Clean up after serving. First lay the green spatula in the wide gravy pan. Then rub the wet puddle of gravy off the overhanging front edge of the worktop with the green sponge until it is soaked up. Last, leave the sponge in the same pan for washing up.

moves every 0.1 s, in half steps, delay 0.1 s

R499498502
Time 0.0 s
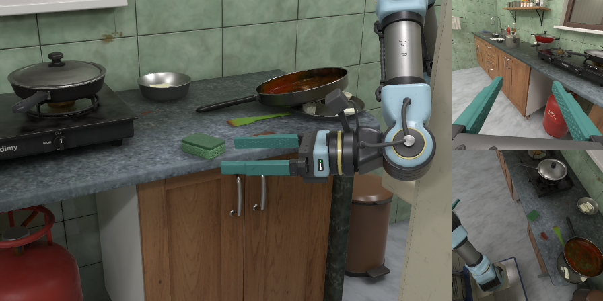C523 R501586445403512521521499598080e571517497

R501502517498506499500
R503506541494514500500e492500510
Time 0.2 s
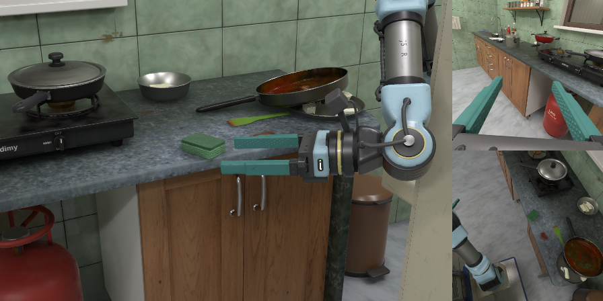C523 R501586445403512522522500598080e571517497

R503510568490522499500e493498516
R504516592488530498500
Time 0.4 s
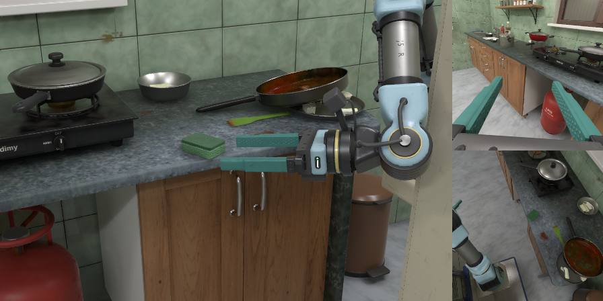C523 R501587450405513527528502596080e571517498

R506518605486534498500
R505518607485534499500
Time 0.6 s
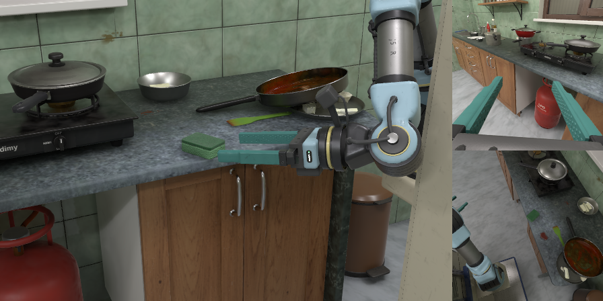C523 R502589461409516538539507592080e571516500

R507518607485536499500
R507518607484538497500
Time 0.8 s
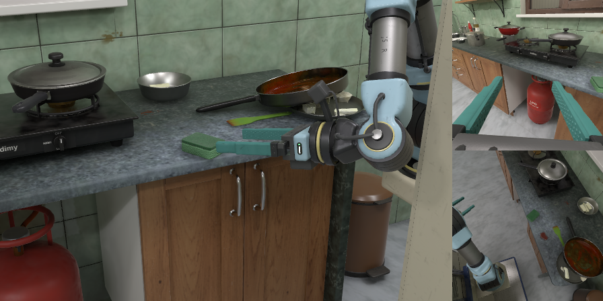C523 R502591473414518548550512586080e571515502

R508518606484536497500
R508520604485536499500
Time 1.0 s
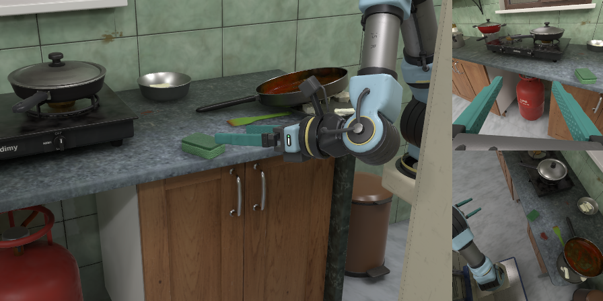C523 R503593485422522559562516577080e572514505

R510520604485536499500
R510520604484536497500
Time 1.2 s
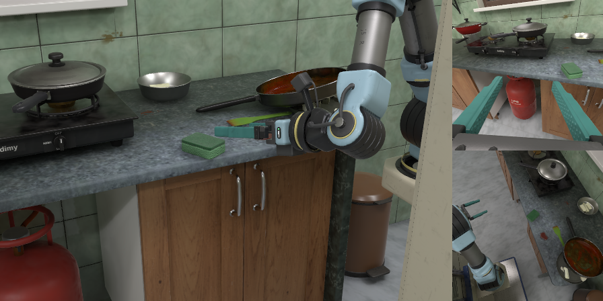C523 R504596496431526567572520567080e573513508

R508518604484536497500
R508520604484536497497
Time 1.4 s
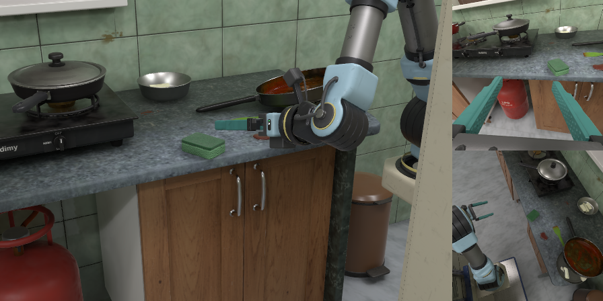C523 R505598507440531574580523555080e574512511

R511520602486534498500
R511520602485534499492
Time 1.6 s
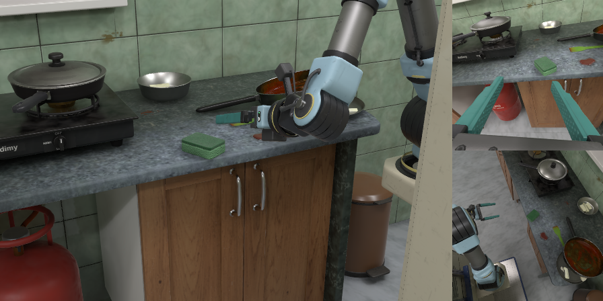C523 R505600519451536580587525542077e575511514

R510518600485536499500
R510520600484536497487
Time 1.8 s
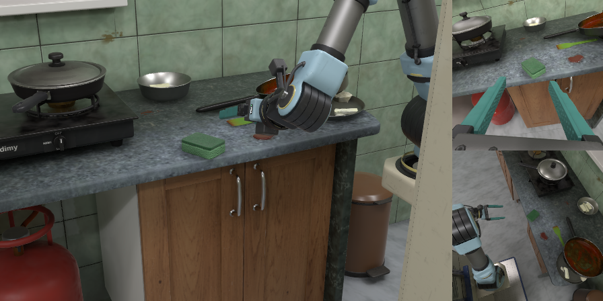C523 R506603530462540583592526529069e575511517

R510520598484534497500
R510518598485534499487e492502537
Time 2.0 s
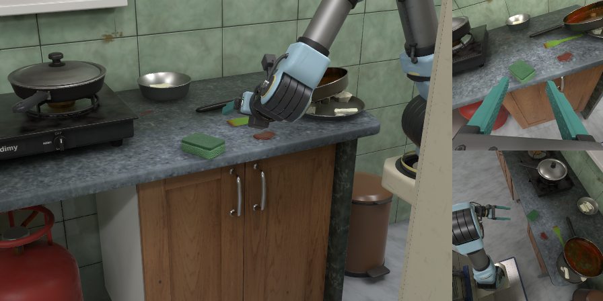C523 R507605541474546585595527515056e575510521

R510518598485536499500e488504538
R510520600484536497497
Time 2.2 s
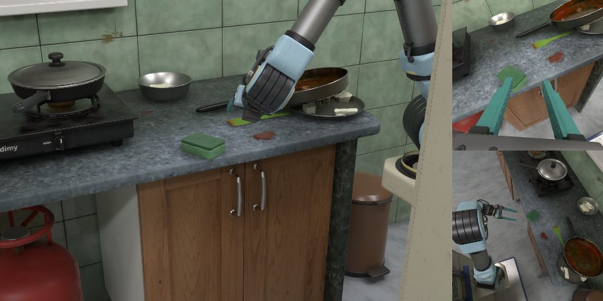C523 R508607551485550585596527501047e574511524

R511520596486534498500
R511520596485534499500
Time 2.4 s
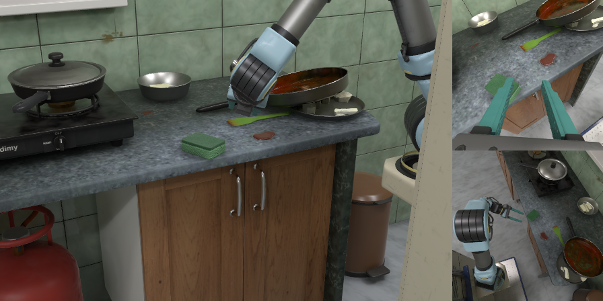C523 R509609562498555583596525486044e573511528

R509518595485534499500
R509518595485534499500
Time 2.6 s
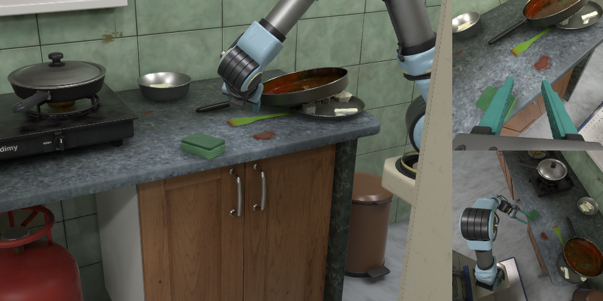C523 R510612573509560580593524472044e571512532

R510520594485534499500
R511518594486536498500
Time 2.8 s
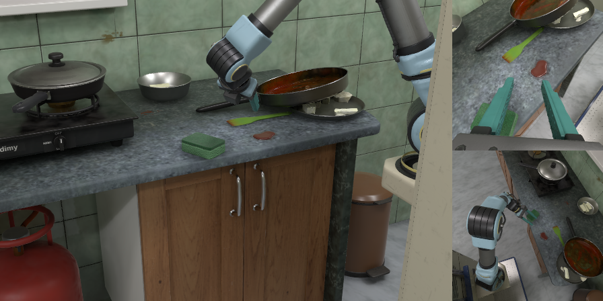C523 R511614583519564574588521459044e568514536

R510518592486534498500
R508518593485534499500
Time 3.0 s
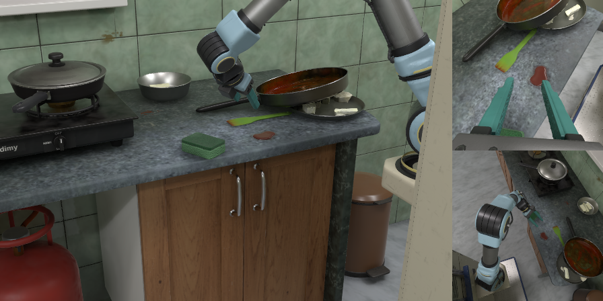C523 R512616593530568567582518446044e564516542

R510522594485534499500
R515526591485534499500
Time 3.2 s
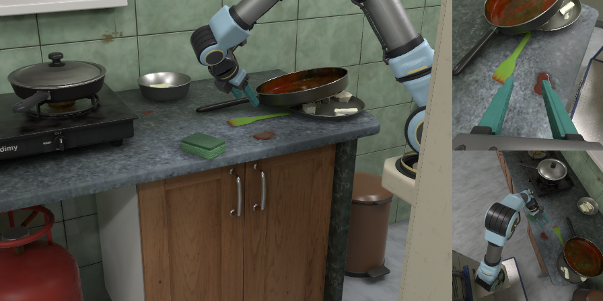C523 R513618603538571559574514434044e560519548

R518532586486532498500
R523536579488528498500
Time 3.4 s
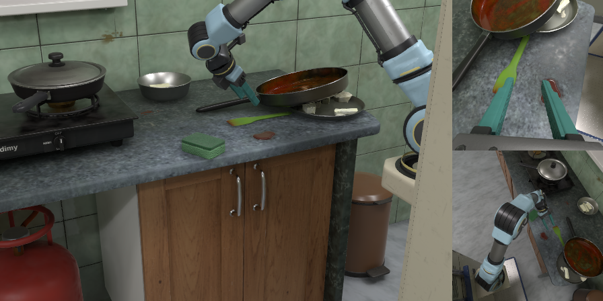C523 R514622613546574549565510425044e556523555

R525540573490524499500e483542566
R528542568492522499500
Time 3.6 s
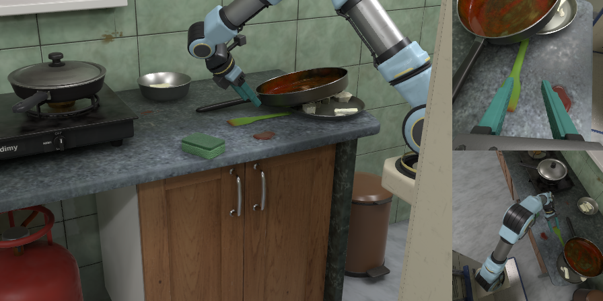C523 R517626622551576540557505418044e553528562

R526542557492520499500
R521532545494516500500
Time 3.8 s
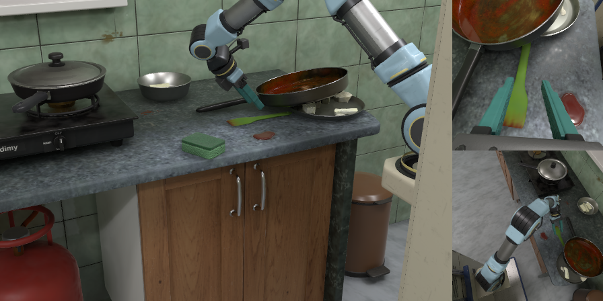C523 R520631629555577533550502413044e552533569

R512518527497510501500
R507506511
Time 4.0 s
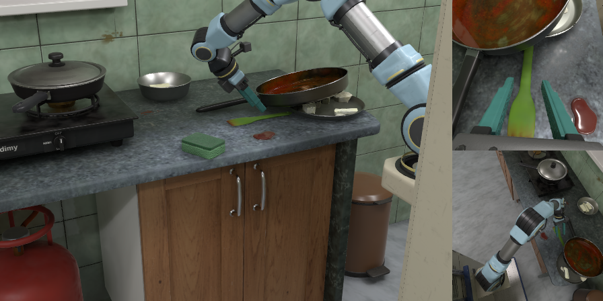C523 R522634634556578528545500411044e550537574

R502500501500500500500
hold
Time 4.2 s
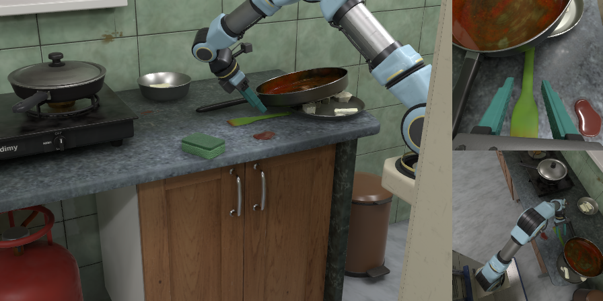C523 R522635634556578528544500410044e550538575

hold
hold
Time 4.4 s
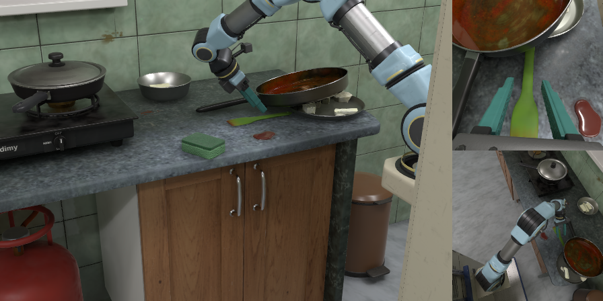C523 R522635634557578528544500410044e550538575

hold
R501496498
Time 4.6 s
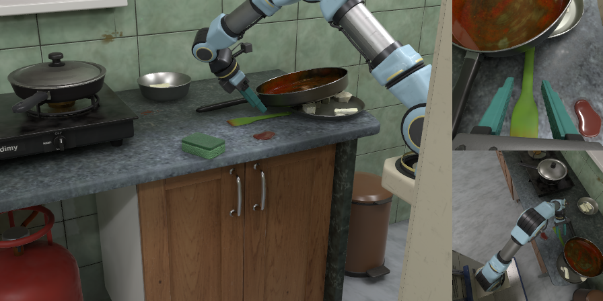C523 R522635634556578528544500410044e550538575

hold
hold
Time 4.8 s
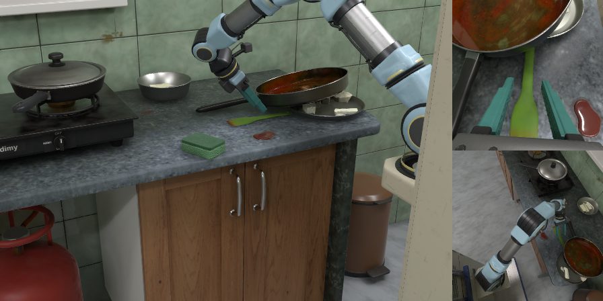C523 R522635634556578528544500410044e550538575

R502500501
R510506503
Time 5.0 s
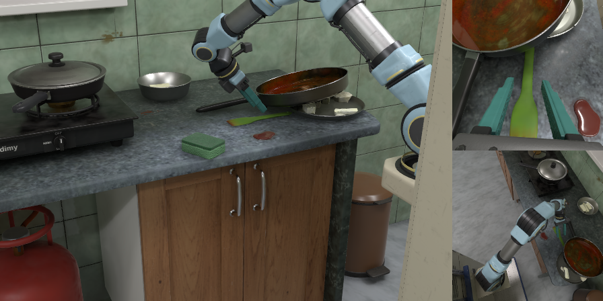C523 R522635634556578528544500410044e550538575

R516514507
R516520507
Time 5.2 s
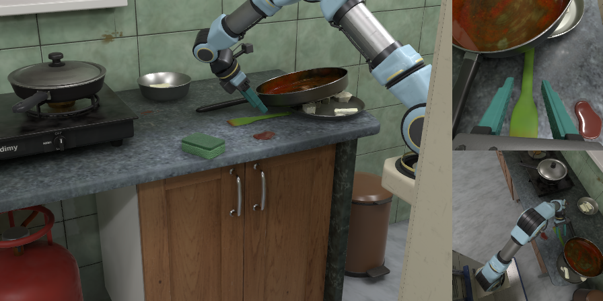C523 R523636634556578528544500410044e550538575

R511524504
R506522502
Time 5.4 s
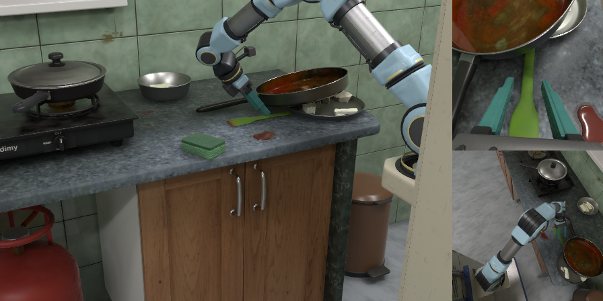C523 R524638635557578528544500410044e551538576

R502516501
R500508500
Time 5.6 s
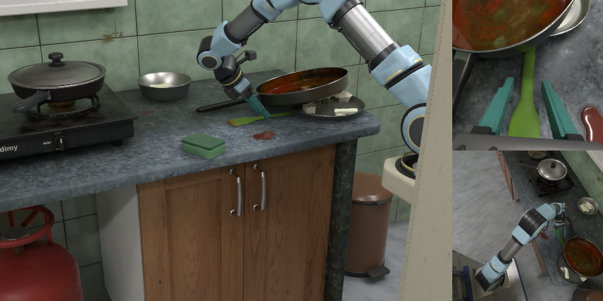C523 R525641635557578528544500410044e550539576

hold
hold
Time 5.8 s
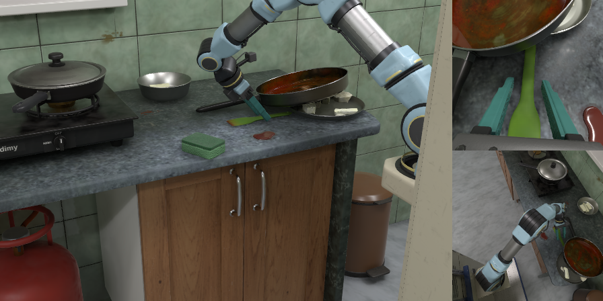C523 R525642636557578528544500410044e550540577

R503498499500500500460
R503498499500500500460
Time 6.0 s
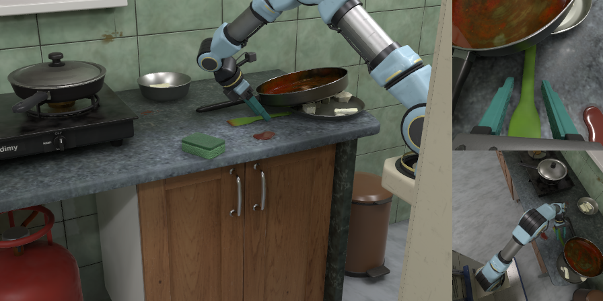C523 R525642636556578528544500410044e550540577

R500498500500500500460
R500498500500500500467
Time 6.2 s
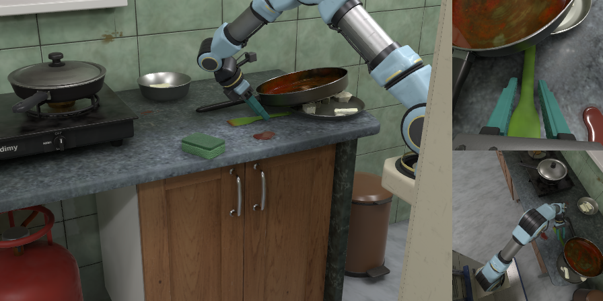C523 R525642635557578528544500410029e550539577

hold
hold
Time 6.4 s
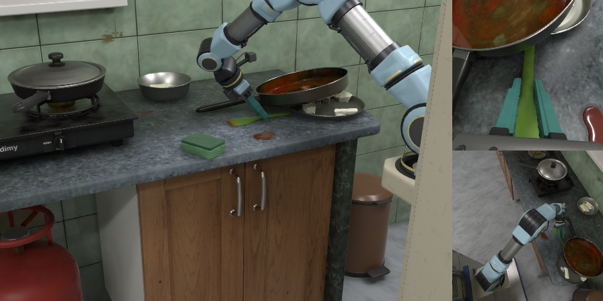C523 R525642636557578528544500410020e550540577

hold
hold
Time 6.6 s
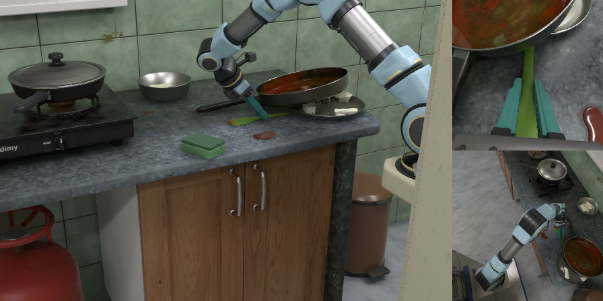C523 R525642636557578528544500410018e550540577

R480496489
R461494479
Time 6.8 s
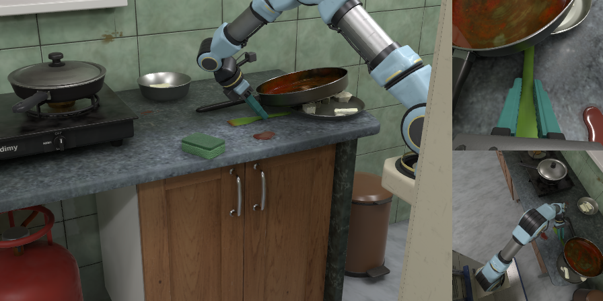C523 R525642635557578528544500410018e550540577

R444492471
R438482469500498500500
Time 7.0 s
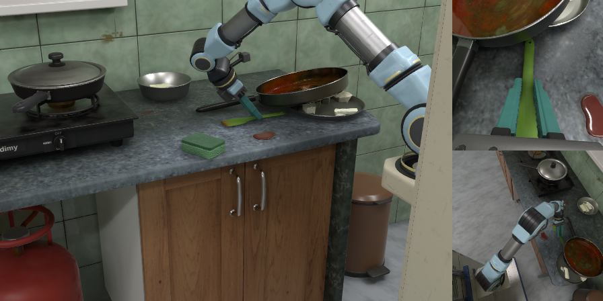C523 R519641633557578528544500410018e548541576

R449450475498492499500
R471420486496484499500
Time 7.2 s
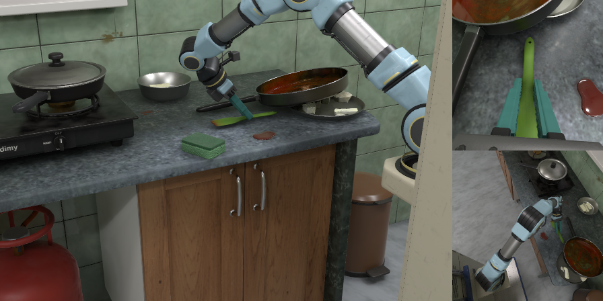C523 R512638629556578529546500411018e544543574

R494406500496474499500
R511410510495468496500
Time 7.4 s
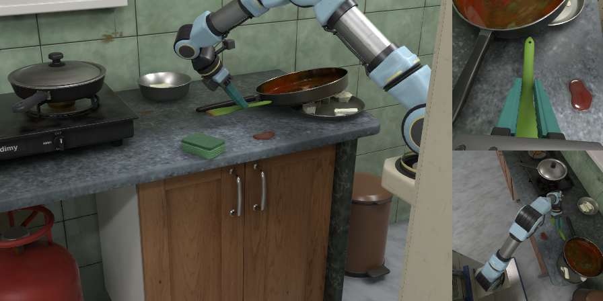C523 R510629628554578532552498415018e546540572

R523422520493464496500
R529440528493464496500e554456495
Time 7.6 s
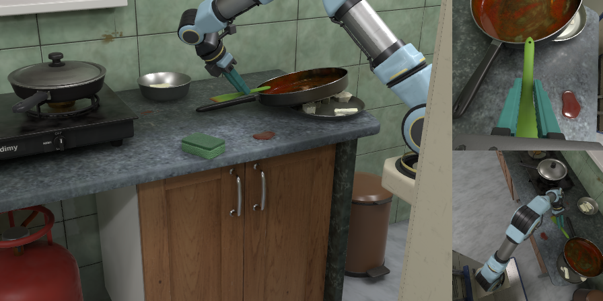C523 R512619630551578537563495422018e550534569

R535460541493464496500
R540480551493464496500
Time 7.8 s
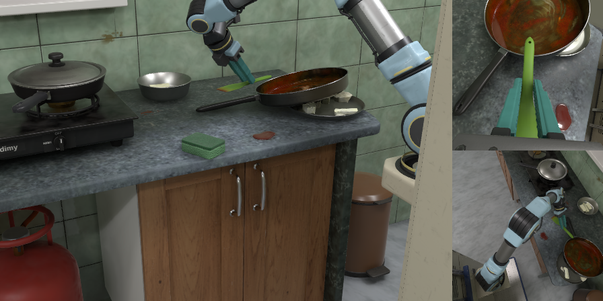C523 R515614634547578541573492432018e556529568

R544494559495464496500
R547504564495464496500
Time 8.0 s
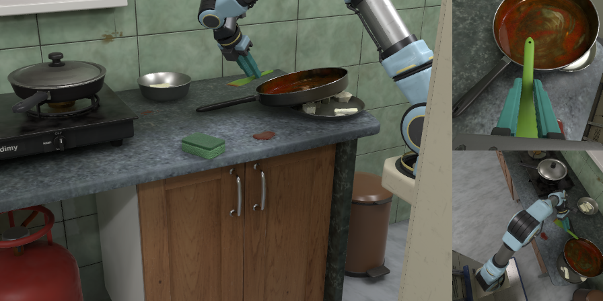C523 R519612640542578545581489443018e562526568

R547510564493464496500
R547510564493464496500
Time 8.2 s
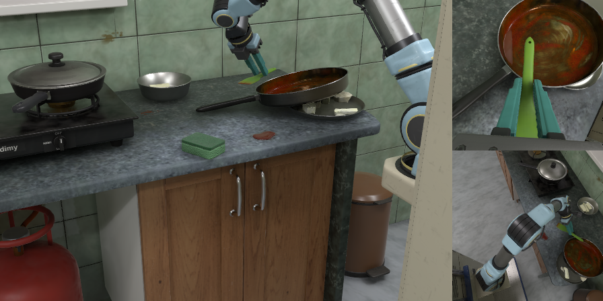C523 R524613647537579549588487455018e566524569

R547510564495464496500
R547510564495464496500
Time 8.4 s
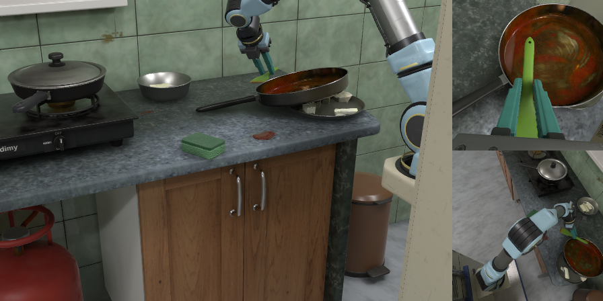C523 R529615654531580552593484468018e571522571

R549510564492462498500
R547512562492464498500
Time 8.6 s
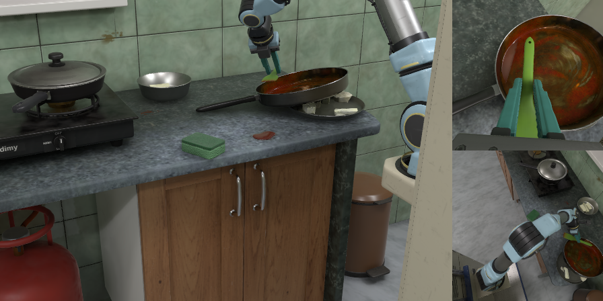C523 R534616661525580554597482481018e575521572

R547524555495464496500
R543536543495468496500
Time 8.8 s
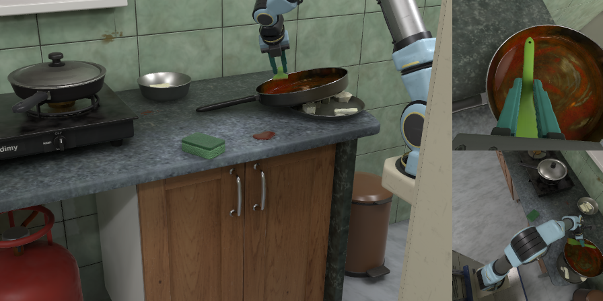C523 R539618668519582554598481495018e579521575

R534542524495476496500
R525538508496484499500
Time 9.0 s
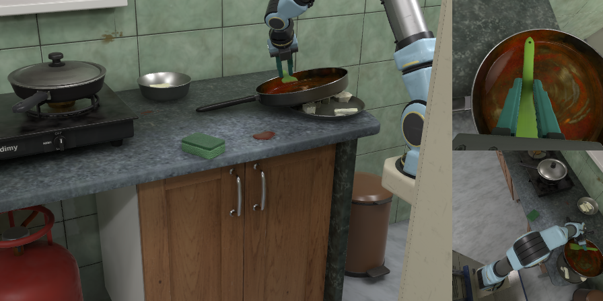C523 R544622672514583555598479507018e583521578

R513522500
R504506499500498500500
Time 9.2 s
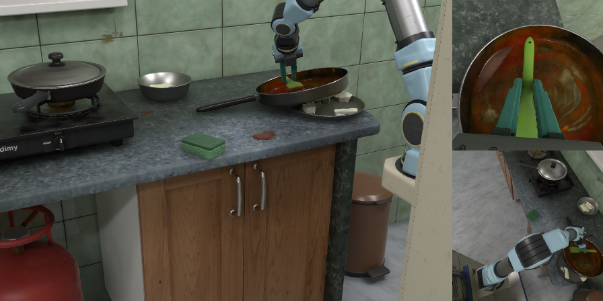C523 R546626672511583554597479512018e584522579

R501500498
hold
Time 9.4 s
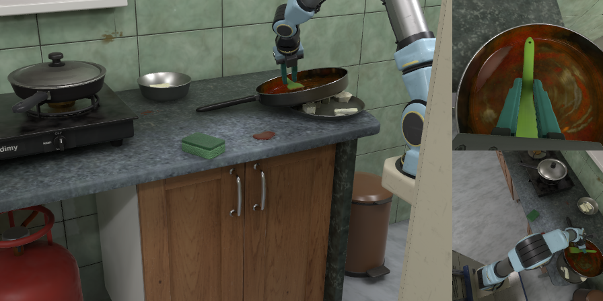C523 R546627672511583554597479512018e584522579

R501500498
R503510497
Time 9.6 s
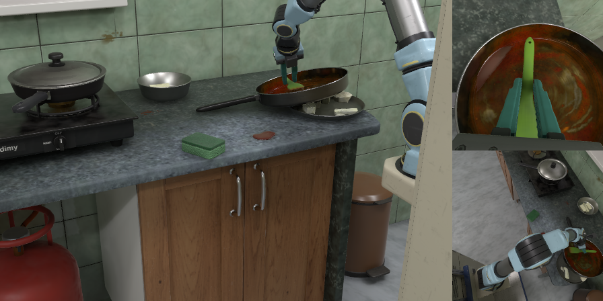C523 R546627672511583554597479512018e584522579

R505522497500502500500
R508528496e494508511
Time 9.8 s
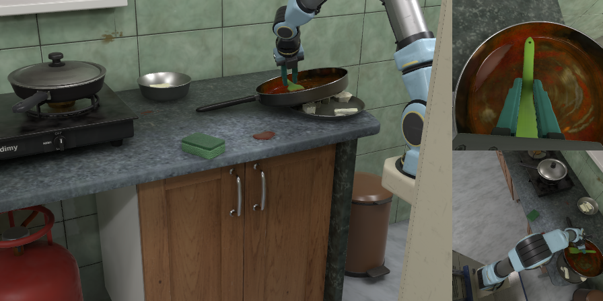C523 R546629672511583554597479512018e584522580

R508530496502502501500e494508511
R506524496
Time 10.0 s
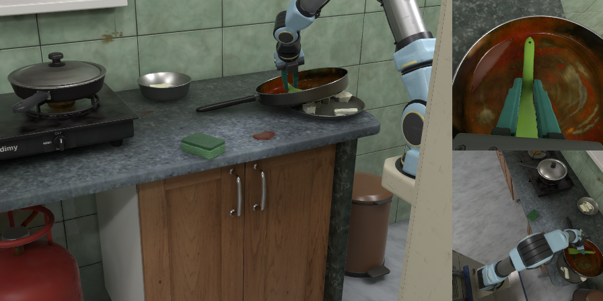C523 R547632672512583554597479511018e583523581

R503518497500502500500
R503508499
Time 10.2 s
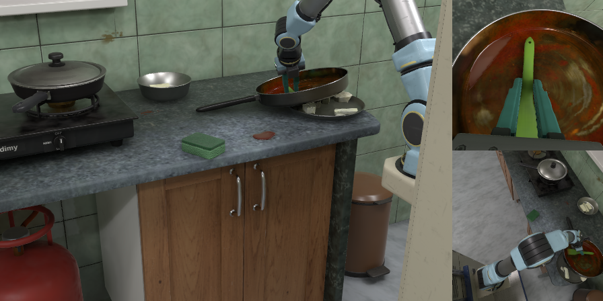C523 R547635671512583555597479511018e582524582

hold
hold
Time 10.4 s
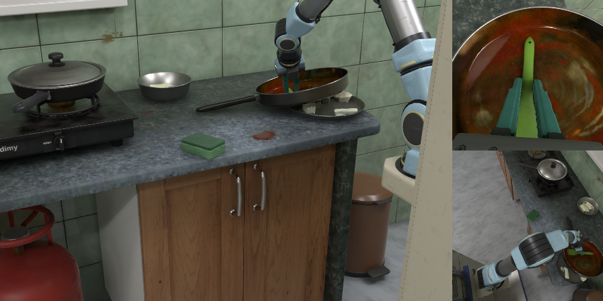C523 R548636671512583555597479510018e582524582

hold
R500498500500500500518
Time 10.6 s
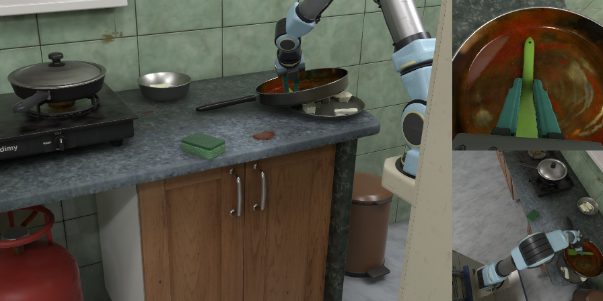C523 R548636671512583555597479510018e582524582

hold
hold
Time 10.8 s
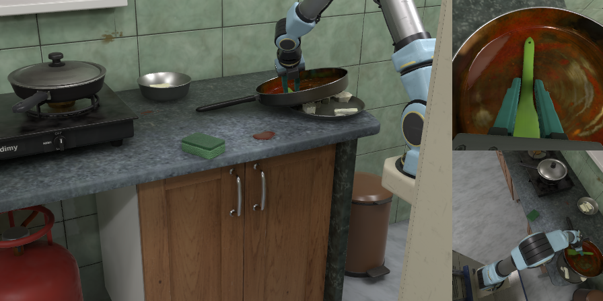C523 R548635671512583555597479510027e582524582

hold
hold
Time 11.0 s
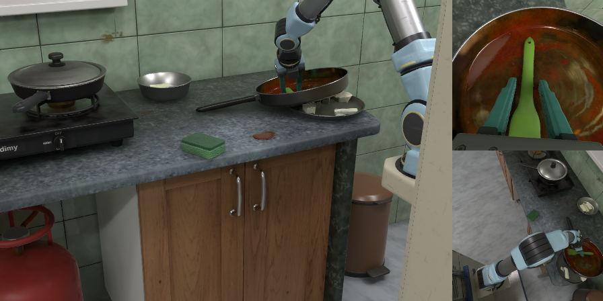C523 R548636671512583555597479510036e582524582

hold
hold
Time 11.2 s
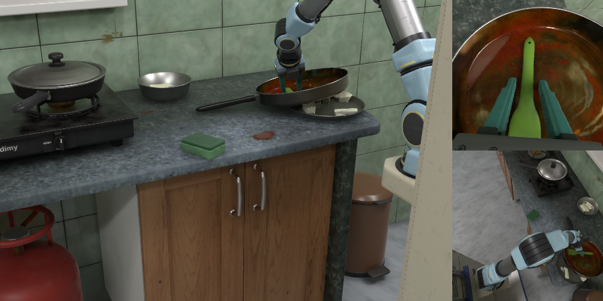C523 R548636671512583555597479510036e582524582

R496478501
R490454499500498500507
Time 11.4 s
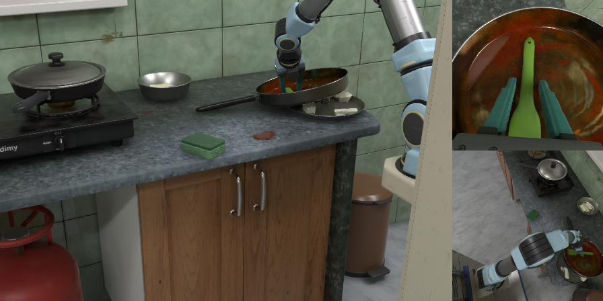C523 R548635671512583554597479510036e582524582

R473436485501494503500
R457432465501488504509
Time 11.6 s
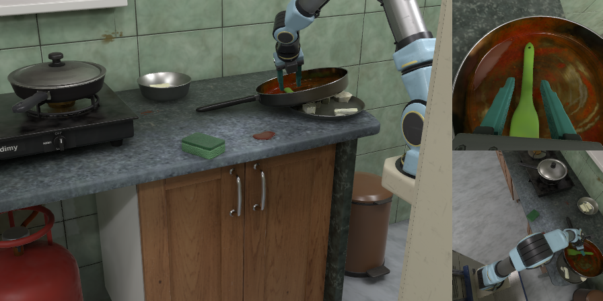C523 R546629671512583555597479511043e583523581

R443442443500482506500
R439462428502480507505
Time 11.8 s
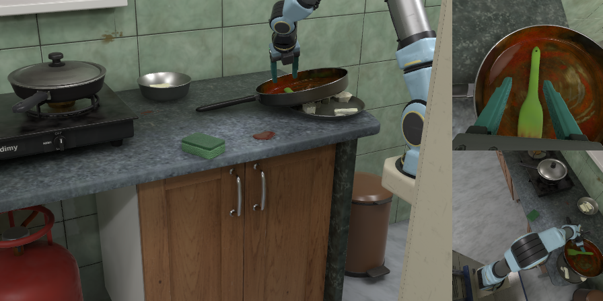C523 R540622666507583556597481516050e585520576

R439482417502476507500
R439496409501474509504
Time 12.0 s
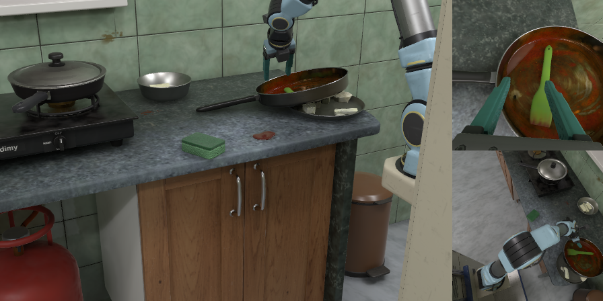C523 R533619658500582557596483524055e586516570

R441502409501476509500
R442504407501476509505
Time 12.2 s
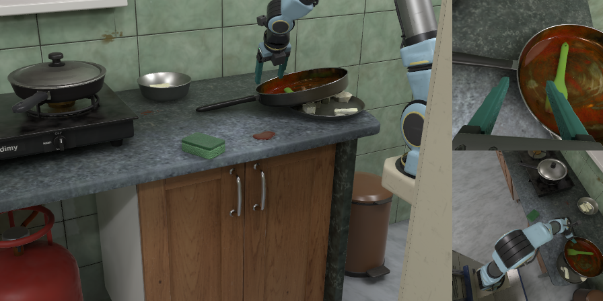C523 R527619648492582557593486533059e587514565

R444504408501474509500
R442504407501474509505
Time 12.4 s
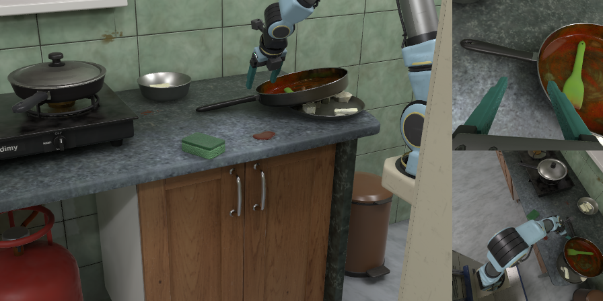C523 R521619638484581556590489542064e586512560

R442504407499474508500
R441504405499474508504
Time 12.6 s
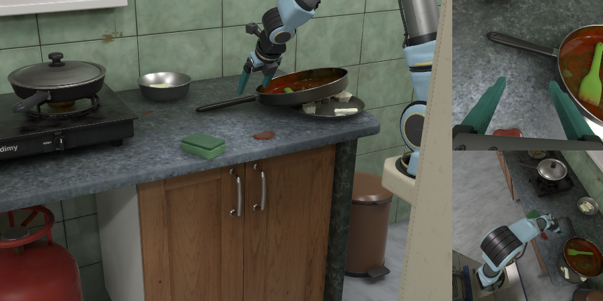C523 R514620627476580555586491550069e587511555

R442502407501474509500
R441504405501474509504
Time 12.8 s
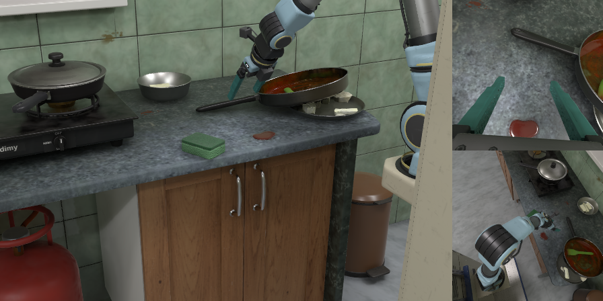C523 R508620617468579552581494559073e586510551

R442504406501476509500e497498484
R444506408501476509500
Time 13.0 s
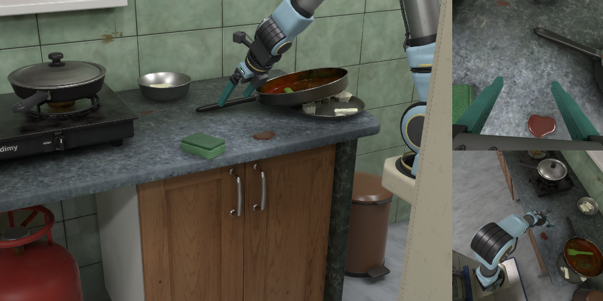C523 R501621607461578549575496566077e586509548

R448514416500478506500
R449522423500482506500
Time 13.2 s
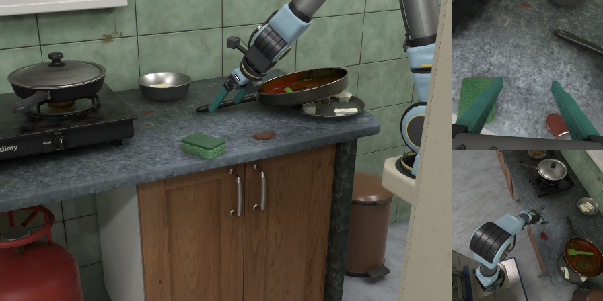C523 R495622597454576546569498573077e585509547

R453530430500486506500
R456536435501488504500
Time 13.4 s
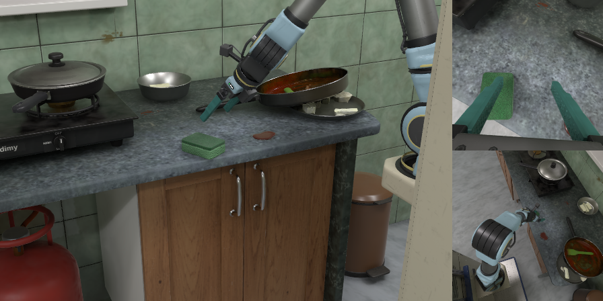C523 R490625588450575543564499577077e582510547

R464530448501490504500
R476522463
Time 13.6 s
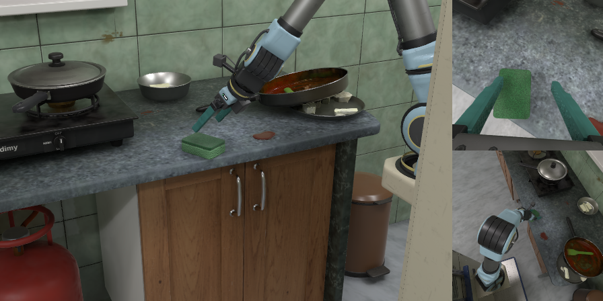C523 R485629582447574541561499579077e578512549

R488512479499498502500
R496502494500498500500
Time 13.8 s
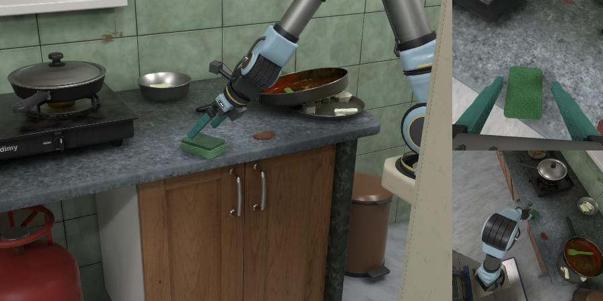C523 R483631578446574540560500580077e574513550

hold
R502498501
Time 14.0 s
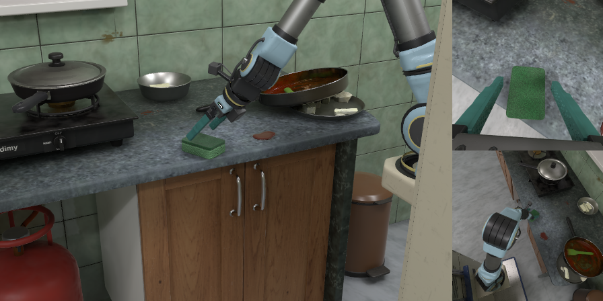C523 R483631578446574540559500580077e574513551

R502502501
R496516505
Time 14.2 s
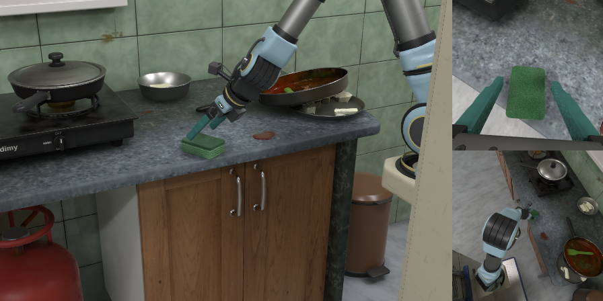C523 R483631578446574540559500581077e574513551

R491532508
R494538504
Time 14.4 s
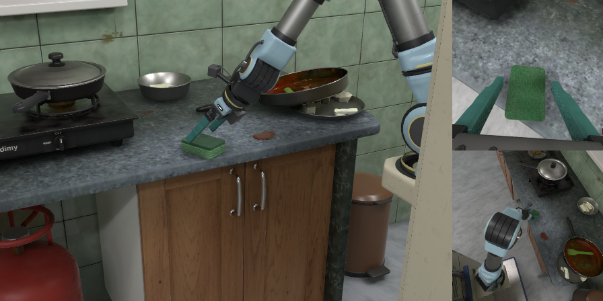C523 R482634579446574540559500580077e572514552

R499534502
R502520501
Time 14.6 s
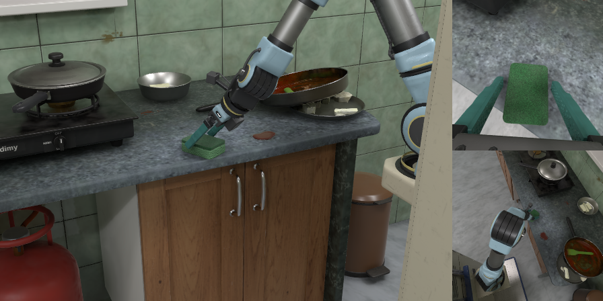C523 R482638579446574540559500580077e569517555

hold
hold
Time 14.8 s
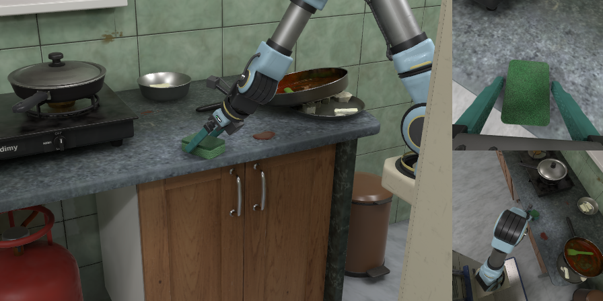C523 R482640579446574540559500580077e567518557

R500498500500500500474
hold
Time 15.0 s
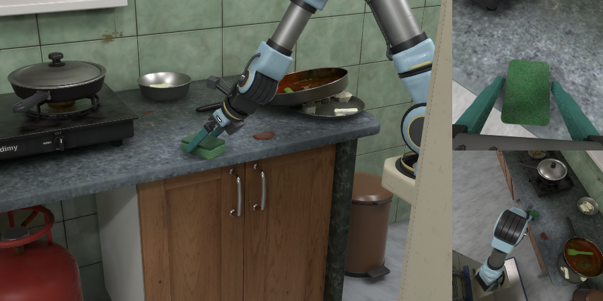C523 R482640579446574540559500580077e567518557

hold
hold
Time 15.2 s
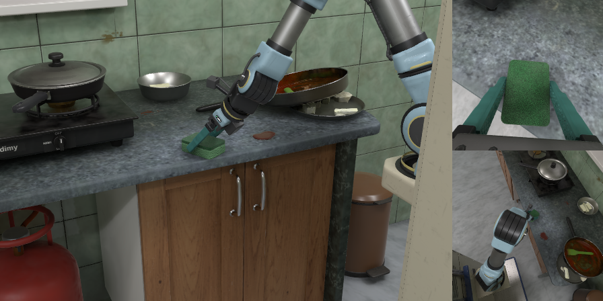C523 R482640579446574540559500580062e567518557

hold
hold
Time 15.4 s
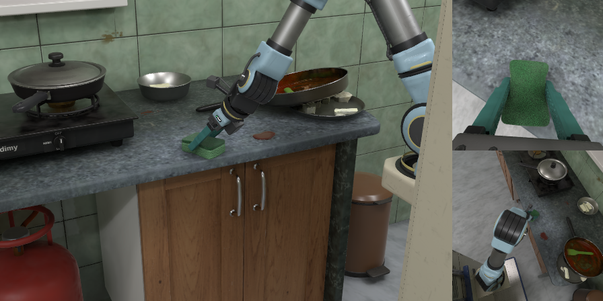C523 R482639579446574540559500580053e567518557

hold
hold
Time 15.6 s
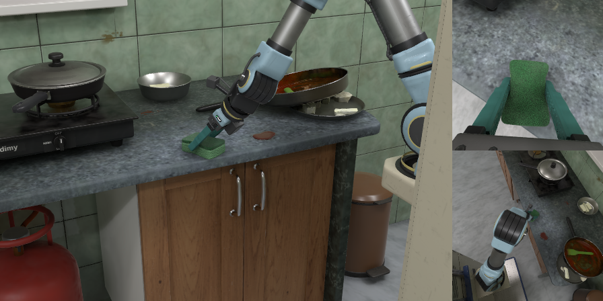C523 R482639579446574540559500580053e567518557

hold
hold
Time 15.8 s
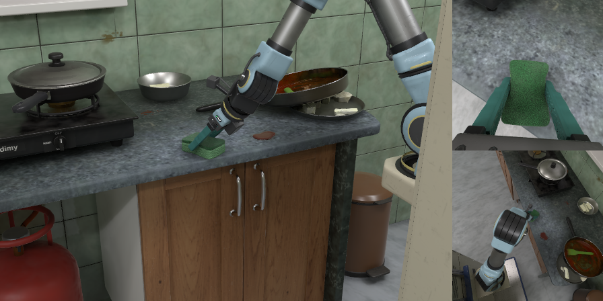C523 R482639579446574540559500580053e567518557

R502500501
hold
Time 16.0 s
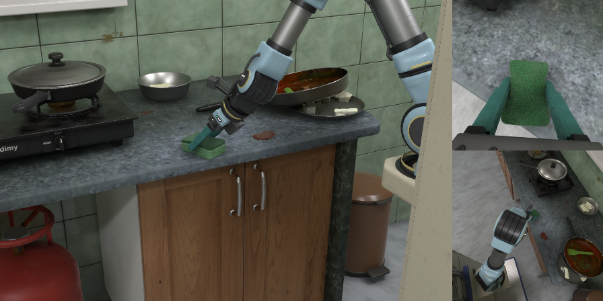C523 R482639579446574540559500580053e567518557

hold
hold
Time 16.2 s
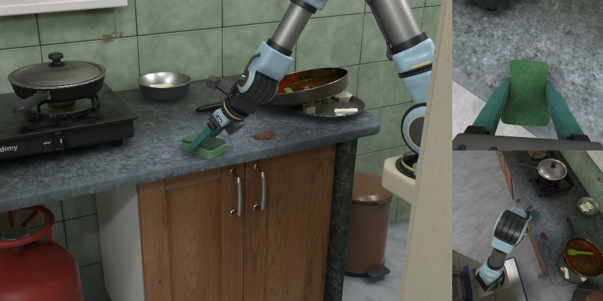C523 R482640579446574540559500580053e567518557

R505480504500502500497
R512458508500506500508
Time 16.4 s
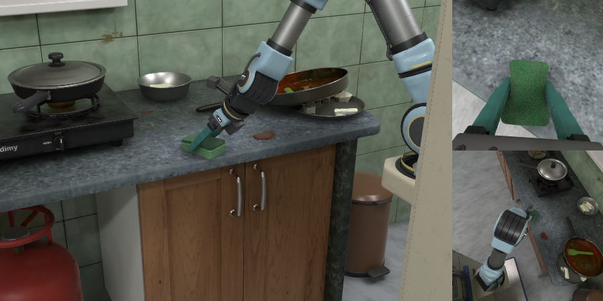C523 R482639579446574540560500580053e567518557

R524440516500514500500
R533440521500522500508
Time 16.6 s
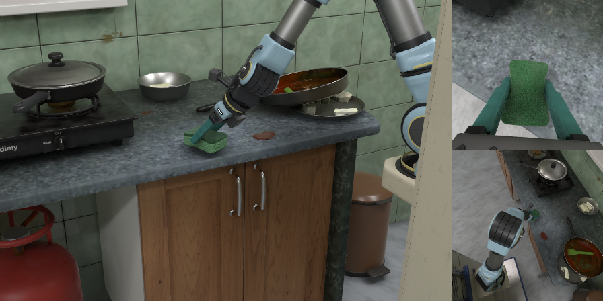C523 R484634580447574542562500578052e571516554

R540458526500530500500
R541480528500534500500
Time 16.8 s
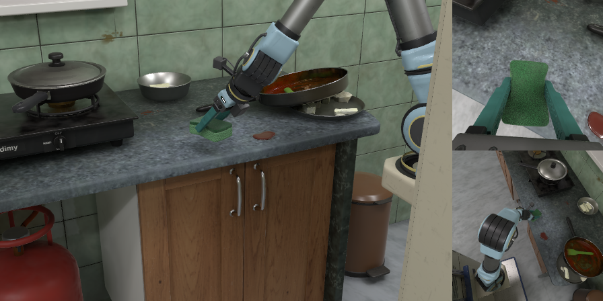C523 R488628583451574547569500572051e576512549

R543494529500536500508
R542498526500536500500
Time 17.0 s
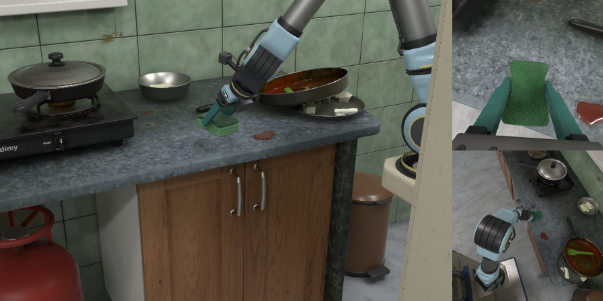C523 R492626586457574553578500563050e578511546

R544500527501538498500
R544502527501538498500
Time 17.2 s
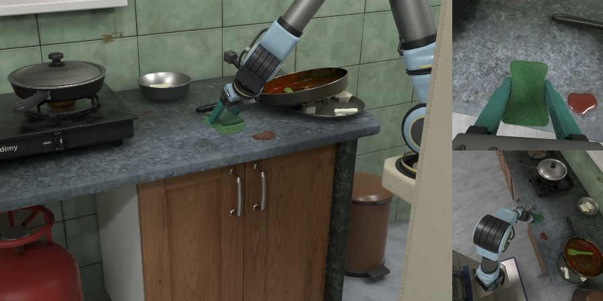C523 R497626589465574558586501551050e578511546

R544502527500536500500
R544502527500536500500
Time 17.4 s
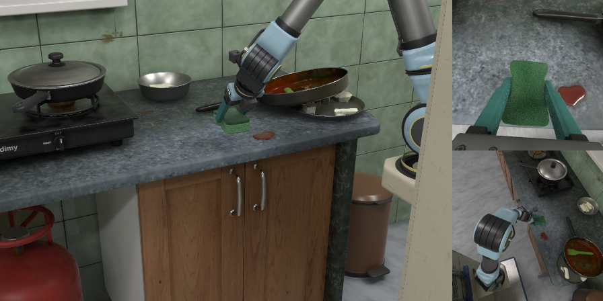C523 R502627592474574562592500538050e577511546

R549506531500536500500
R557510533500536500500e494506517
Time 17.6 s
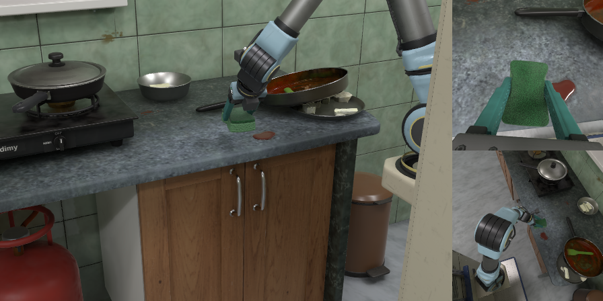C523 R506627595483574565597500525050e576512546

R565518538500530500500
R569524541500524500500
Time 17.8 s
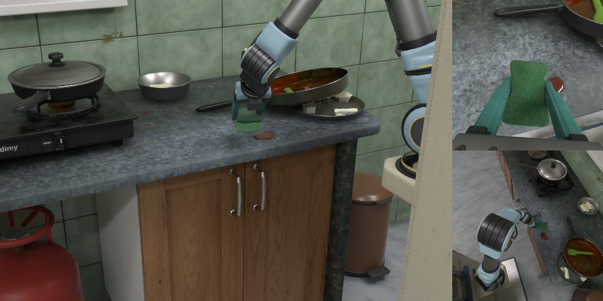C523 R513629599491574567599500513050e576512548

R556522535500516500500
R540518526501510498500
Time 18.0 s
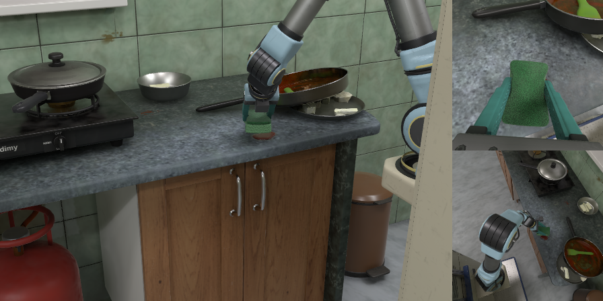C523 R520632604497574567600500505050e576512550

R522508511
R510502503
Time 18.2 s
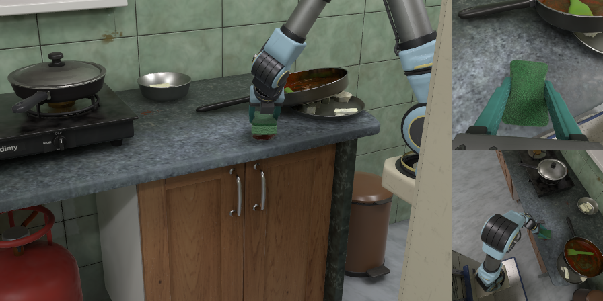C523 R523633606499574567600500502050e575513551

hold
hold
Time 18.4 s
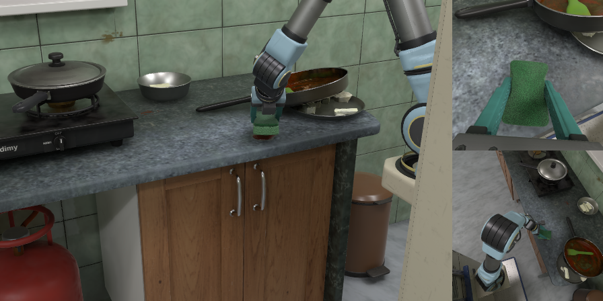C523 R524633606499574568600500502050e576513551

R500514500
R500530500
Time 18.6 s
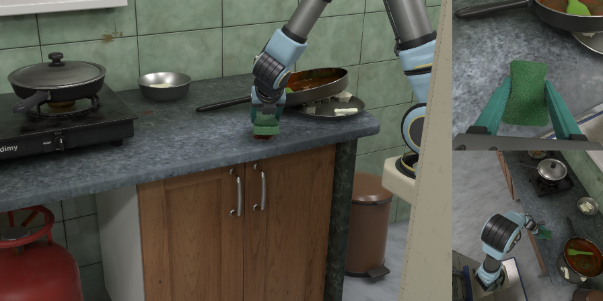C523 R524634606499574568600500502050e576513551

R500532500
R498524499
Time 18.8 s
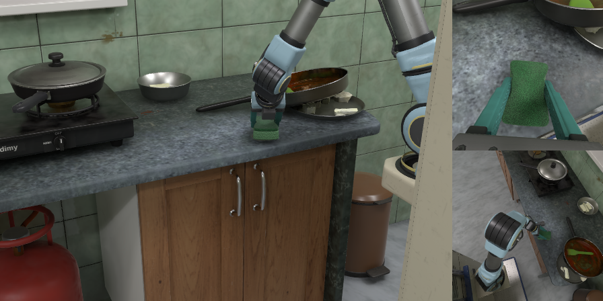C523 R524638606499574568600499502050e573514553

R494514500
R490504499
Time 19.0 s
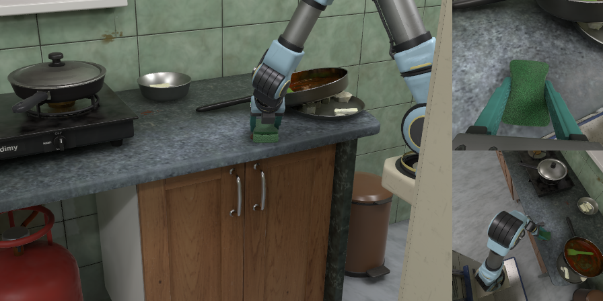C523 R524640606499574568600499502051e571516554

R494502504499500502500
R501502511
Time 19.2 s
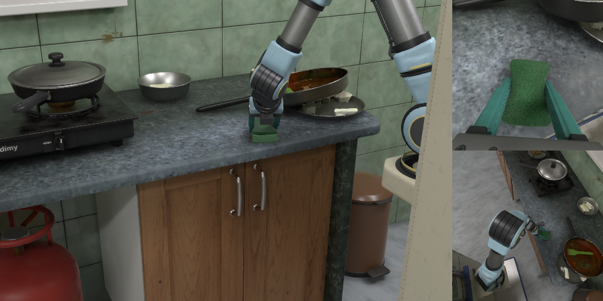C523 R523640606499573568600500502050e570516555

R511500512
R516500507
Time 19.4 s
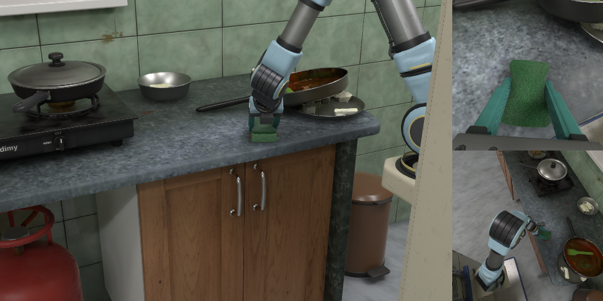C523 R523640607498574568600500502050e570516555

R519502500
R517500493
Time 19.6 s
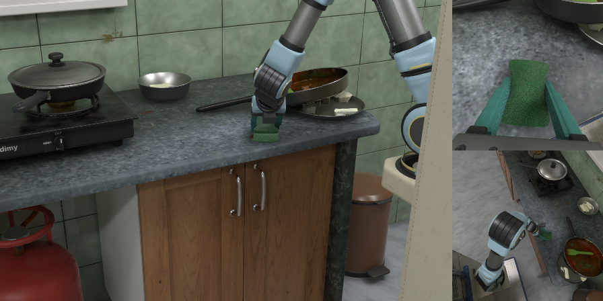C523 R525640608498574568600501502050e571516555

R509500484
R500500479
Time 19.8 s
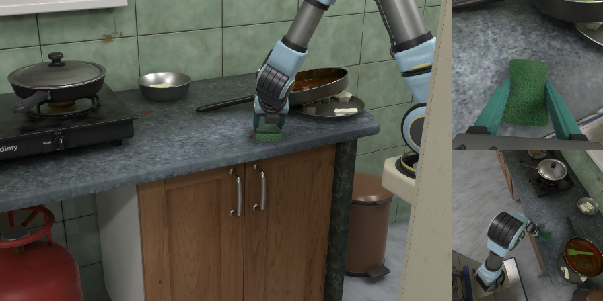C523 R526640607498573568600500502050e571515554

R488502479
R480502485
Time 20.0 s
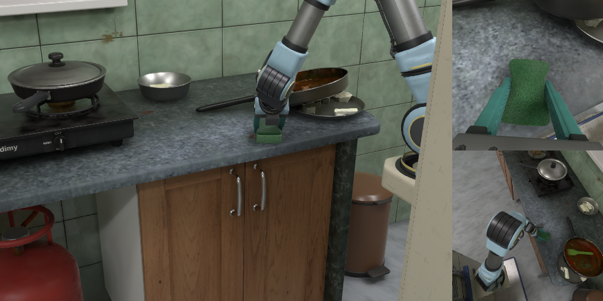C523 R526640604498573568600500502050e571515554

R474500496
R475500507
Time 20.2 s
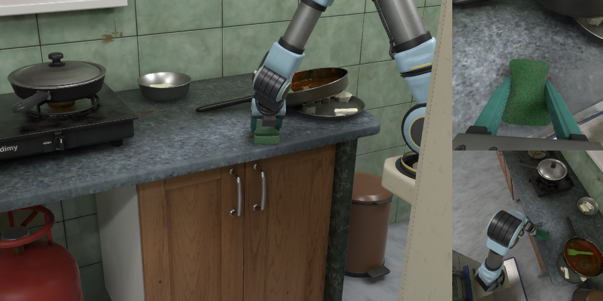C523 R523640603499573568600500502050e570516553

R484500518
R496500526
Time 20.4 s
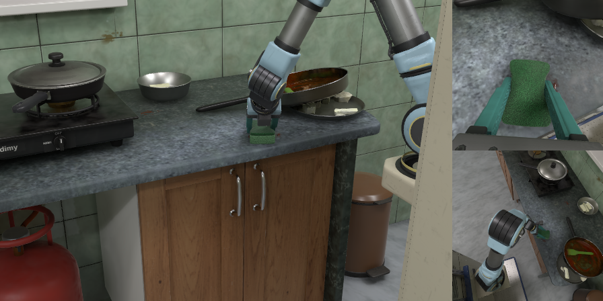C523 R521640604499574568600500502050e569516554

R510500528
R524500525
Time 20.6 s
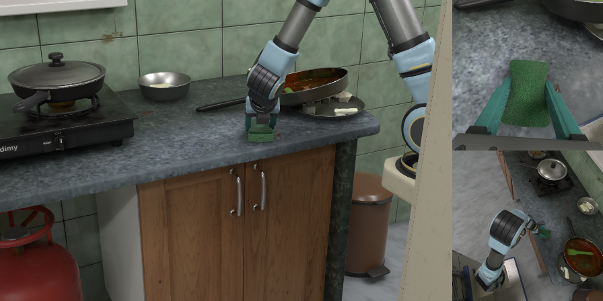C523 R521640607499574568600500502050e569517555

R534500513
R537502497
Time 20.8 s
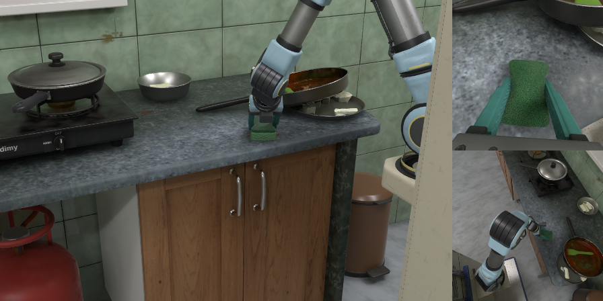C523 R524640609498574568600500502050e570516555

R529500482
R518500470e508494494
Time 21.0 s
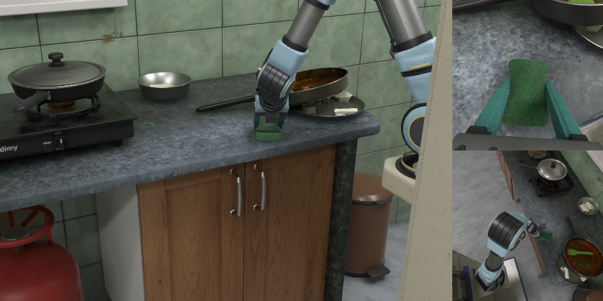C523 R527640608498574568600501502050e572515555

R497502465
R480502466
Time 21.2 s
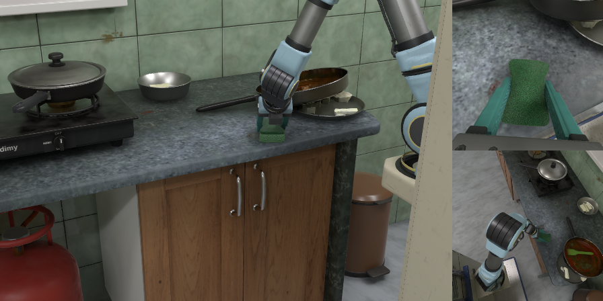C523 R528640605498573568600500502050e573515554

R464502476
R456500492
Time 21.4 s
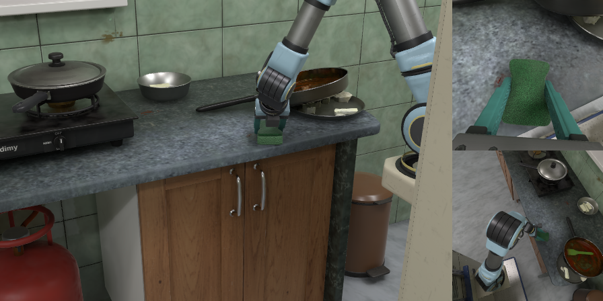C523 R525640602499573568600500502050e571515553

R460500514
R473500531
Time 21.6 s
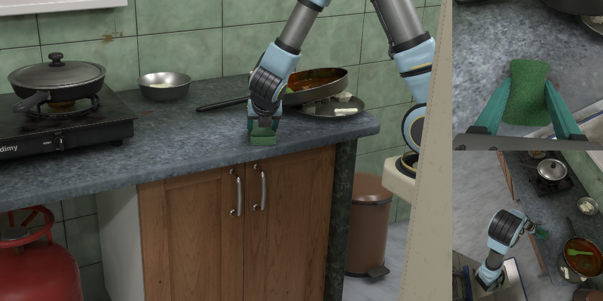C523 R521640602499574568600500502050e569516554

R495500542
R517500544
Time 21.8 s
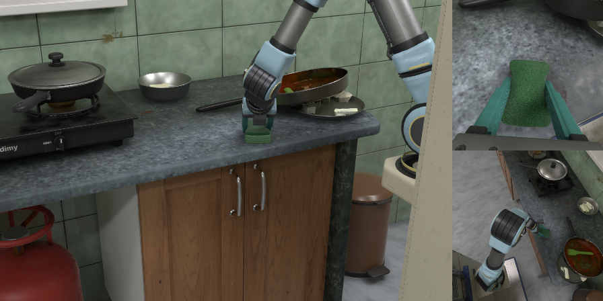C523 R518640606499574568600500502050e568517555

R539500534
R553500519
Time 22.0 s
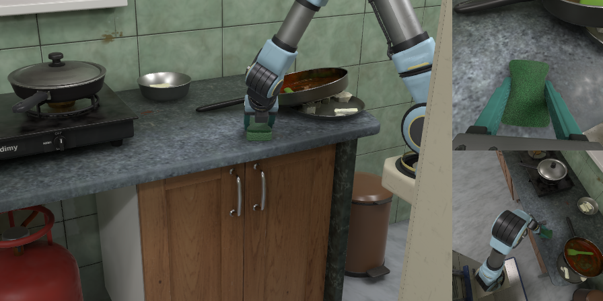C523 R521640610498574568600500502050e569517557

R552500496
R543502472
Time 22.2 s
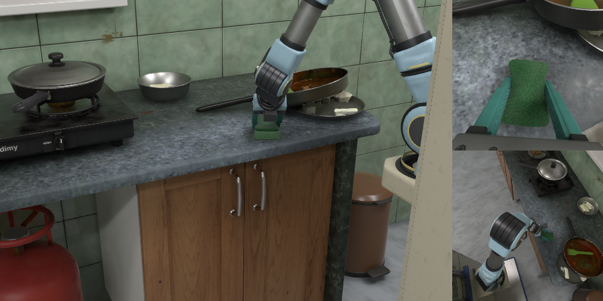C523 R526640611498574568600501502050e571516556

R521502454
R496502448
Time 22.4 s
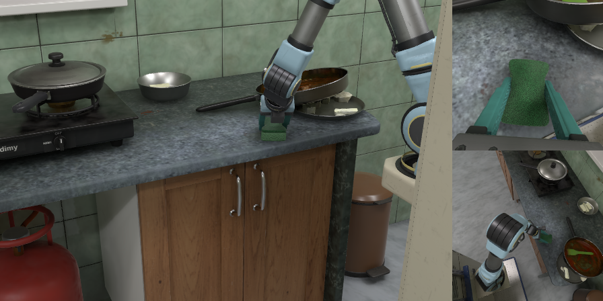C523 R530640608498573568600501502050e573514554

R469500454
R448500466
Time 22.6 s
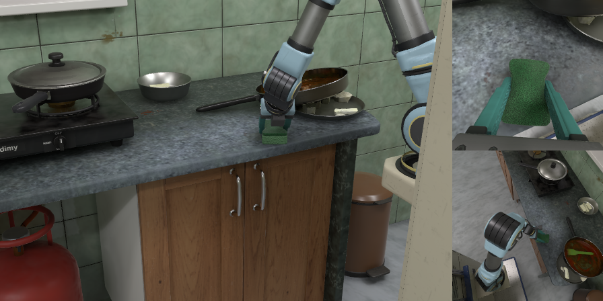C523 R529640602498573568600500502050e573514552

R441502493e472518514
R445502520e477518524
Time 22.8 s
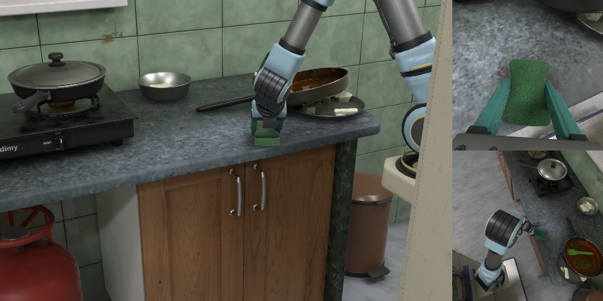C523 R523640600499573568600500502050e570515552

R467500542e488514525
R495500555
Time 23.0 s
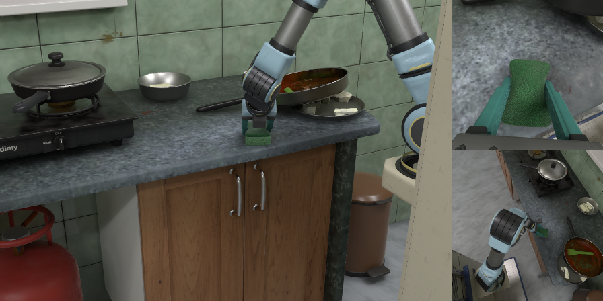C523 R517640603499574568600500502050e567517554

R524500554
R549500543
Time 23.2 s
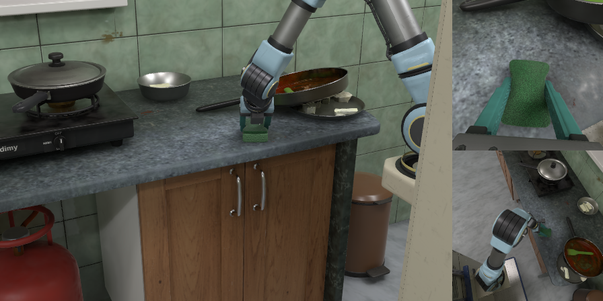C523 R518640608499574568600500502050e567518557

R561498518
R563498493
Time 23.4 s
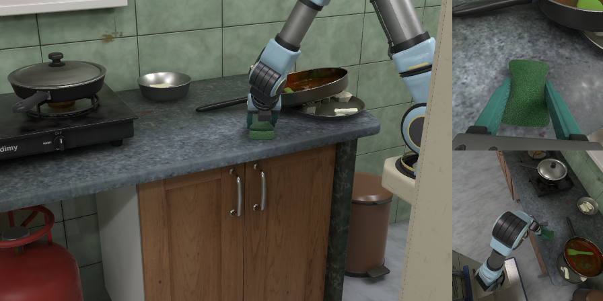C523 R523640612498574568600500502050e570517557

R545500466
R522500451
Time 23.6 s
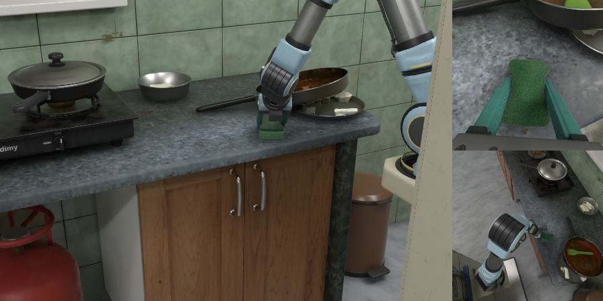C523 R530640610498574568600501502050e573515556

R490500446
R464498450
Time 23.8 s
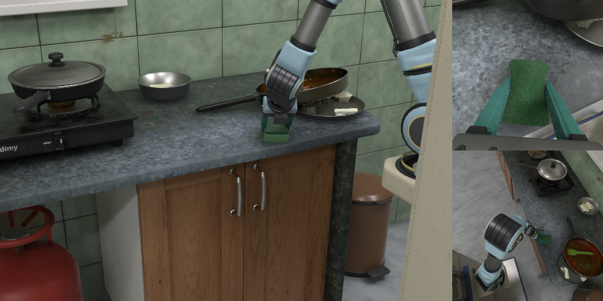C523 R531640605498573568600500502050e574514553

R445498469
R439500495
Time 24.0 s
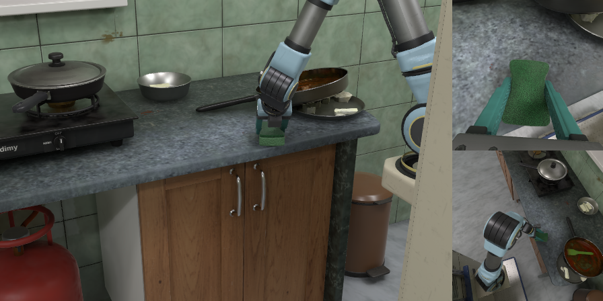C523 R526640600499573568600500502050e572514552

R448500523
R467498544
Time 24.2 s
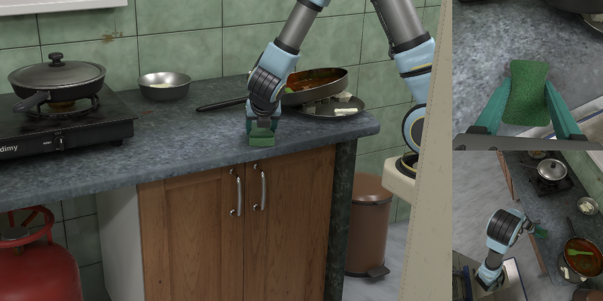C523 R519640600499574568600500502050e569516552

R497498554e506506527
R520494555
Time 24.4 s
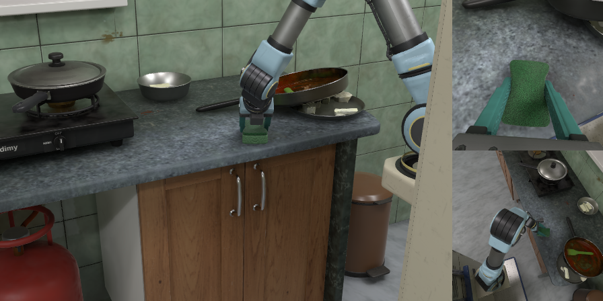C523 R517639606499574567600500502050e567517555

R525478540
R520458521
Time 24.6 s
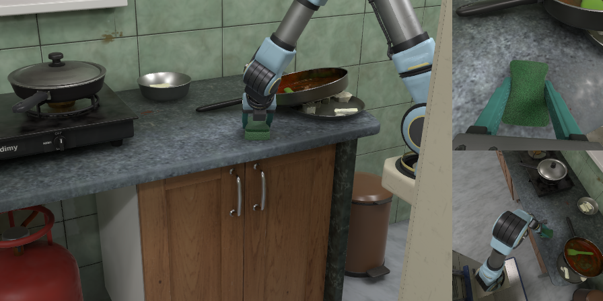C523 R519639611499574567600500502050e569517557

R525434519
R533418528
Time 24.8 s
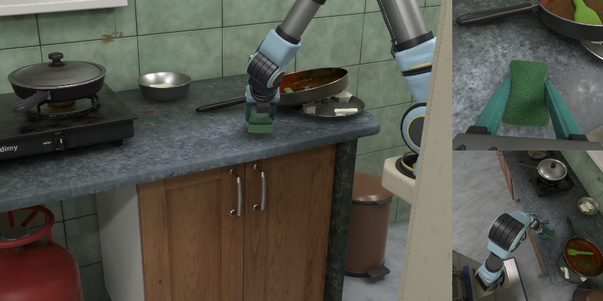C523 R521633613498574567600500502050e573515556

R538410533
R538416533
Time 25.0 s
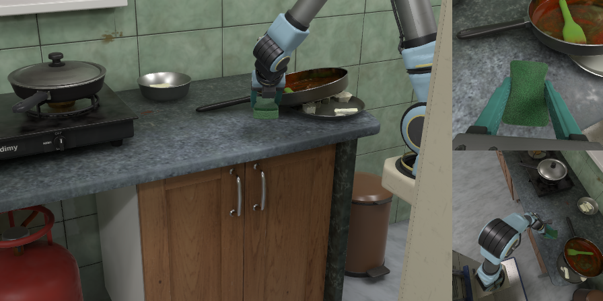C523 R525624617498574567600500502050e580511551

R531434527
R522454518
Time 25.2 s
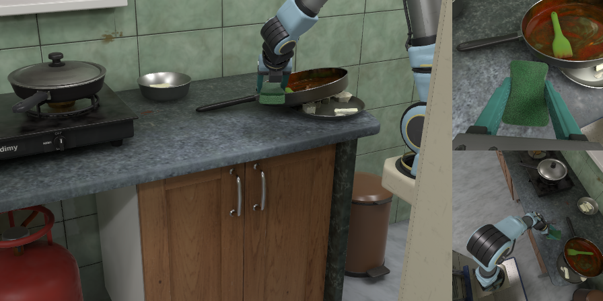C523 R529615620498574567600500502050e588508546

R511478510
hold
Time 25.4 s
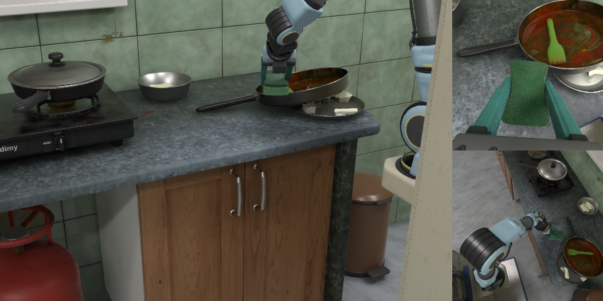C523 R531611622498574568600500502050e591507543

hold
hold
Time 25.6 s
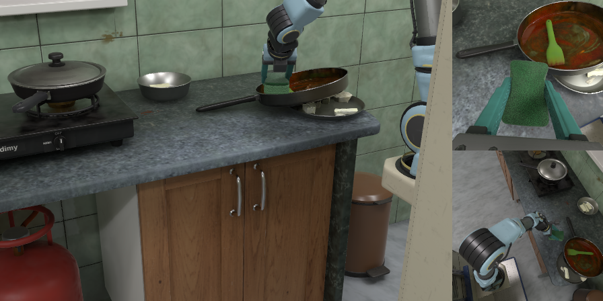C523 R531611622498574568600500502050e592507543

R513498517499498497500
R527498540497498495500
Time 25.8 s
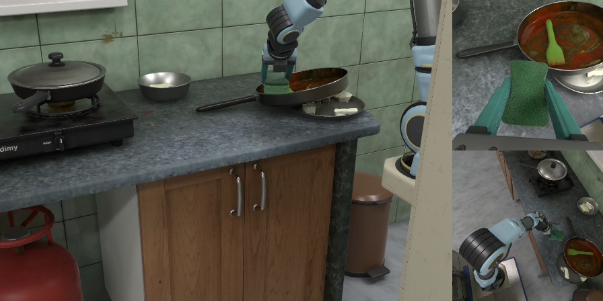C523 R531611622498574568600500502050e592507543

R543498562496498492500
R554498579495496490500
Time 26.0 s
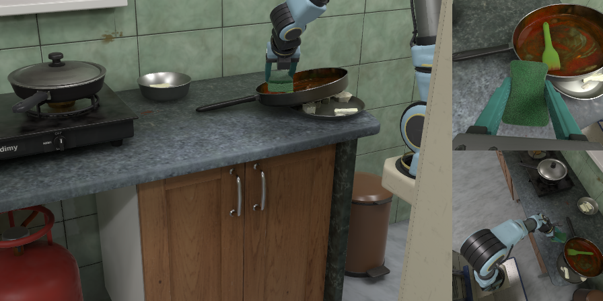C523 R535611628500575566600498503050e592507544

R558498588495494490500
R556498592495494490500
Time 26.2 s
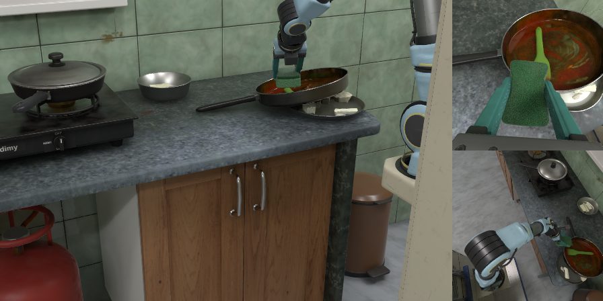C523 R541611637502576565600494505050e593507547

R554498593495496488500
R553500595495496488500
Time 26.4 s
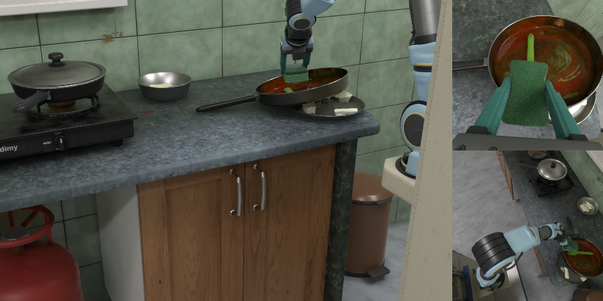C523 R547611647503577563599490507050e593508551

R551504596495494488500e504518564
R549510594495494488500
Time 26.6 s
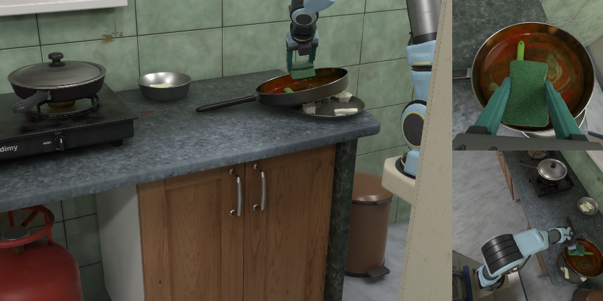C523 R552611658506578562599485509050e592510557

R547530576497496491500
R541548553498498493500
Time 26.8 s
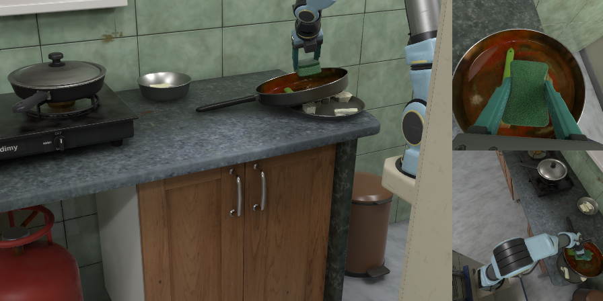C523 R558613668508579560598481511050e593512564

R538556533
R530558518500498500500
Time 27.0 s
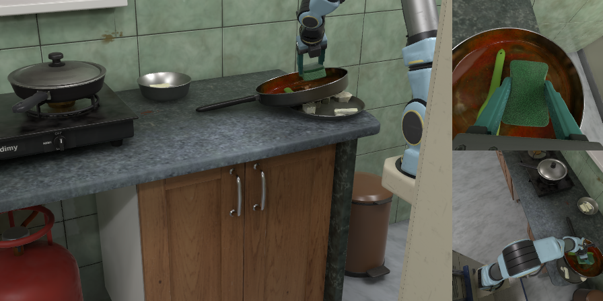C523 R562619673510580560597479512050e593515571

R519548506500498500500
R510530501
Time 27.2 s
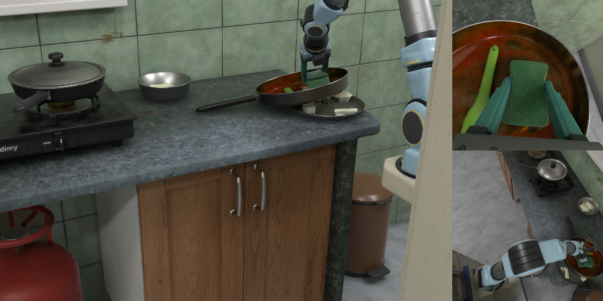C523 R565626675509580560597479513050e592517574

R505514497
hold
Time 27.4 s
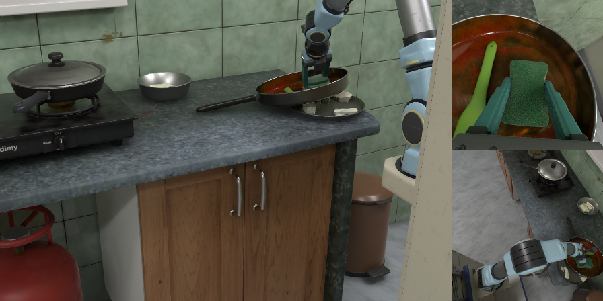C523 R566629675509580560597479513050e590518576

hold
hold
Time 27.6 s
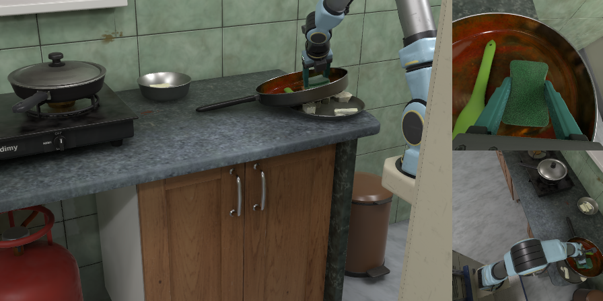C523 R566629675509580560597479513050e590518576

R500498500
hold
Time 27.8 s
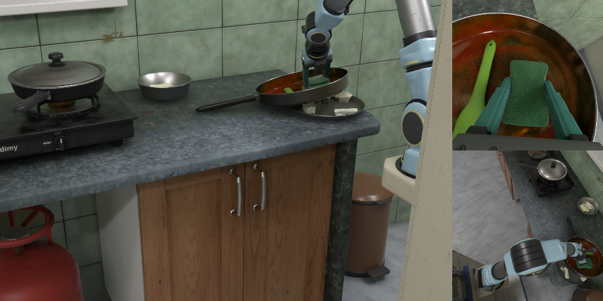C523 R566629675509580560597479513050e590518576

R500498500500500500523
hold
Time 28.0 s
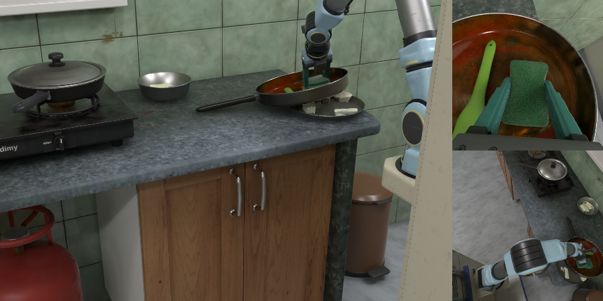C523 R566629675509580560597479513050e590518576

hold
hold
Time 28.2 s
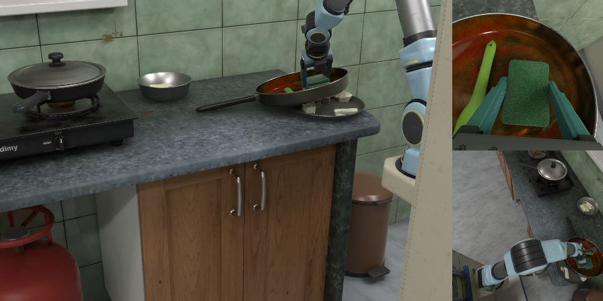C523 R566629675509580560597479513066e590518576

hold
hold
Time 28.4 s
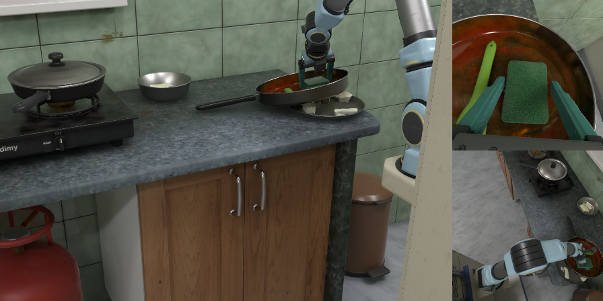C523 R566629675509580560597479513073e590518576

R498488499
R493468502
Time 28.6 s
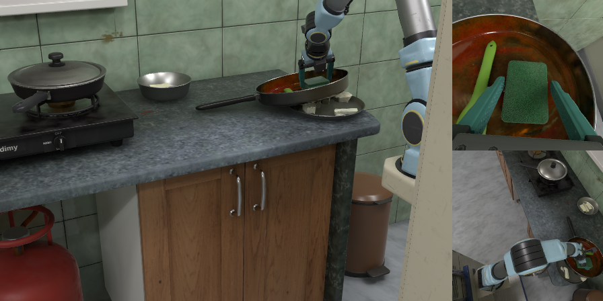C523 R566628675509580560597479513073e590518576

R489444501
R487424496
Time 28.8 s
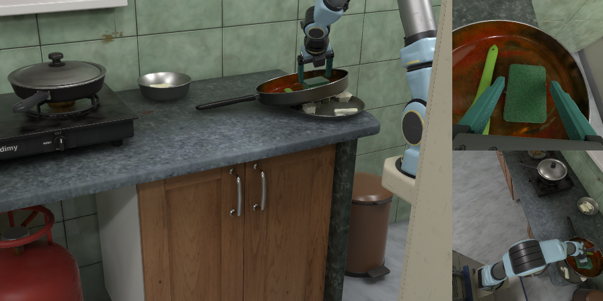C523 R565624675509580560597479513073e591517575

R483410488
R481406481
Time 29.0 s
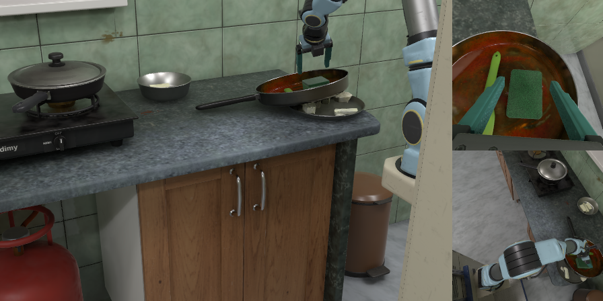C523 R563615674509580560597479513073e593515571

R483418480
R489438484
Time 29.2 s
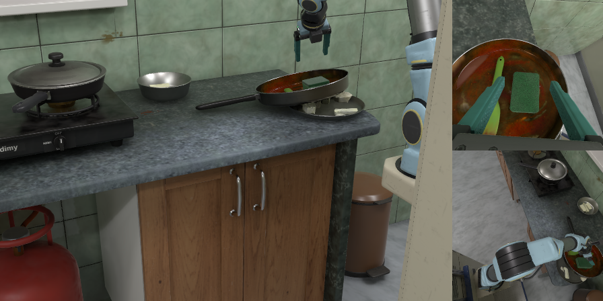C523 R561605672509580560597479513073e595513566

R493462489
hold
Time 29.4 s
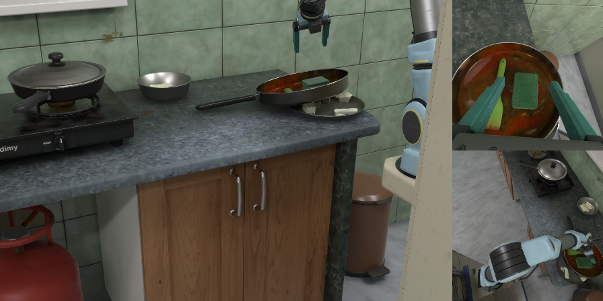C523 R560599670509580560597479513073e597511563

hold
hold
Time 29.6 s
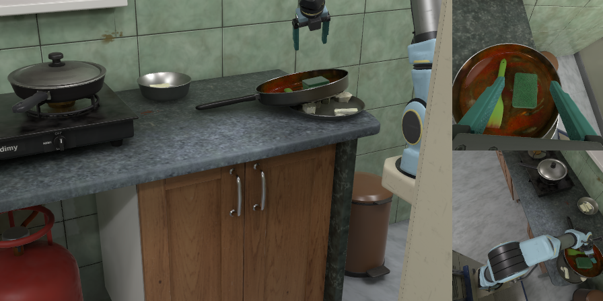C523 R560598670509580560597479513073e597511562

hold
hold
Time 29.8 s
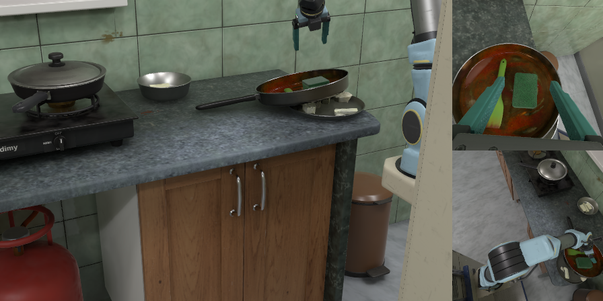C523 R560598670509580560597479513073e597511562

hold
hold
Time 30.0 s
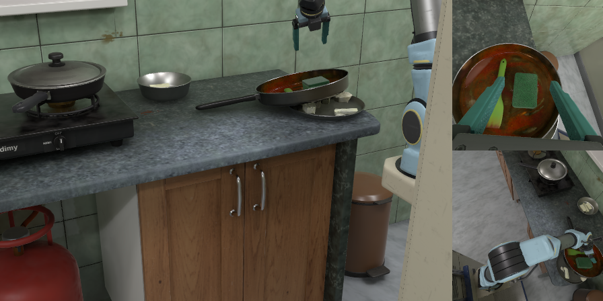C523 R560598670509580560597479513073e597511562

hold
hold
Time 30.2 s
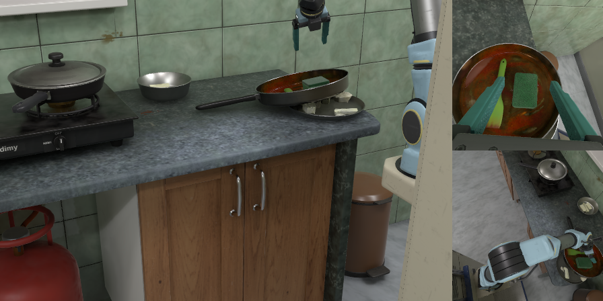C523 R560598670509580560597479513073e597511562

hold
hold
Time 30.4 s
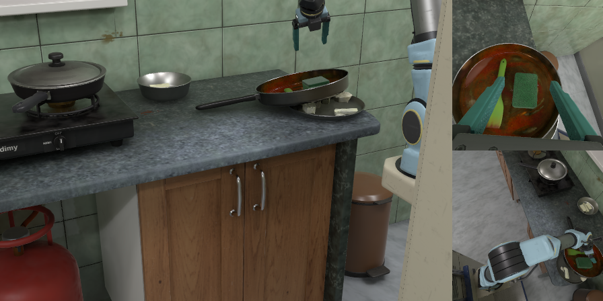C523 R560598670509580560597479513073e597511562

hold
hold
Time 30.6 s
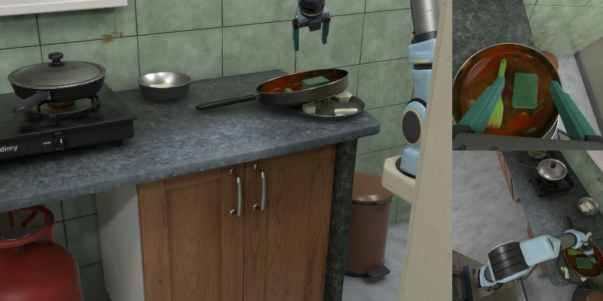C523 R560598670509580560597479513073e597511562

hold
hold
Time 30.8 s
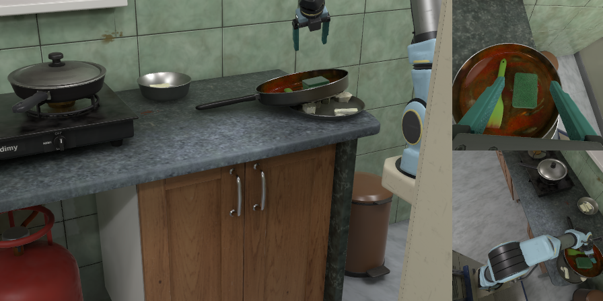C523 R560598670509580560597479513073e597511562

done
